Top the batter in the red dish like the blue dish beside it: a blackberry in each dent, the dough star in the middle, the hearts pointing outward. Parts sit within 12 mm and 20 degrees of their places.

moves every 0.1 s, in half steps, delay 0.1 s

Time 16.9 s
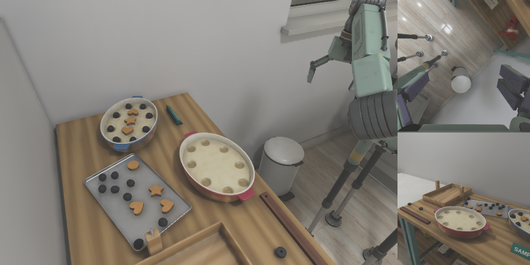C541 R610606435491599495406493533120e596580357

hold
B504499500
B515497500
B531495500
B545493500
B554491501
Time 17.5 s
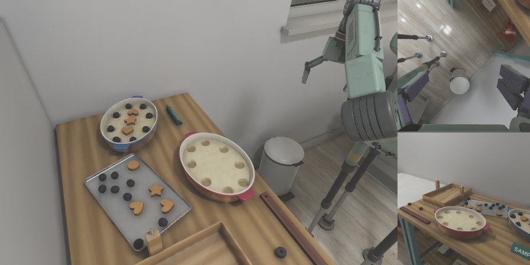C541 R602606432490599495406493533120e590580355

B557490501
B558490501
B553491500
B544493500
B531495500
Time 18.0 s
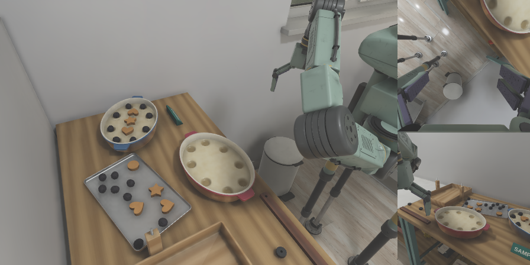C541 R574606420491599496406493533120e563580343

B516497500
hold
hold
hold
hold
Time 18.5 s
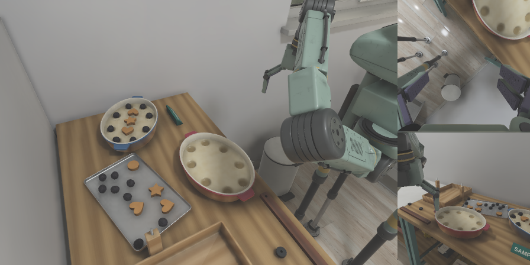C541 R569606418491599495406493533120e555580340

hold
hold
R478496487497508504500
R452492474494514507500e504508480
R432490464492520511500e526494462
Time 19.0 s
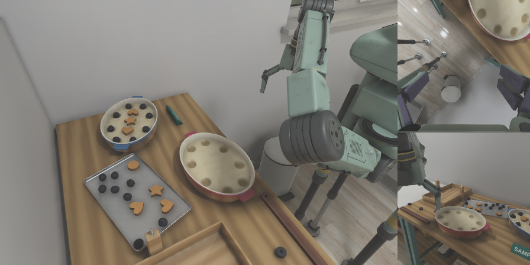C541 R565605416489599495407492537120e555581339

R421488457489522514500e540482455
R415486454489524514500e541482457
R410484453487524512500e534488462
R410486453487524514500e528494471
R408486453487524514500e522498474
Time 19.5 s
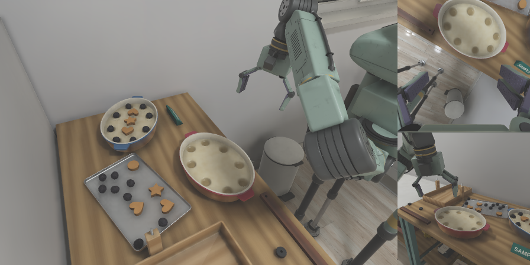C541 R543602404477597488418488556120e563578329

R410486453485524513500e514502480
R408484451485524513500e508508483
R410486453485522513500e501512486
R408486451483522513500e498514487
R408486453483522513500e498512491
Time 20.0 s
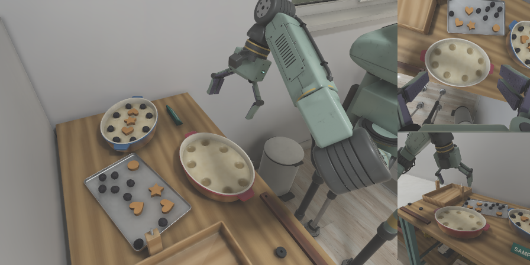C541 R520598391464592482433489574120e566580324

R410486453483522511500e500512492
R410486453482522511500e499508494
R412486453481522512500e499506494
R424488462483520511500e501504494
R441492470486516509500
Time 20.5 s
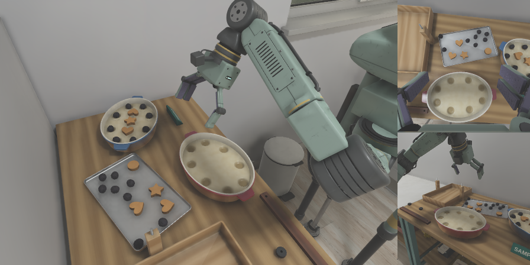C541 R496594377453585476450497587120e565583322

R467494483491510506500
hold
R500500502
hold
hold
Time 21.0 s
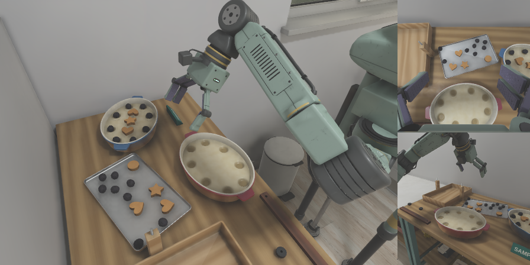C541 R490594374449582474456500590120e565583322

hold
R483520503502496502460
R467542503504492503460
R456558503505490503460
R453564503507488504460
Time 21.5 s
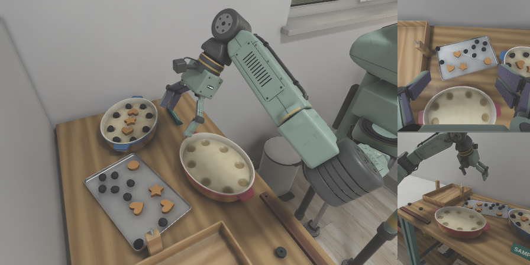C541 R486600375449582474452498588112e564585322

R453566503507488504460
R451568502507488504460e479530504
R451566502507488504460
R453564503507488504460
R451566502507488504460
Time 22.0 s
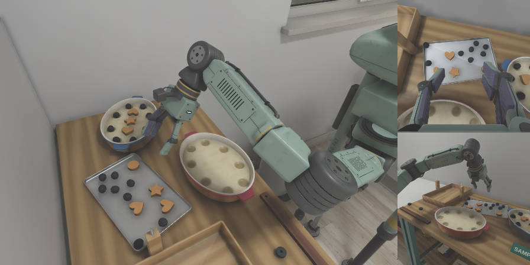C541 R472617375449582473442491581067e557594323

R453566503505488505500
R453566503505488505500
R453566501507488504500e479532512
R459558500507488504500
R472544498505490505500
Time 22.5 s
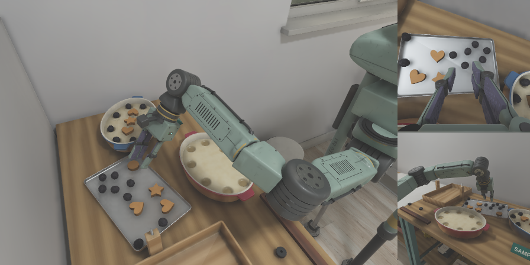C541 R460635375450582472434485573032e550604327

R486524499
hold
hold
hold
hold
hold
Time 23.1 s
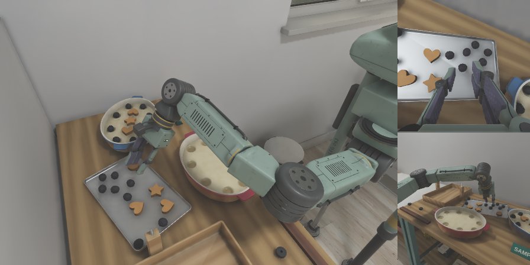C541 R457640375450582472432482571032e548607328

R493520496
R483540492
R480552490
R480548490
R483540492
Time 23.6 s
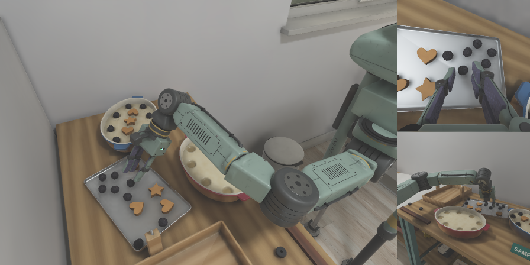C541 R454648373450582472432482571032e548611327

R487528495
R493516496
R496510497e502498498
R498504498
hold
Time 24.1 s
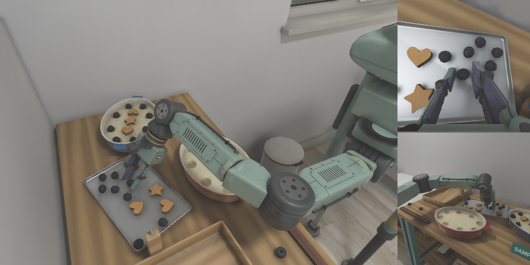C541 R451654372450582472432482571032e547614327

hold
R500500500500500498491
hold
R500500500500500500500
hold
hold
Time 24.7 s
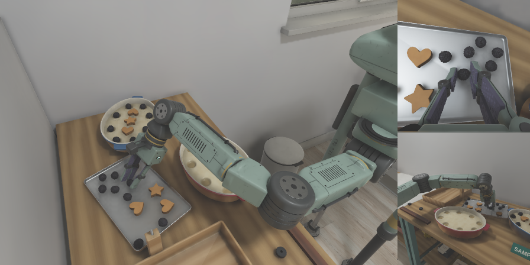C541 R451654372450582472432483571024e547614328

hold
R507482504
R520464504
R547454501503502495500
R572454498504506489500
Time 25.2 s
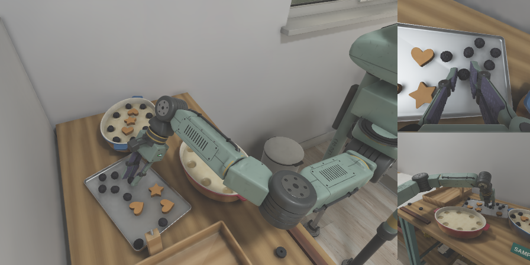C541 R453650372450582472432482571023e548612327

R585456495504508482500
R589462494504510478500e534476464
R593466492507512477500e534480464
R596470491509512477500e537488461
R596474491509512477500e542478462
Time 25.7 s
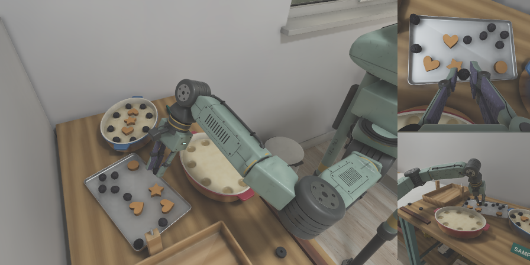C541 R475639372460589480435488575023e556607318

R596480491509512477500e548468463
R598486489509514477500e546482462
R594496489509514477500e546488464
R575512493508512479500e543486470
R552524494508510483500e531496478
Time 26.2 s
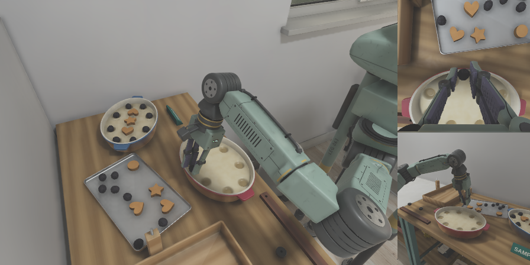C541 R500634370476597491443493582023e569602307

R527520497504506489500
hold
hold
hold
R500518500
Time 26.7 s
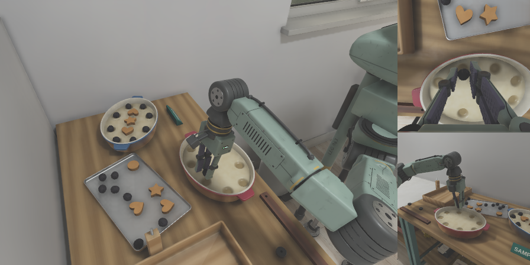C541 R507638369483598495447495584023e573602304

R500536500
R500540500
R500530500
R500518500
R500512500500498500504
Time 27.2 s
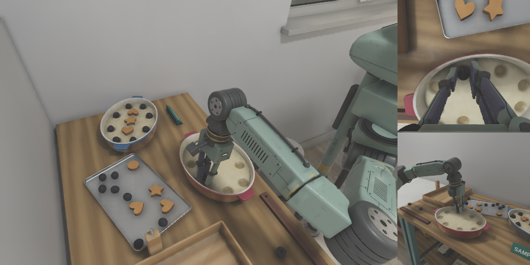C541 R507645369483598495447495584023e572606303

hold
hold
hold
R500480500
R494460499502502500500e501480506
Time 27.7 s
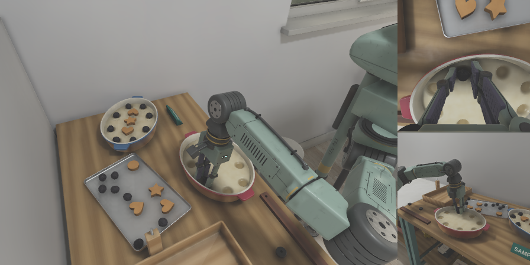C541 R507646369483598495446495584028e572606303

R471448494503510505500e498480508
R444452486504518509500e492492509
R422470482505526513500e489512504
R412492480506530520500e487524502
R407504477506532522500
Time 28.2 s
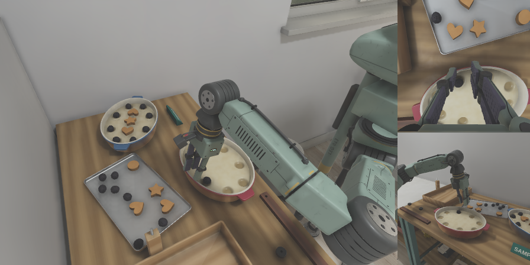C541 R497635366477597501457489590028e571604305

R407512477503532523500
R404518479503532525500
R404524480501532527500e485544501
R408526481501532527500e487542502
R412530482499530526500e487546503
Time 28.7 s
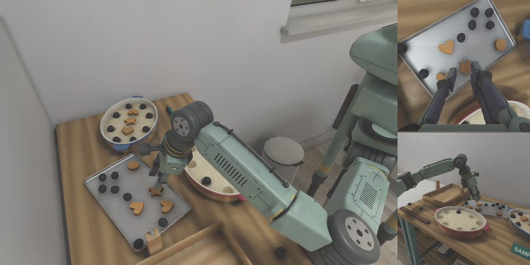C541 R472639360460591513488481597028e566615305

R426532485499526526500e492546500
R447530491500522522500
R470518496499514514500
R490508500499504506500
hold
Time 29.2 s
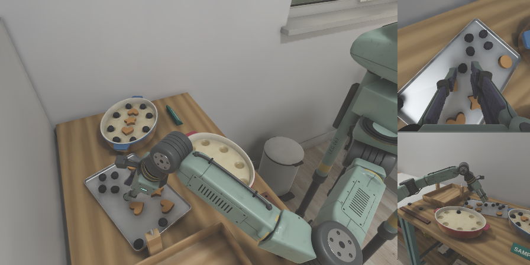C541 R455646357448582522513482597028e564625306

hold
hold
hold
R493516503
R485532505
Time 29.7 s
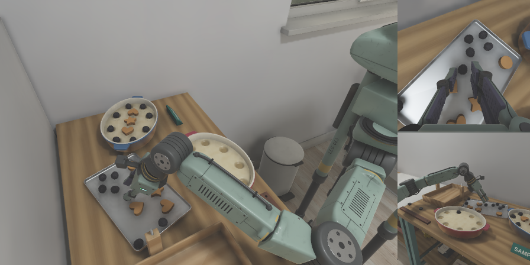C541 R455646357447582522513482598028e564625306

R482538507
R487530505
R493518503
R496510501
hold
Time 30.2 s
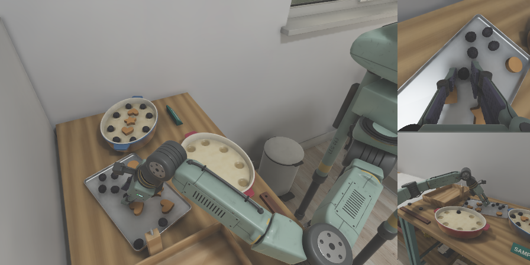C541 R451653358447582522513482598028e562629307

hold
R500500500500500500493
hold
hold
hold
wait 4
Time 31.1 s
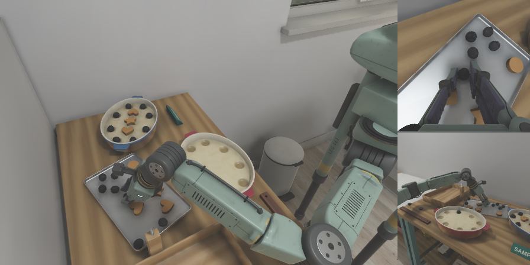C541 R451654358447582522513482598022e562629308

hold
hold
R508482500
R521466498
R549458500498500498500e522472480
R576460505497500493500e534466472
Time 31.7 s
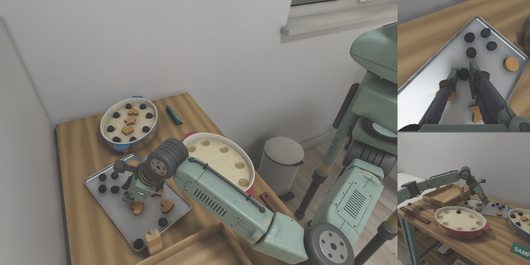C541 R453650358447582522513482598021e563628307

R594464509496500489500e539466471
R600468510495500485500
R604472513493498482500
R604474513493498482500
R605478513495500483500e534468482
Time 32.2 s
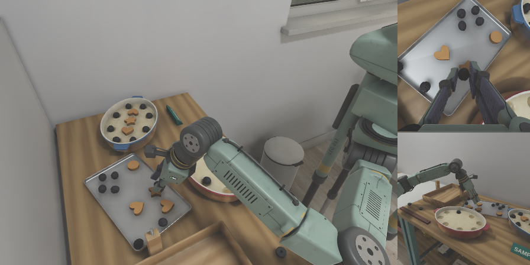C541 R477641361455587518511485598021e573620300

R604480513495500483500e534468484
R607482514493498482500e533468486
R605484513493498482500e529474490
R605486513493500482500e529476490
R605488513493500484500e528476491
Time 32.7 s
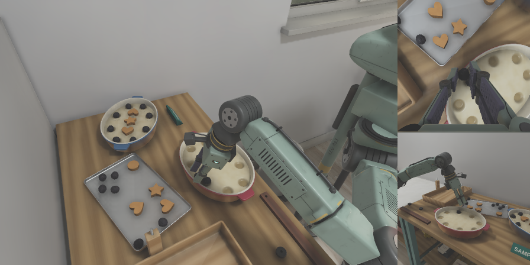C541 R505636365468594513507489599021e582612296

R607494516493498482500e528476491
R603502515495498483500e528482491
R584514511495500485500e522488494
R562524508495500487500
R532518504
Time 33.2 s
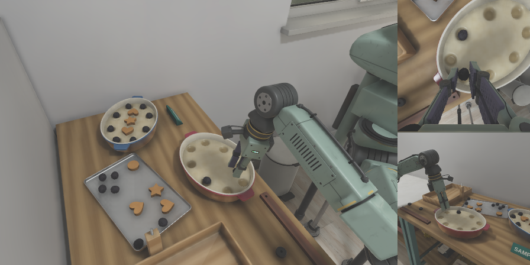C541 R531635368480598507505494600021e590607293

hold
hold
R500500500500500498500
R500504500
R500518502
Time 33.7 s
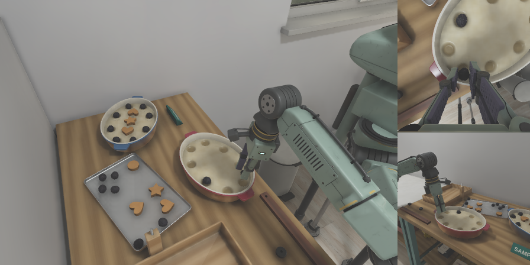C541 R535638369483598506505495600021e590607293

R500534502
R500536500
R500530498
R500518500e505504497
R500512500500500500504
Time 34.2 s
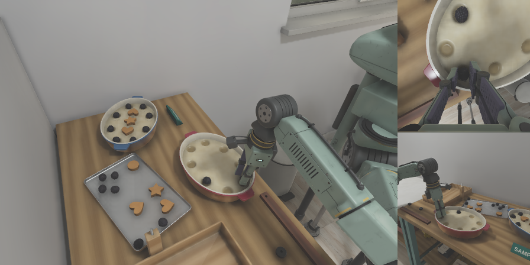C541 R535645369484599506505495600021e590611292

hold
R500502500
hold
hold
hold
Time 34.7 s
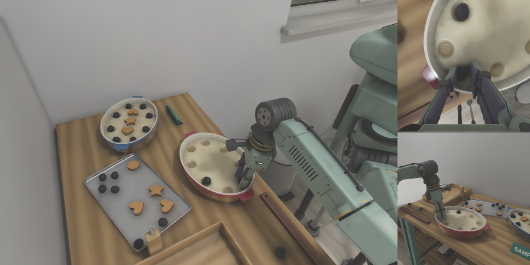C541 R535646369484599506505495600025e591611292

R498480500
R491462494
R465456481498498498500
R438464465495494495505e486458518
R419476455491492492500e479454522
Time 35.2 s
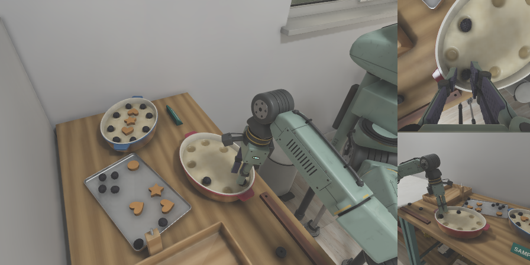C541 R530639366485599505504495600025e589609293

R412486451489490494500e468466526
R410496449489490494500e460482527
R408500449489490494500e458486528
R410504449489490494500e452488533
R410506449487490495500e450490537
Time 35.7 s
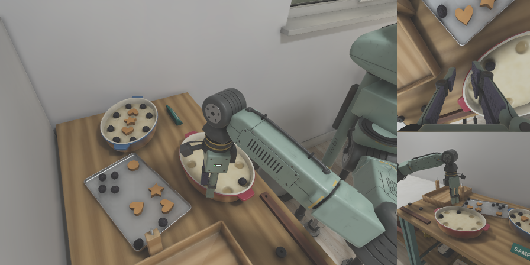C541 R507637353493600496495504600030e580601300

R408510449487490495500e449492541
R410512449487490495500e446496544
R410514449487490495500e443500550
R408516449486490497500e440502555
R410518449486490497500e439506561
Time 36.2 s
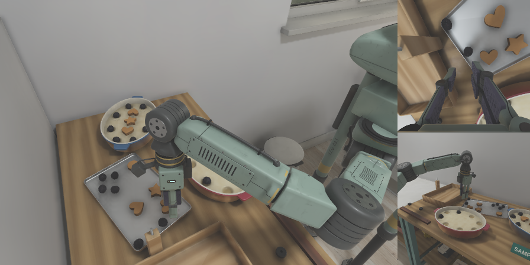C541 R483639339501599485486515598030e565600311

R416520450486490497500e437512567
R427526457486492497500e444516566
R447526469488494498500e459516553
R471516482
hold
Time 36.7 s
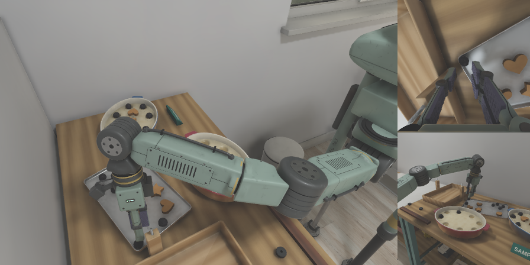C541 R465645328507597476480525595030e550603328

hold
hold
R499518496
R499536494
R500542492
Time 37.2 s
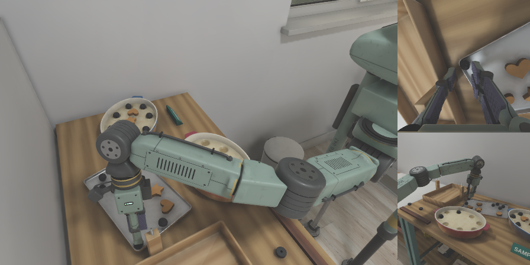C541 R465647327506597475480526594030e549604328

R501532496
R501520496
R500510498
R500504498
hold
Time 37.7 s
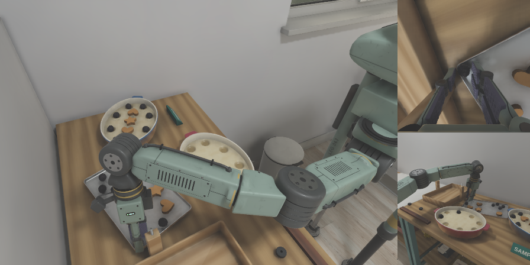C541 R465654326506597475480526594030e550608326

R500500500
R500500500500498500491
hold
hold
hold
hold
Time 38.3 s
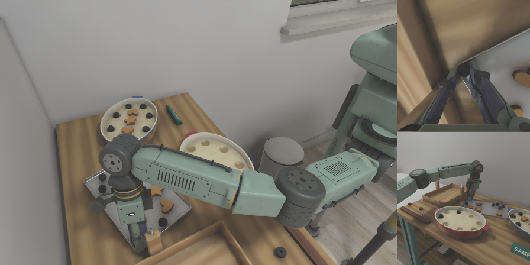C541 R465654325506597475479526594022e549608326

hold
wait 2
R499480504
R502462511500502500500
R513454537504508501500e505470503
R526458564508516500500
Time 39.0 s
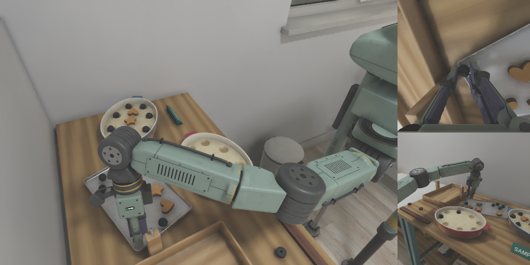C541 R465649327505597475480525595022e549606327

R534466582511524498500
R539474592515528499500
R540480594516530499500e513490484
R543480599516532499500e511494488
R542484596516532499500e508498491
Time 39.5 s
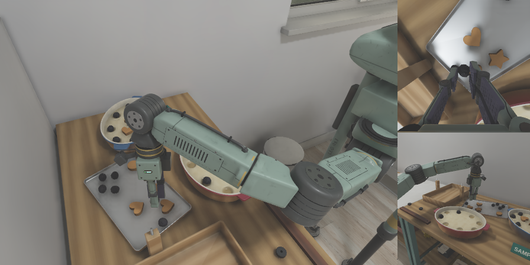C541 R474641350501599485503515599022e554601323

R543486599516532501500
R543488599516532503500
R543490599516532503500
R541492598516532503500e493506505
R541494598513532505500e492504509
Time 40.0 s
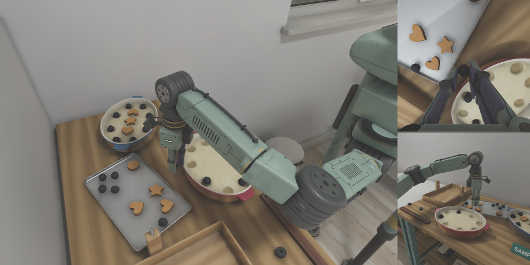C541 R485637376495600499532502595022e555602321

R545494601513532505500e490508510
R542498596513532505500e487514512
R533504580513528507500e488516508
R526510560511524506500e491518504
R516508534507514504500
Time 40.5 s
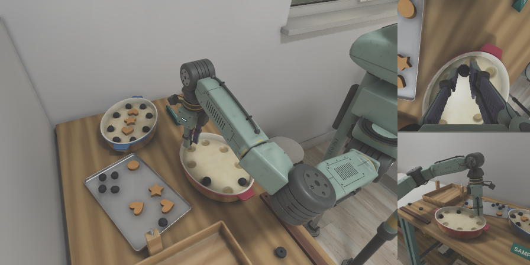C541 R495637401490599512557496582022e552604324

R504504509
hold
hold
R500518500
R500536500
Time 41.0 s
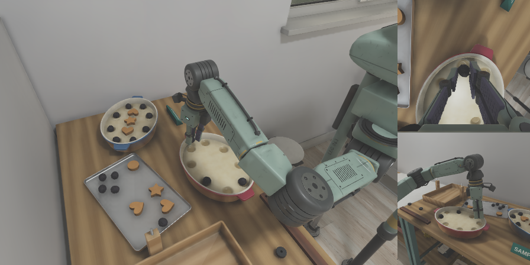C541 R496638403490598514560495580022e551606324

R498538498
R498530498
R500518500
R500512500500500500504
hold
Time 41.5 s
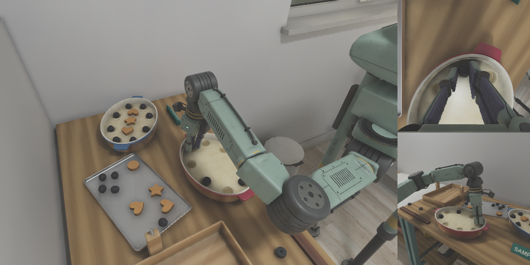C541 R496646403490598514560494580022e551611323

hold
hold
hold
hold
hold
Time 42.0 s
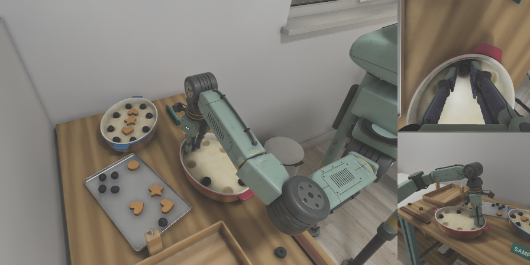C541 R496646403490599514560494580026e551611323

hold
R498482500
R493462496e503476505
R468456485501492504500e503472507
R442462474502484509506e503478505
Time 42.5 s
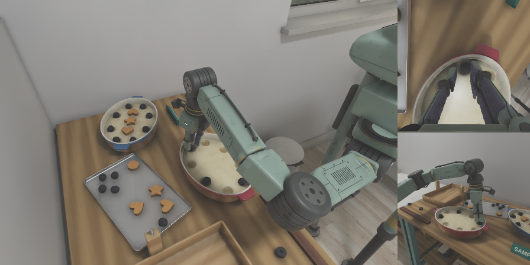C541 R495641402490598514560495580026e551609323

R425476466503476513500e502490502
R420490463505472515500e502496498
R420500463507470518500
R418506461508468520500
R418510461511468518500
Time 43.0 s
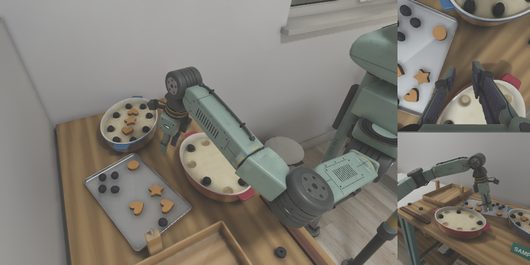C541 R475637393474596514540497592032e551606324

R420512463511470518500e502514492
R419516465512470519500e502516492
R418518463512468519500e496520497
R419522465514470519500e497526495
R421524468514472519500
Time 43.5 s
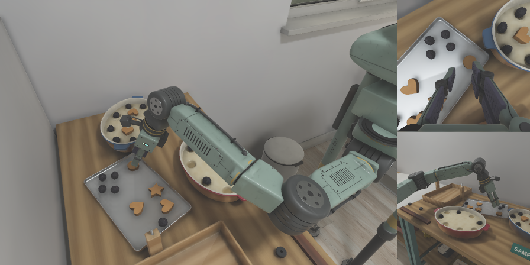C541 R454641383456589514513491599032e551611323

R434526474515474517500
R451526482513478515500
R473516492508488510500
hold
hold
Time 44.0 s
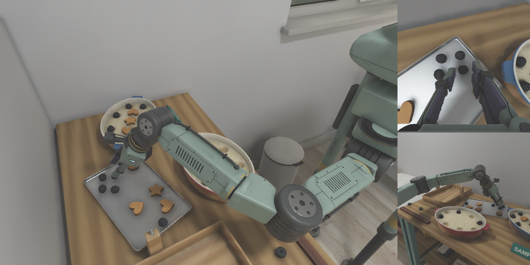C541 R441646377443581514498482598032e550618322

hold
hold
hold
R491518502
R485534503
R483538505
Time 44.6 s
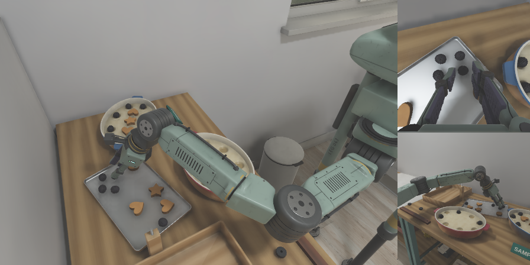C541 R440648378443581514498482598032e549619322

R487526503
R491516502
R496510501
hold
hold
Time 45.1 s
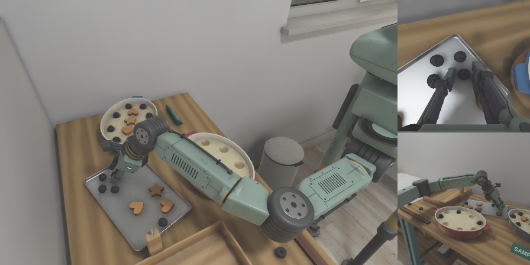C541 R437654378443581514498482598032e548622324

R500500500500500500491
hold
hold
hold
hold
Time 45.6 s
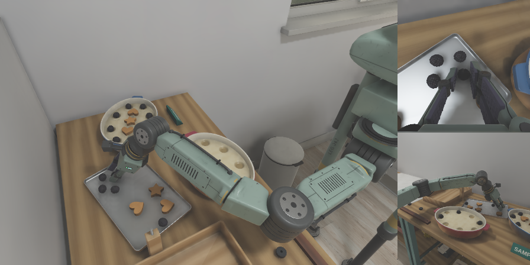C541 R437654378443581514498482598024e548622324

hold
R508482500e505484495
R520464500e508474491
R547452501499500496500e516466483
R572454507496502489500
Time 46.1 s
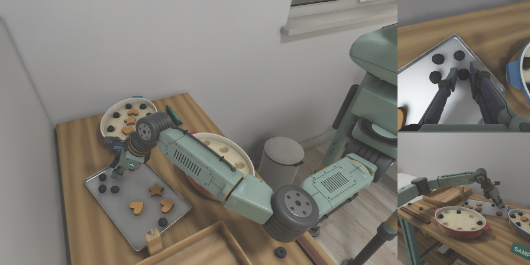C541 R440649378443581513498482598024e549620323

R588456510495502483500
R596462511494502478500
R600466512493504476500e518456489
R602470512493504476500
R601474514493504476500
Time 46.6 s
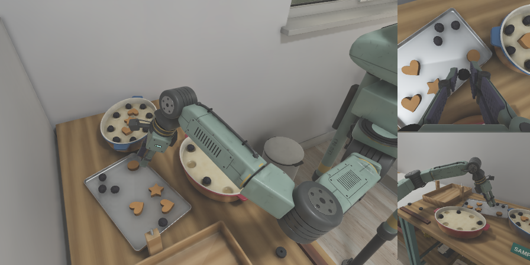C541 R464638382457590510497487599024e555610318

R601480514493504476500
R603486515495504474500e516474493
R601494514495504474500
R582510510494504478500
R556524507496502481500
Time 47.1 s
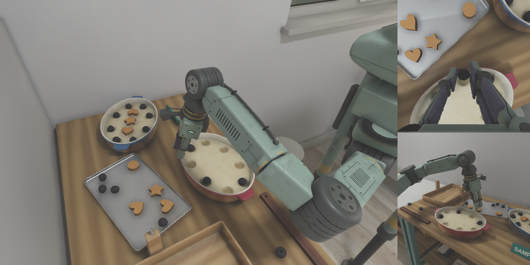C541 R491635386476597507499493600024e559603315

R530520504
R510508502499500494500
hold
hold
R500518500
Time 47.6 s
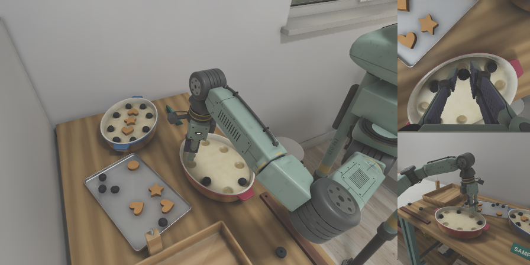C541 R496638387484599505499494600024e559604315

R500536500500502500500e501512494
R498540500
R500528500
R500520500
R500512500500500500504
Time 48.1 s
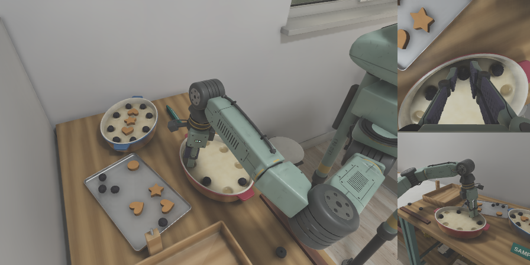C541 R496645387484599505500494600024e559607314

hold
hold
hold
hold
R500480500
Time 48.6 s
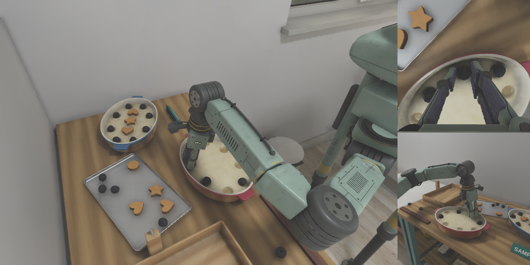C541 R496646387484599505500494600028e559608314

R496460499
R474450497500498502500
R448454494499496504504e486472528
R424472491500492510500e484480527
R409490488501486516500e483492525
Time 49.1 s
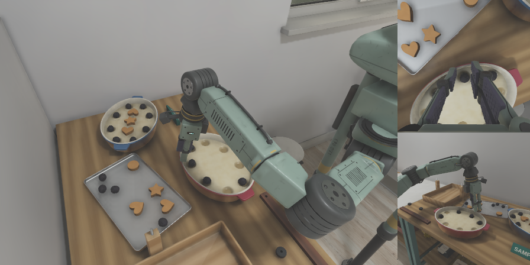C541 R489636386482598505498495600029e557604317

R401504486500484520500e481504523
R403510486500484522500e481508521
R401514486501482523500e480514520
R401516486501482523500e481514521
R402518488503484523500e479518522
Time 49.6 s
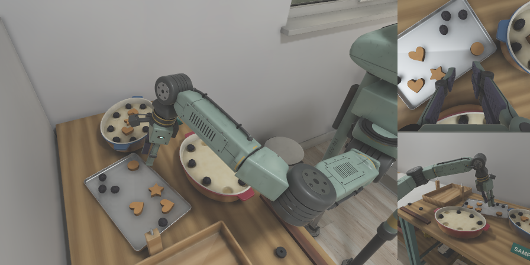C541 R463638382465594502484492598032e552604324

R400520488503484525500e479518524
R403524486503484525500
R407524487505484524500
R422526490506486522500
R442526492504490519500
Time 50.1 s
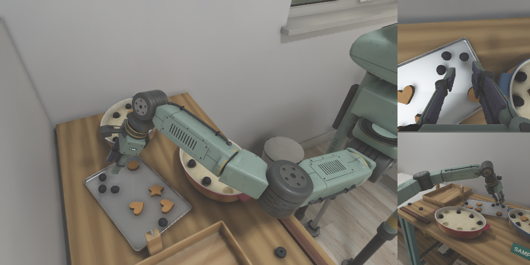C541 R438643378447585498472485595032e545609331

R468518498502494513500
hold
R498500500
hold
R498504500
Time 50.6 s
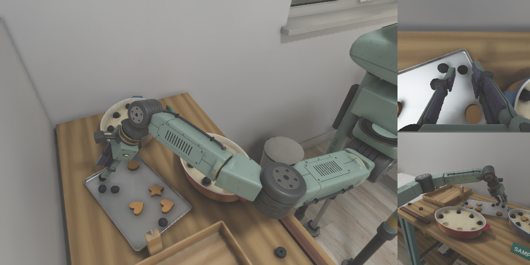C541 R432646377442581496469482594032e544613333

R492518500
R486532499
R484534499e494512507
R486528499
R492516500
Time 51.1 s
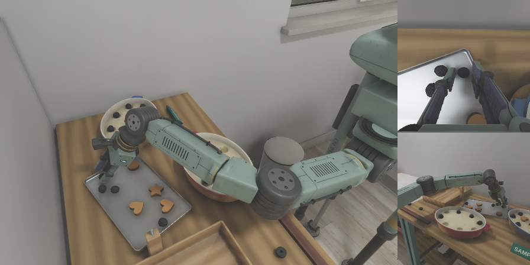C541 R429652376442581496469482594032e543616334

R496510501
hold
hold
R500500498500500500491
hold
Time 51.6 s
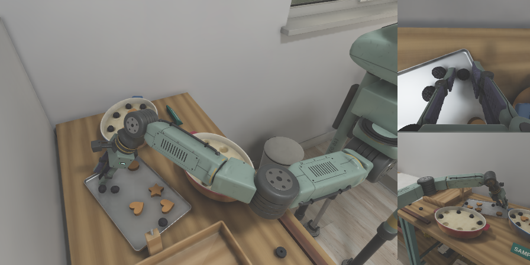C541 R428654377441581497470482594032e542617335

R500500500
hold
hold
hold
R508484502
R522468502
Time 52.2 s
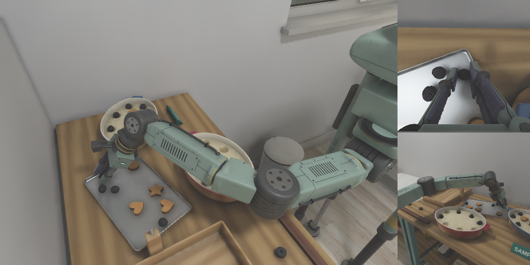C541 R428654377442581497470482594023e542617335

R549460510503496496500
R574462519504492493500e522466472
R593468525504490489500e524464470
R603470527507488485500e524468472
R605474527508486483500e521472478
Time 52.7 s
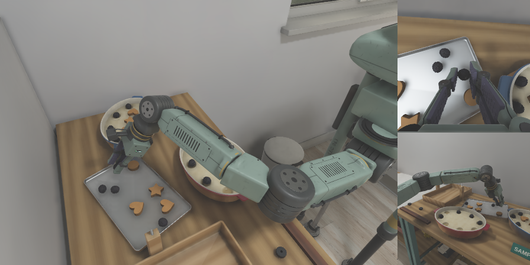C541 R443645380445583496464481592023e547610329

R604478529506484483500e517474485
R604480529506484483500e515478489
R606480530506484483500e517476489
R606480530506484483500e516474491
R606482530504486482500e511478496
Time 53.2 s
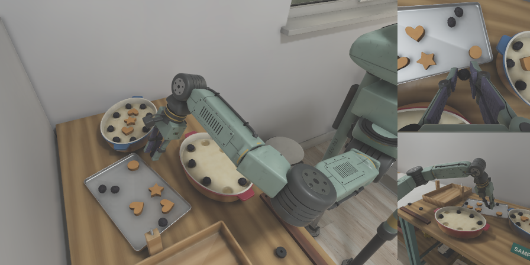C541 R470639388457590494450482585023e552603324

R606486530504484482500e511478498
R606488530504484482500e510478500
R606490530504484482500e508480502
R608492530504484482500e505482503
R606498530501484484500e503484505
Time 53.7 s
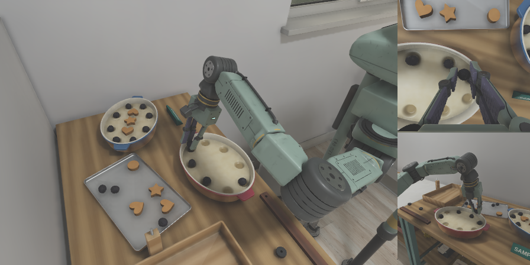C541 R498635397471595493436486576023e556597323

R602504529501484484500e500486508
R587514526501484484500e496494509
R560522518501488486500e495500505
R531518510
R511508504501496496500
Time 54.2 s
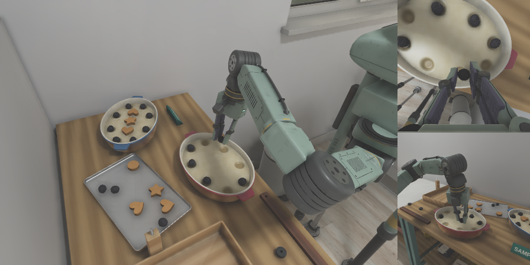C541 R522637403483598491425494566023e556595324

hold
hold
R498518500
R498534498
R500538498
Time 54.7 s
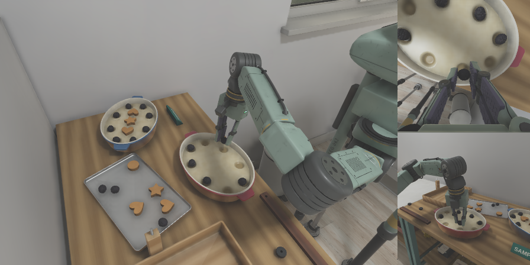C541 R523639404485598491424495565023e556595324

R500530500
R500520500500502500500
R500512500500502500505
hold
hold
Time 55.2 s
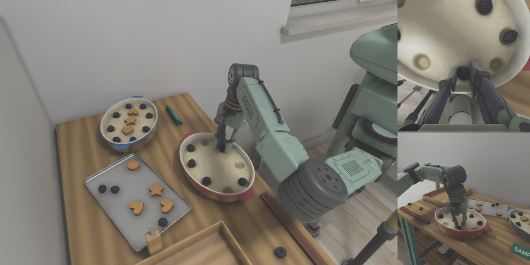C541 R523646404485598491425495566023e555599323

hold
hold
hold
R498482500
R491464496e507480504
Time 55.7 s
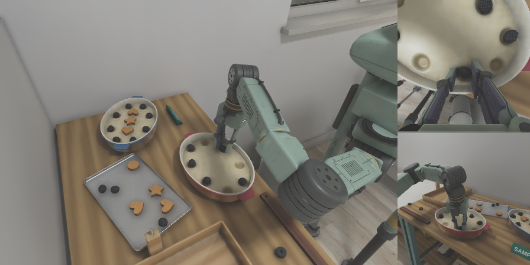C541 R523646404485598491425495566028e555599323

R462458486500500502500e508480502
R432466474497502505500e504490501
R411476466496504511500e502498500
R405488464495506513500e500502500
R404496462495506513500e498504502
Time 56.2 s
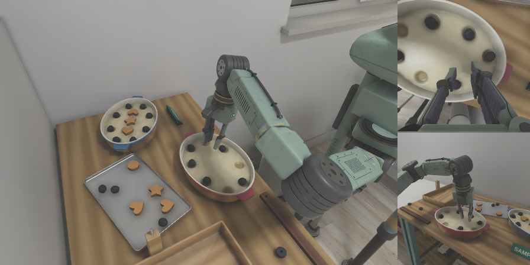C541 R510638399481598490426493567028e556596323

R400500461493504515500e493506503
R400504461492504517500e493508505
R402506462493506515500e491510506
R402508462493506515500e490510508
R400508461493506515500e488512510
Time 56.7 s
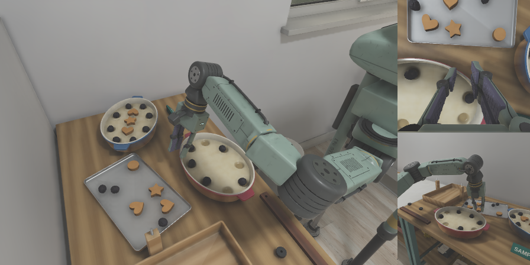C541 R484637388470594485430488571028e554598324

R399510463494506517500e485514511
R399512463494504517500e485516513
R400516461493504515500e482520517
R403518464493506515500e480520520
R401518464492506517500e479520522
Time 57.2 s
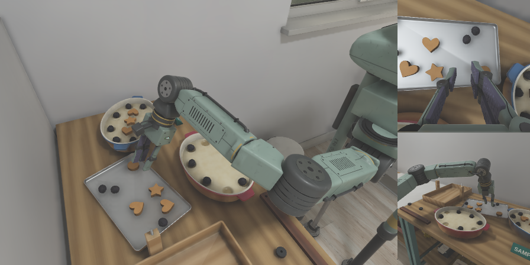C541 R458640377458589481435485574028e550602328

R405520464493504515500e478522526
R419522469493504515500e479524522
R439522477493504513500e487520514
R466514487
R486506497
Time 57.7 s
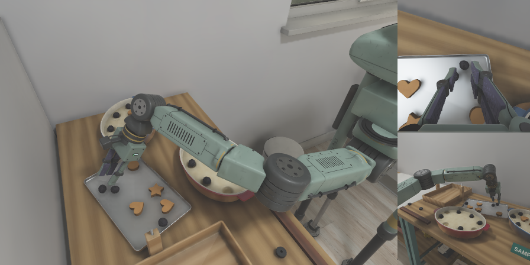C541 R436645368448582478439483578028e544607334

hold
hold
hold
hold
R493518496
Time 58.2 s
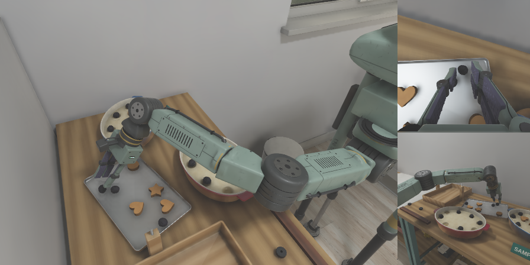C541 R435646368446581477440482578028e544608335

R487534495
R485538495
R487526495
R491516494
R495510497
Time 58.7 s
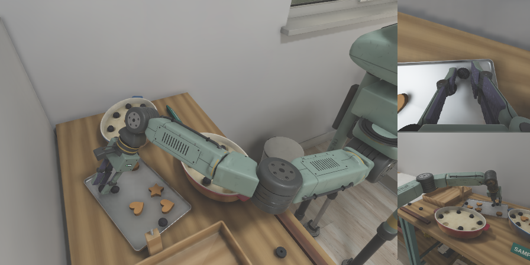C541 R432653366446581477440482578028e543612336

hold
hold
R500500500500500502494
hold
R500500500
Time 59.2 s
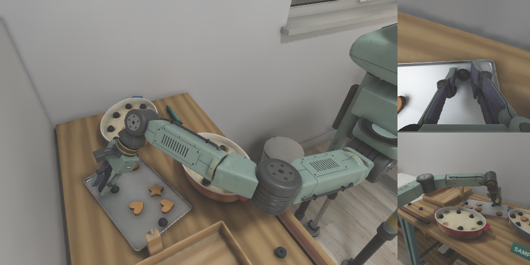C541 R431654366446581477440482578025e543613336

hold
hold
hold
R505482503
R515462507502500498500
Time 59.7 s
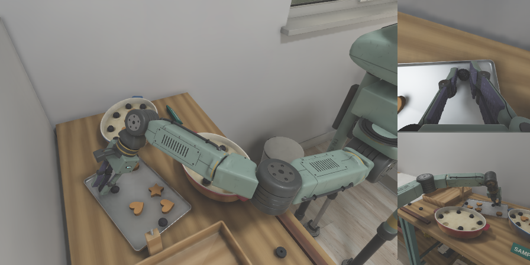C541 R431654366446581477440482578023e543613335

R537448518507494497500e512466492
R560448528511486494500e515462489
R573456541518478489500e514468491
R580468547523472488500e509478494
R584478548523470486500e509484494
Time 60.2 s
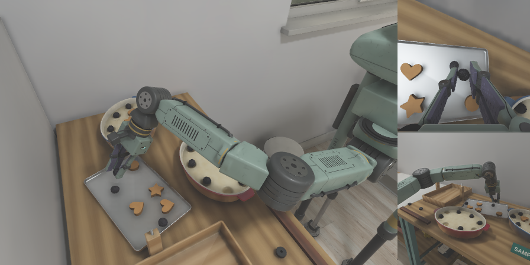C541 R444641374452585480431477568023e546605333

R584482548524470484500e507488495
R586486548522468484500e504488499
R588488550520466484500e504490501
R586490550520466484500e504490501
R586492548520466484500
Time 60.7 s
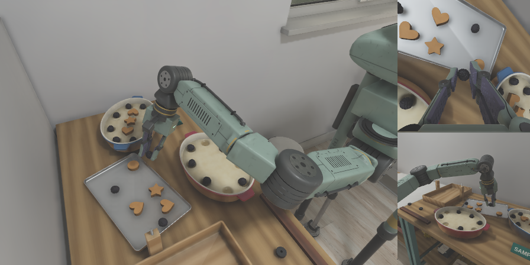C541 R467637387467593486412475541023e548602332

R588494549518466483500
R588496550516466481500
R586498550514466480500e496498507
R586500550514466480500e499496506
R588502550512466482500e499498504
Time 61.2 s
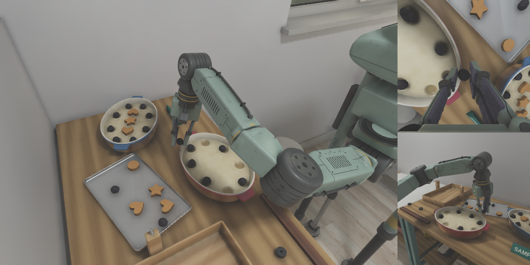C541 R489636400484598493402485508023e548601332

R584506550512466482500e494502509
R571510543510468482500e495506505
R551514531508474483500
R529512516504484489500
R511506506
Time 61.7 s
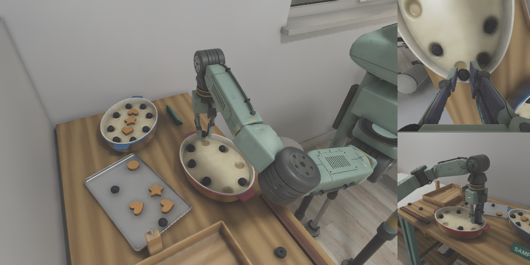C541 R507638411499600500402499481023e547601333

hold
hold
R500518500
R500536498
R500540498
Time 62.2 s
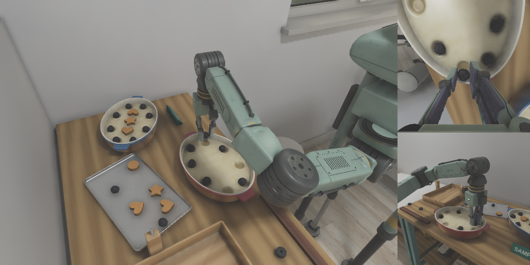C541 R508641411500600500402500479023e546603333

R500530498
R500518500
R500510500500500500504
R500506500
hold
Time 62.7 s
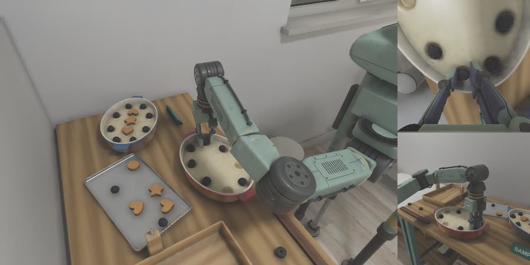C541 R508647411500600500402500479027e546607332

hold
hold
hold
R499482496e504486501
R495466487e509478496
R482462458500496502500e519480479
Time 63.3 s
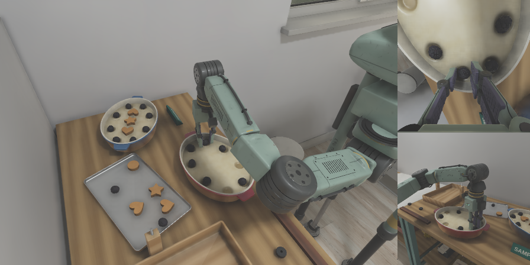C541 R507645410500600500402500480027e546606332

R472470429499492506504
R463478409498488508500
R461486400498486510500
R460492398498486512500e539498447
R458494396498486512500e541498449
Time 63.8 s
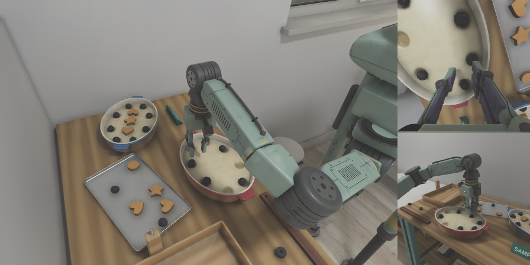C541 R500638389494600499405494471031e554604322

R458498397498484512500e537502457
R456502395498484512500e537508459
R458504397498486512500e534510462
R458508397498486512500e531514466
R459514402500486512500e529516469
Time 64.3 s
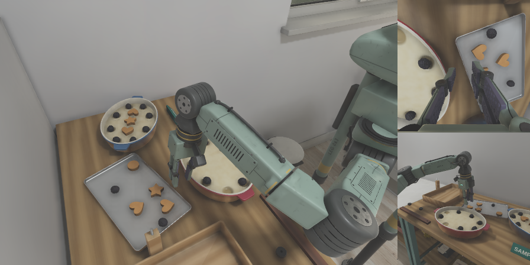C541 R489638361484599496411483458031e564605310

R458522404500484512500e528516471
R467530424500486510500
R476534448498490510500
R485522474499494506500
hold
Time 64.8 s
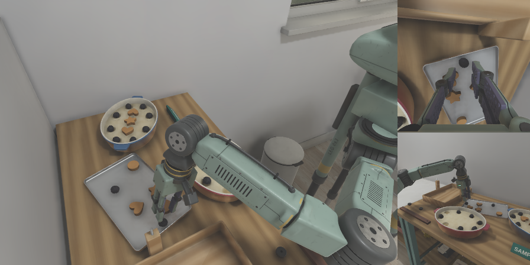C541 R480645341476597493418475448031e571610303

hold
hold
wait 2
R502500502
hold
hold
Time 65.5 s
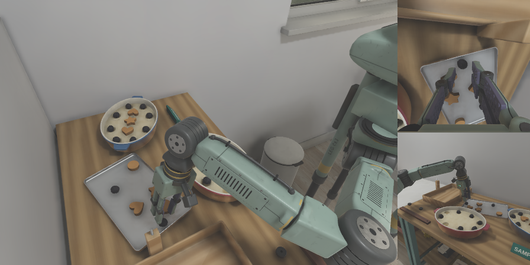C541 R480645341475597493418475448031e571611303

hold
R496518499
R494536499
R492540498
R495530497
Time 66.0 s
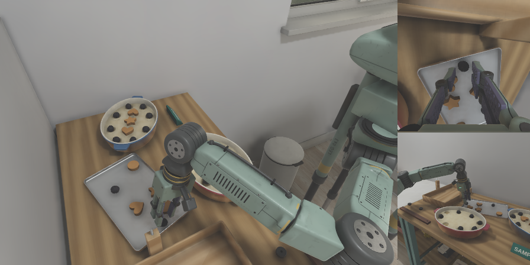C541 R479650341476597493418475448031e571613302

R496518499
R498510500
R498506500
hold
hold
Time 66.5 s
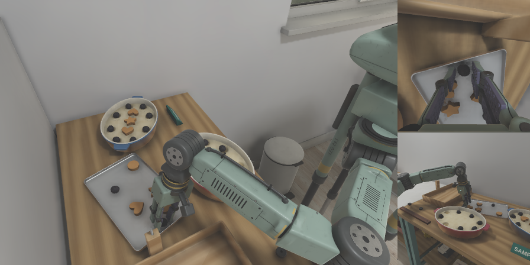C541 R478654340476597493418475448031e570616302

R500500500500500500491
hold
hold
hold
hold
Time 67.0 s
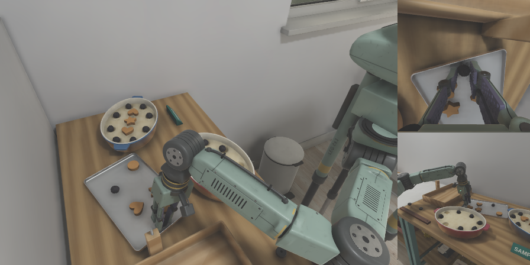C541 R478654340475597493418475448023e570616302

hold
R504480501e504482501
R509460504
R526452511496508499500
R543456519495518495500
R556464526491526492500
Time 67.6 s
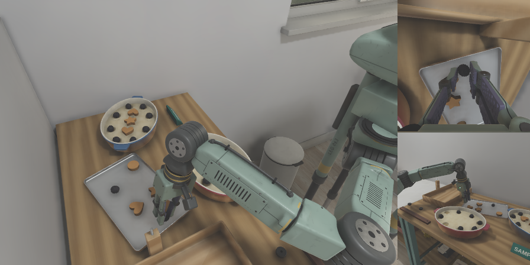C541 R481647342475597492417475450023e571612302

R561472529489532492500e518478493
R563480531490534490500e517476495
R565482530490534488500e515478497
R565482532490534488500e523460499
R565484532492534490500e527456499
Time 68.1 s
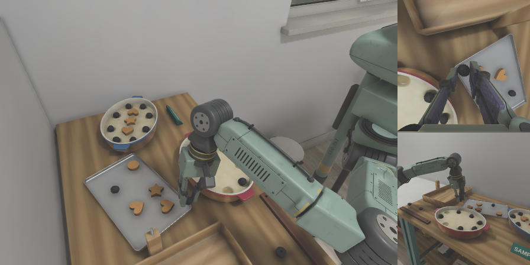C541 R497640349481598490405479477023e576606301

R567488532492534488500e521470498
R567490532492534488500e511488498
R567492534492536488500e506492499
R565496532492534488500e504496499
R554504525494530489500
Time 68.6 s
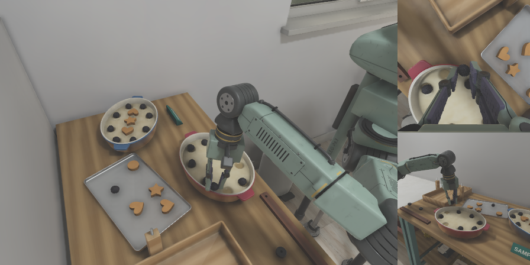C541 R515637358486598487401487510023e581599300

R541510519494526489500
R520508510497516493500
R507504504
hold
hold
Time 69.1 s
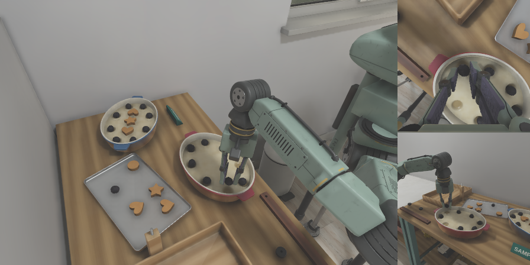C541 R524638363490598486405494529023e581600300

R498518500
R500534500e501510496
R500538500e505504497
R500530500e509494498
R500520500e510486500
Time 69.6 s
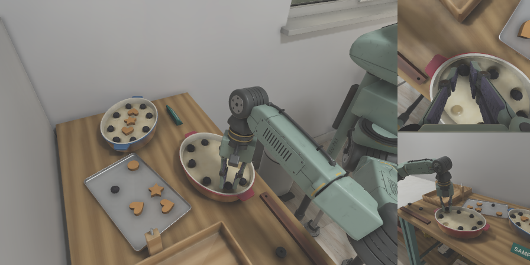C541 R524643363490598486404495529023e581601299

R500512500500500500504e510482502
hold
hold
hold
hold
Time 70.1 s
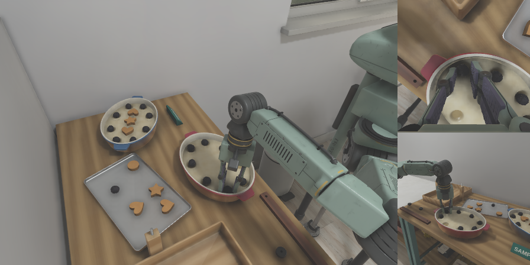C541 R524646363490598486404495529027e583598300

hold
R498482500
R490462500
R461456502500508502500
R429464506501516506500e469490522
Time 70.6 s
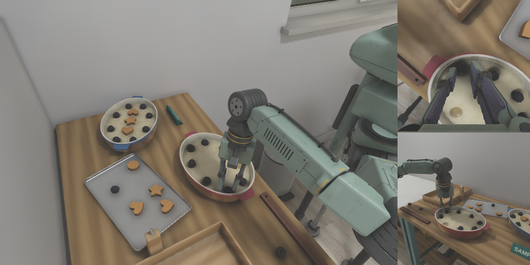C541 R523643363490598486404495529027e582597300

R409478506500524512500e464496525
R401488506497530516500e463506523
R401496506495532515500e461514521
R399502506494532517500e463516519
R399506506494532519500e465518519
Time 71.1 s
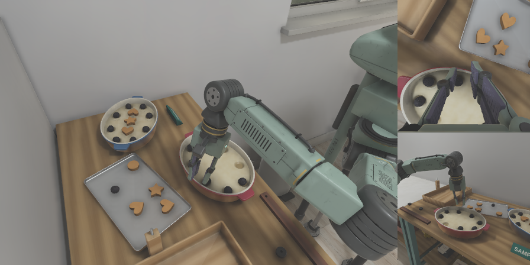C541 R500637364479597488414487549027e573597306

R401508506494532519500e467518520
R401510506492532517500e467518522
R401512506490530518500e467520522
R399516506490530520500e467524522
R399518506490530520500e467524524
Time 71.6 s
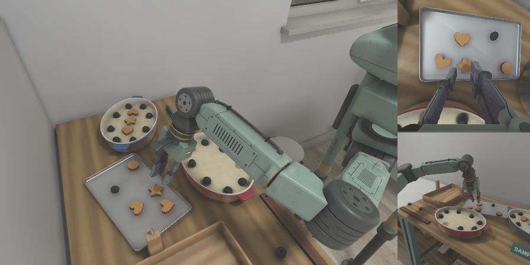C541 R474639365462592490433480572027e563602312

R403520507488530518500e471520525
R405520507486530518500
R420524504486526518500
R438524502489522516500
R467514501494514511500
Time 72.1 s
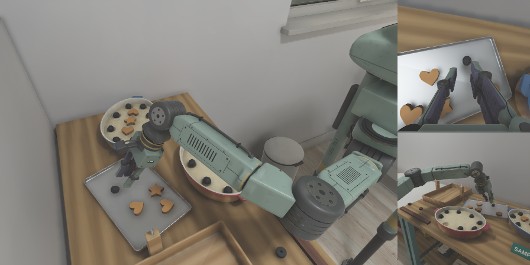C541 R449644366447584492457481588027e554608319

R490506500
hold
hold
hold
R492516500
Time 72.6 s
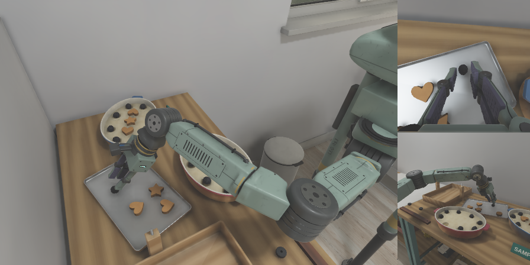C541 R445646366442581493464482591027e554610319

R484532499
R482536498
R486528499
R492516500
R496510499
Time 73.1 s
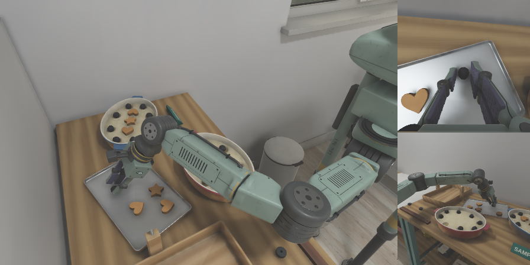C541 R441652365442581493464482591027e552614321

R498506500
hold
R500500500
R500498498500500500494
hold
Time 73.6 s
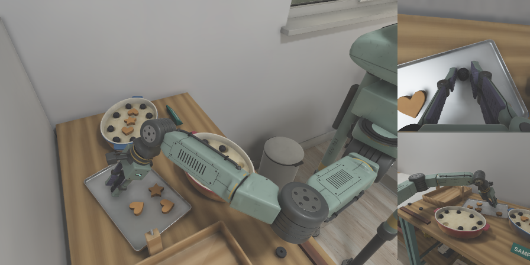C541 R441654365442581493464482591027e551615321

R500500500
hold
hold
hold
R506482501
R516464501e509472496
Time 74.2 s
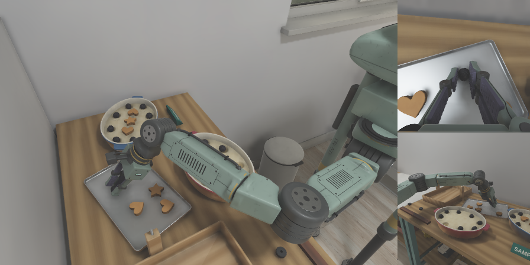C541 R441654365442581493464482591021e551615321

R544454507500500498500
R571456514499502494500
R590464518500504488500
R600470520499504485500
R606474522499504484500e533470476
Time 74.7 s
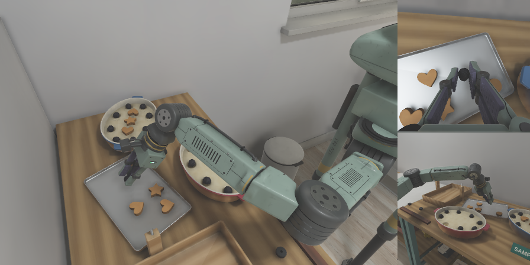C541 R454644368445583494464483592021e557607316

R603476523499504484500e533468480
R602480523502504482500e531474480
R604482521502506482500e528480481
R608484522501506484500e528482483
R606484522499504484500e528482485
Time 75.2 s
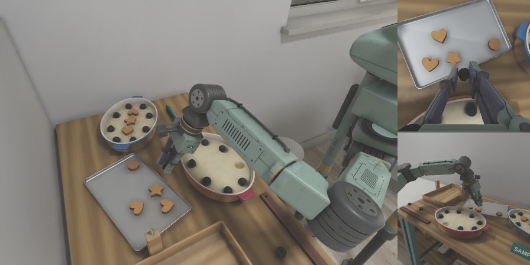C541 R482638374457590496466488593021e566600310

R605486523500504482500e523484488
R605488523502506482500e523486488
R606492522501506484500e523488488
R606494522501504484500e520490490
R605500523502504482500e516494491
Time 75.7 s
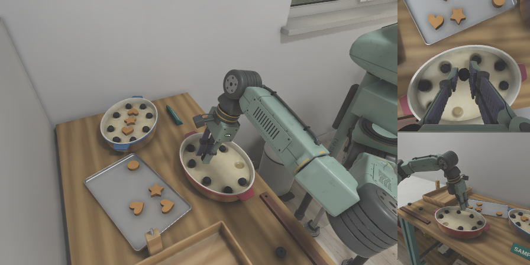C541 R510634381469595498469492595021e573596306

R602506523502506482500e514496493
R582516517501506486500
R559524512500504488500
R531520506502502490500
hold
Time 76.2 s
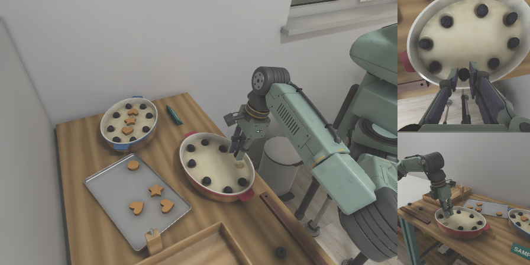C541 R533637386481598500472495596021e577596304

R502500500500500498500
hold
hold
R500518502
R500536502
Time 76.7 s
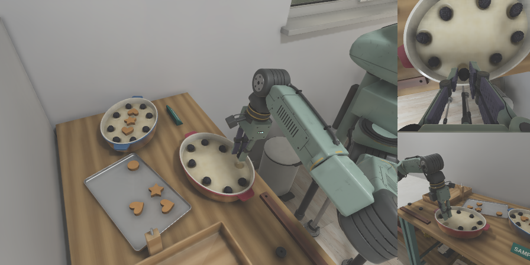C541 R534638386483598500472495596021e577597304

R500538500
R500528500
R500518500e502502498
R500512500500500500504
hold
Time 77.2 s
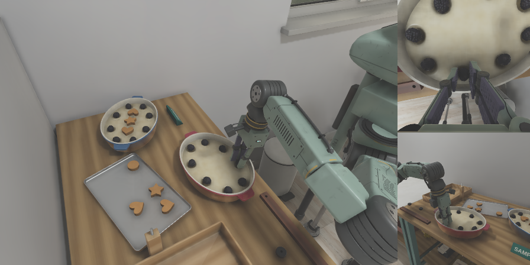C541 R534646387483599500472495596021e576600303

hold
hold
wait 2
R500482500
R494462499500498500500
R469458492502490498500
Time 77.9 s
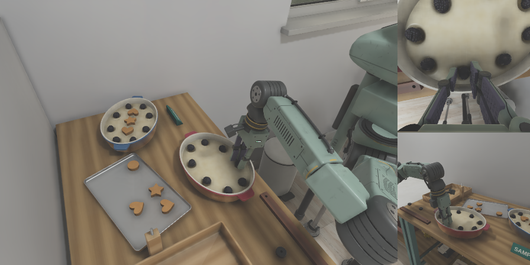C541 R534645386483599500472495596025e576600303

R440466482503480496522e494484511
R421478476503470495500e487484516
R417488475505464495500e482488519
R417494475505462495500e480494518
R417498475505462495500e475494523
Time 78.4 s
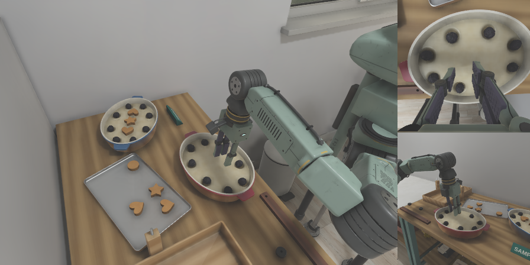C541 R519637382487599500453493588037e573596306

R417502475503460495500e472496525
R417504475503460495500e468498528
R415506475503460495500e465500532
R413510474503460496500e462502535
R417512475501462496500e462506537
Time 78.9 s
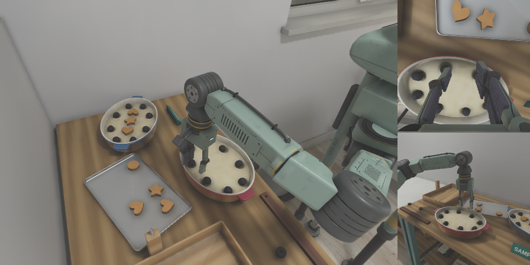C541 R497637374493600501424494565047e565596313

R417514475501460496500e459508541
R417522475501460496500e456512544
R421528478501460496500e458516545
R440534484499464496500
R460536488499470496500
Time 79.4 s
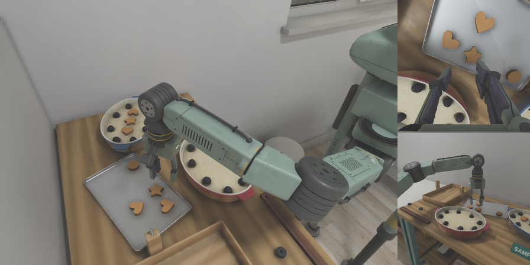C541 R475642367498600501406498534047e554598324

R481524494500482500500
hold
hold
hold
R500518500
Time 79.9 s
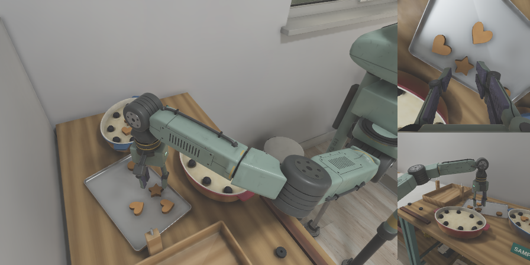C541 R470647366500600500402500520047e550601327

R500536500
R500540500
R500532500500502500500
R500520500e500502498
R500510502
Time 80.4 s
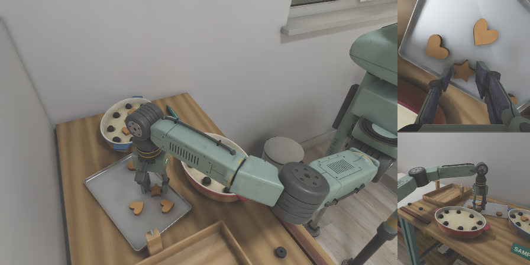C541 R470654366500600500402500521047e550605326

R500504500
hold
R500500500
R500498502500500500489
hold
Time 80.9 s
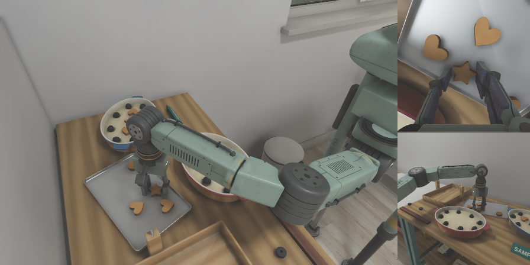C541 R470656366500600500402500521047e550605326

R500500500
hold
hold
hold
hold
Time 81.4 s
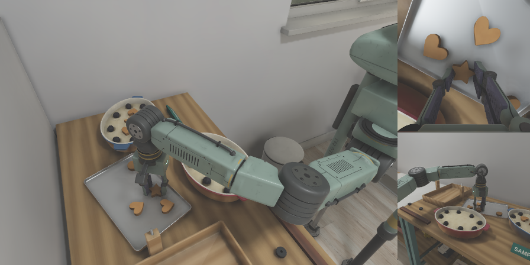C541 R470655366500600500402500521038e550605326

hold
R500482500
R504460501
R521438508500506500500
R539430518500512500500
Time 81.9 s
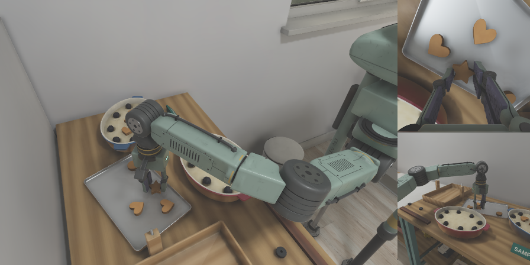C541 R471650366500600500402500521037e551603326

R556438526500518500500e525460487
R571452531500522498500e531466478
R581466535500524498500e532476474
R584476538500524498500e530482473
R588486538500524498500e530486473
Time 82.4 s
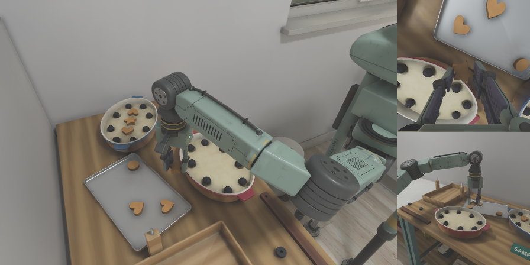C541 R488636374500600500408500539037e558595322

R586494538500524498500e525490477
R586500538500524498500e523496478
R582506537500524498500e518500481
R571514531500522498500e511506486
R551520523500518498500e506508489
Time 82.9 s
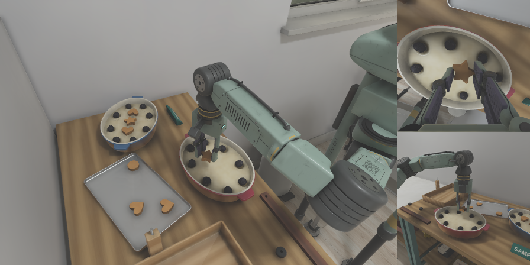C541 R510636385500600500419500558037e565592315

R526514513500510498500
R509506506
hold
hold
R500518502500504498500
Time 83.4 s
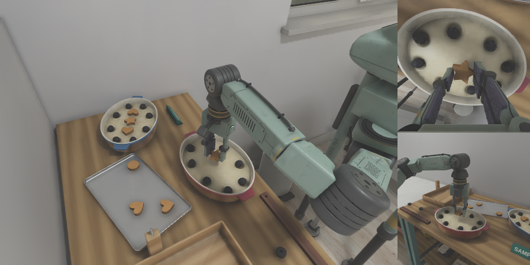C541 R515638387500600500423500563037e566593314

R502536502500506500500
R500538502
R500528502502502500500
R500518502
R500512500500500500505
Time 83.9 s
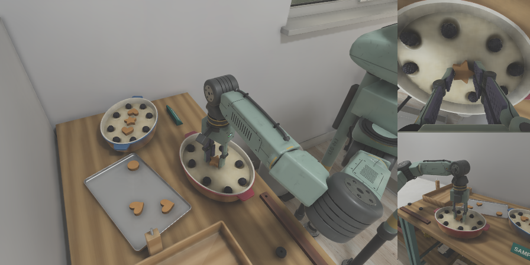C541 R515646388501600500425500566037e564598313

hold
hold
hold
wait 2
R500480500e504486503
R495462495e507476507
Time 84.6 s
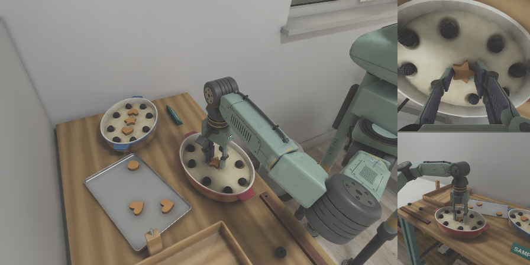C541 R515647388500600500425500566042e564598313

R474454478495498503500
R450460457491494506504
R432474443486492509500e500480512
R423488435483490511500e498482512
R420500433481488512500e496488511
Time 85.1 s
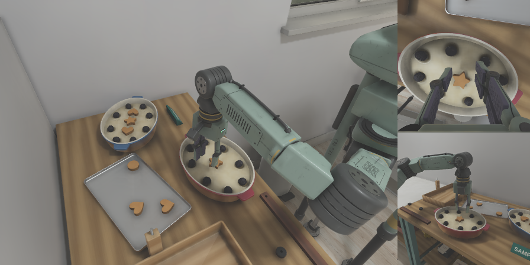C541 R506637380497600494422501563046e565593315

R420508431481488514500e491494513
R422520433481488514500e490502510
R425528436483488515500e488506508
R441538447485490515500e491508504
R462540464487492514500
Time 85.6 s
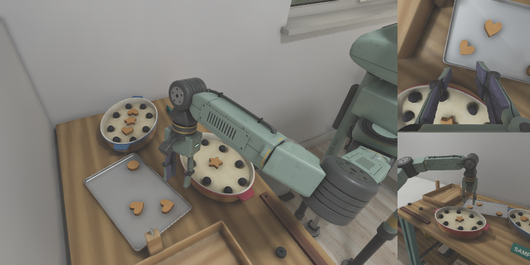C541 R486640361488597477416502554046e562592318

R481526482490496508500
R493510494
hold
hold
R499520496
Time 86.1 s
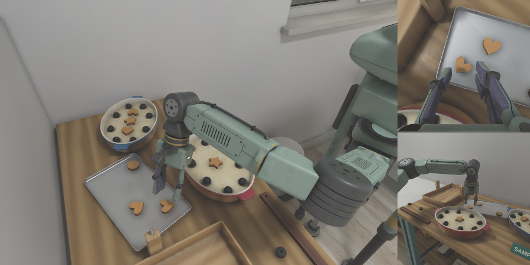C541 R481645357483594470414501551046e561593318

R495536493
R495538493
R495530493
R497520495
R498510498
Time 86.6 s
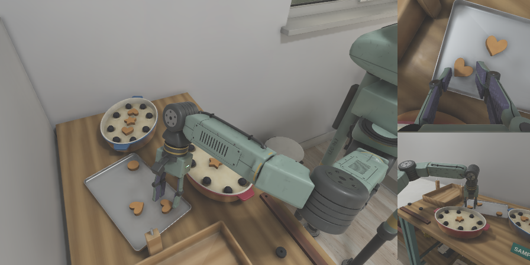C541 R480653355483594470414501551046e561597317

R500504500
hold
R500500500502502500490
R500500500
R500500500500500500500
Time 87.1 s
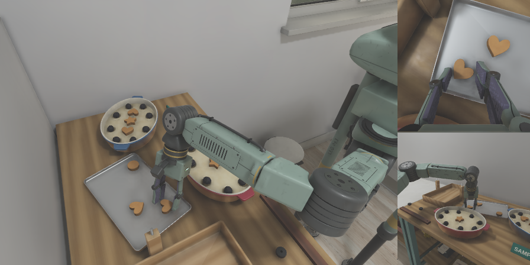C541 R480654355483594471414500551046e561598316

hold
hold
hold
R502484502e504488503
R505466505500502500500e507478506
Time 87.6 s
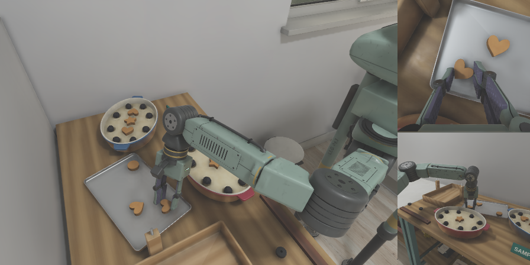C541 R480654355483594471414500551037e561598316

R516456511500510500500e512476500
R526458513502518498500e518482491
R534460515503526495500e524484484
R538464516503532495500e526488481
R541470519503536495500e529492477
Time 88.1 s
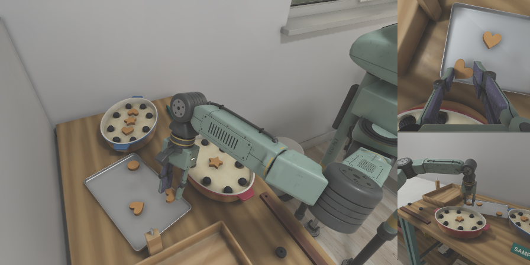C541 R485644358481595474421501561037e565593315

R543476519503536496500e529496475
R545478519503538496500e529500475
R547478520503538496500e529502475
R549480520503536496500e527504477
R547484518502534498500e525508477
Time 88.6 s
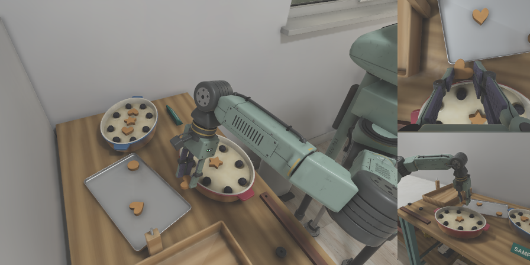C541 R496637363476596484446501584037e573592309

R547486520502536498500e525510477
R547486520502536500500e525510479
R549490520502538500500e525514479
R549492520500538502500
R551494521500536502500
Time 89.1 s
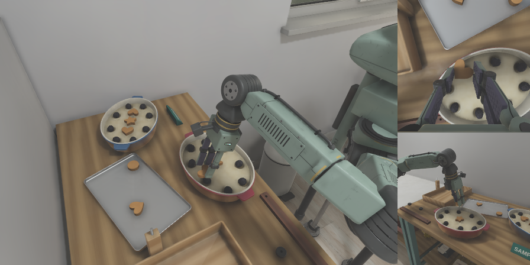C541 R509633369472596494477499597037e580595303

R551498521502536502500
R549506518501536504500
R545512517499534504500e519526479
R534520515499532504500e516526483
R521524508499528504500
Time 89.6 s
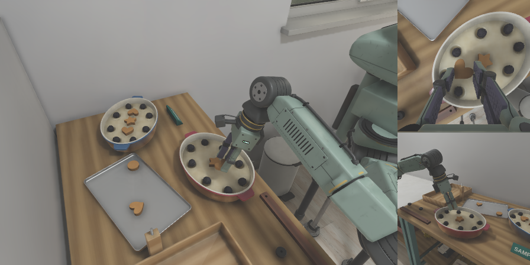C541 R522633374468595504511499599037e586601297

R510516502500516502500
R502504500
hold
hold
hold
hold
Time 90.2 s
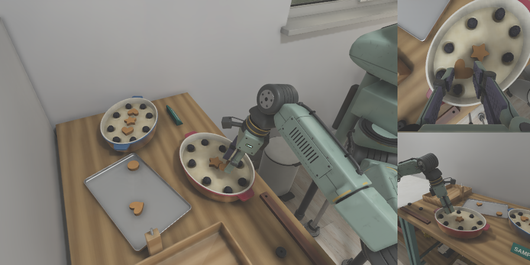C541 R525637375467594508523500597037e587605295

R500518500
R500536502
R500538500
R500530500
R502520500
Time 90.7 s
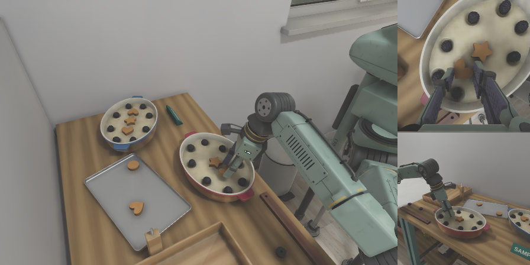C541 R525643375467594508523500597037e587608294

R500512500500500500506
hold
hold
hold
hold
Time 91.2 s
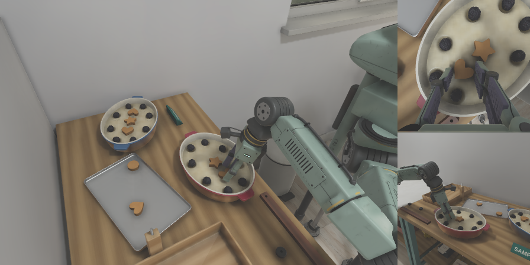C541 R525645375467594508523500597043e587610294

hold
R496482499e504486499
R487466495
R458464483500498500500
R430474472500496500504
R411482464500494500500e474494515
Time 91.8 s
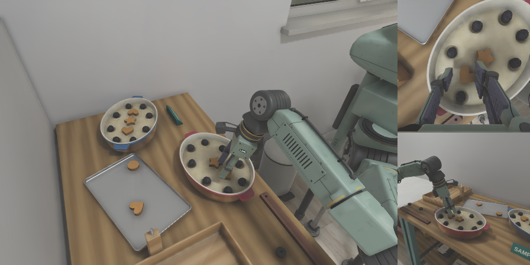C541 R519639373467594507522500598043e586607295

R410488463500492500500e474494515
R409494465500490502500e472494517
R409498465500490502500e465502519
R410502463500490502500e465500521
R408506463500490502500e463504523
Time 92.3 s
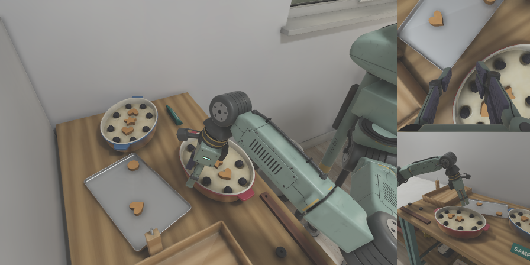C541 R495637363467594505515499599047e578607299

R407508465500490502500e460504527
R409514465500492502500e460506529
R409520465500492502500e459506530
R413524468500490502500
R431530478500490502500
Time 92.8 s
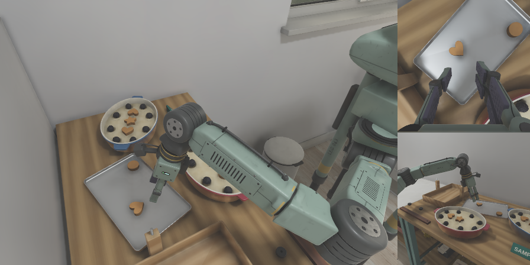C541 R471640353467594503507499600047e567608306

R452534486
R475522493497496504500
R491510496
hold
R500500500
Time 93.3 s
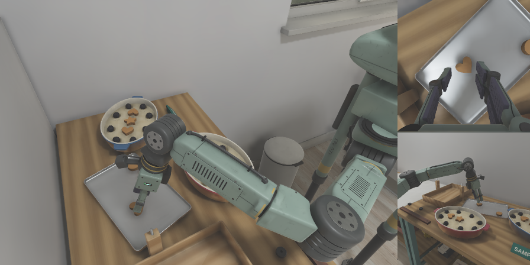C541 R463646350466594500502500600047e561611310

R500502502
R496518501502502500500
R492534500502504500500
R490538498
R492530500e498510500
R496518501
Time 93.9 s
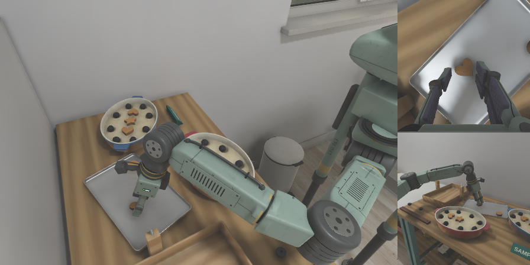C541 R461651350466594502504500600047e561615310

R498510502
hold
hold
R500500500500500500490
hold
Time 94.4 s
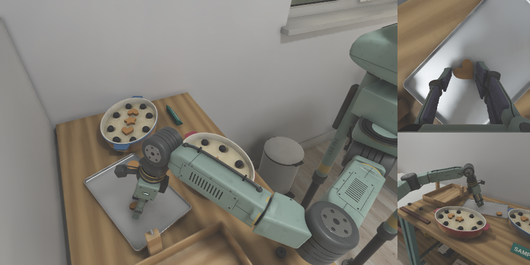C541 R461654350466594502504500600047e561615310

hold
hold
hold
hold
R506482501
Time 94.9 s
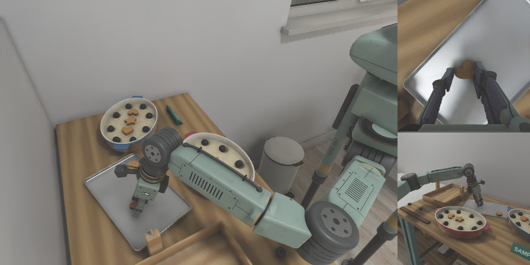C541 R461654350466594502504500600038e561615310

R513464507
R532454525500488498500
R548458544501474494500e502462509
R556462556502462492500e499458514
R559466561504452491500e494456521
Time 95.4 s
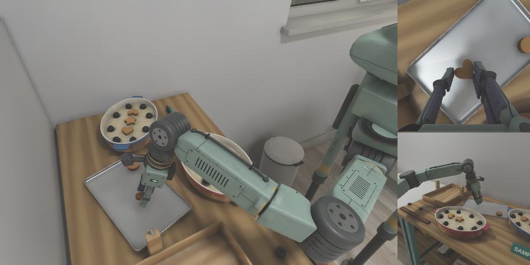C541 R467646355467594499495499600037e562610310

R561470563504448493500e490458527
R559474561502448492500e488462530
R559476561499448494500e485460536
R559478561499448496500e486460538
R561480563498448498500e485462542
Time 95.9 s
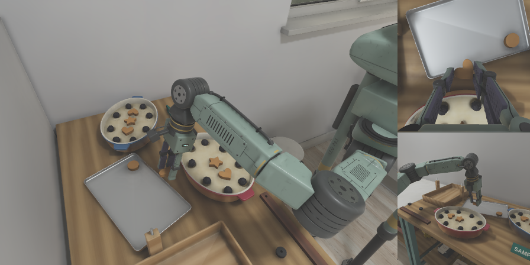C541 R482638372476596488451499587037e559599317

R561482563498448498500e485464544
R559484563498448500500e484464548
R561488563496448501500e484466550
R561496563496448501500e483470554
R561502563495448503500e485470556
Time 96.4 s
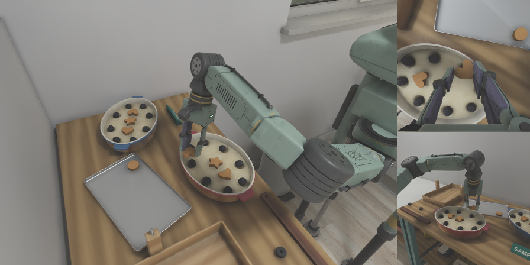C541 R498633389485596475416501555037e556589329

R547514548493454503500
R532522535493460503500
R515518517498476502500
hold
hold
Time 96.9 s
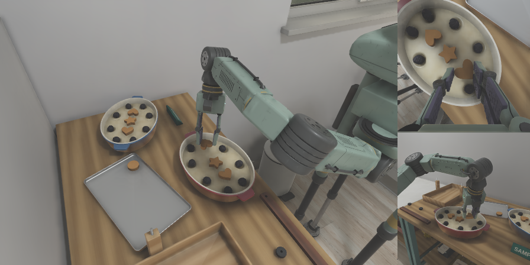C541 R509637401493594466402500520037e552585340

R500500500500500500500
hold
hold
R500518500500502500500
R500534498500504500500
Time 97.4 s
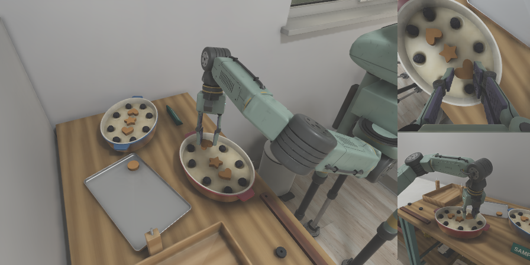C541 R509637401493594466402500519037e552585340

R500538498
R502528500
R502520500e498504498
R500512500500500500506e500500498
Re502498498
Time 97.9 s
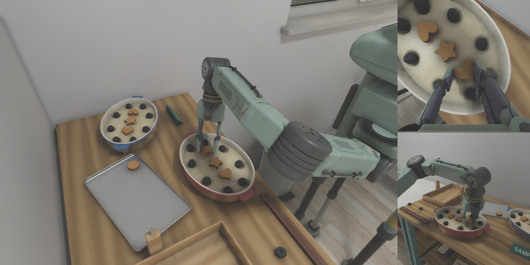C541 R509645401493594467402500521037e550588338

hold
hold
hold
hold
R500482500
R501464496500502500540
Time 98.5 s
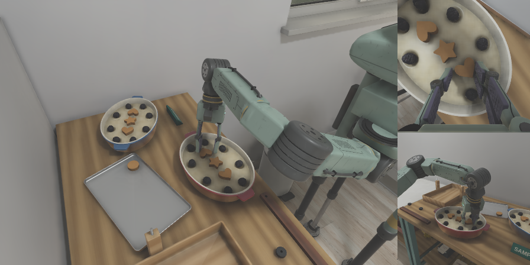C541 R509645400493594467402500521043e550588339

R503452486502508500540
R503450476504516501540
R504450468505524503540e533484460
R505452464505530505540e538486453
R506454462505532505540e537494450
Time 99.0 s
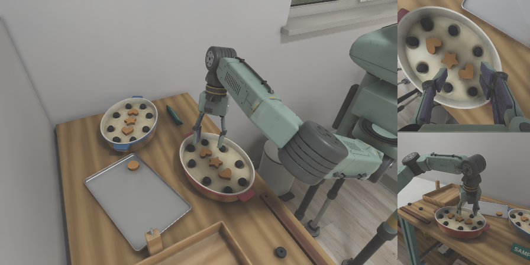C541 R510633396488595470405498532067e556585333

R506456460503532505540e535502450
R506456460503530505536e534504454
R505456464501530504500e533504458
R504460472501528506500e527504467
R504468482501524506500e519506475
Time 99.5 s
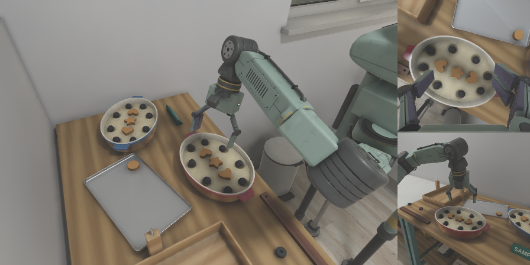C541 R511621386476595479419492558111e565585320

R502482492500514502500e511502488
hold
hold
hold
hold
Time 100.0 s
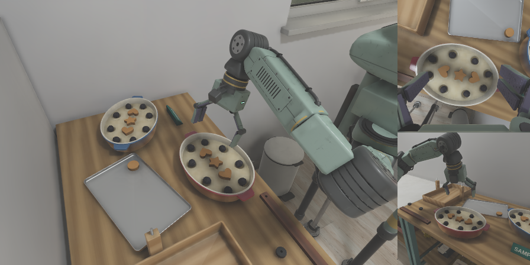C541 R512616384471594482426490567120e568585317

hold
hold
hold
hold
hold
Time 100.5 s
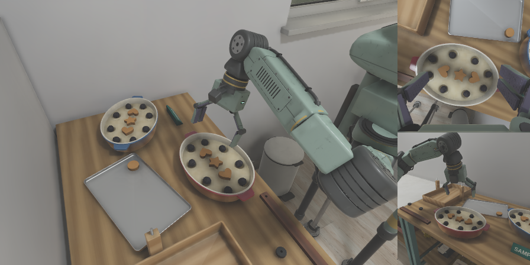C541 R512616384471594482426490567120e568585317

hold
hold
hold
hold
hold
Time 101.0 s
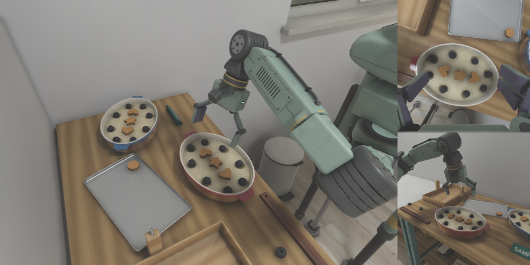C541 R512616384471594482426490567120e568585317

done
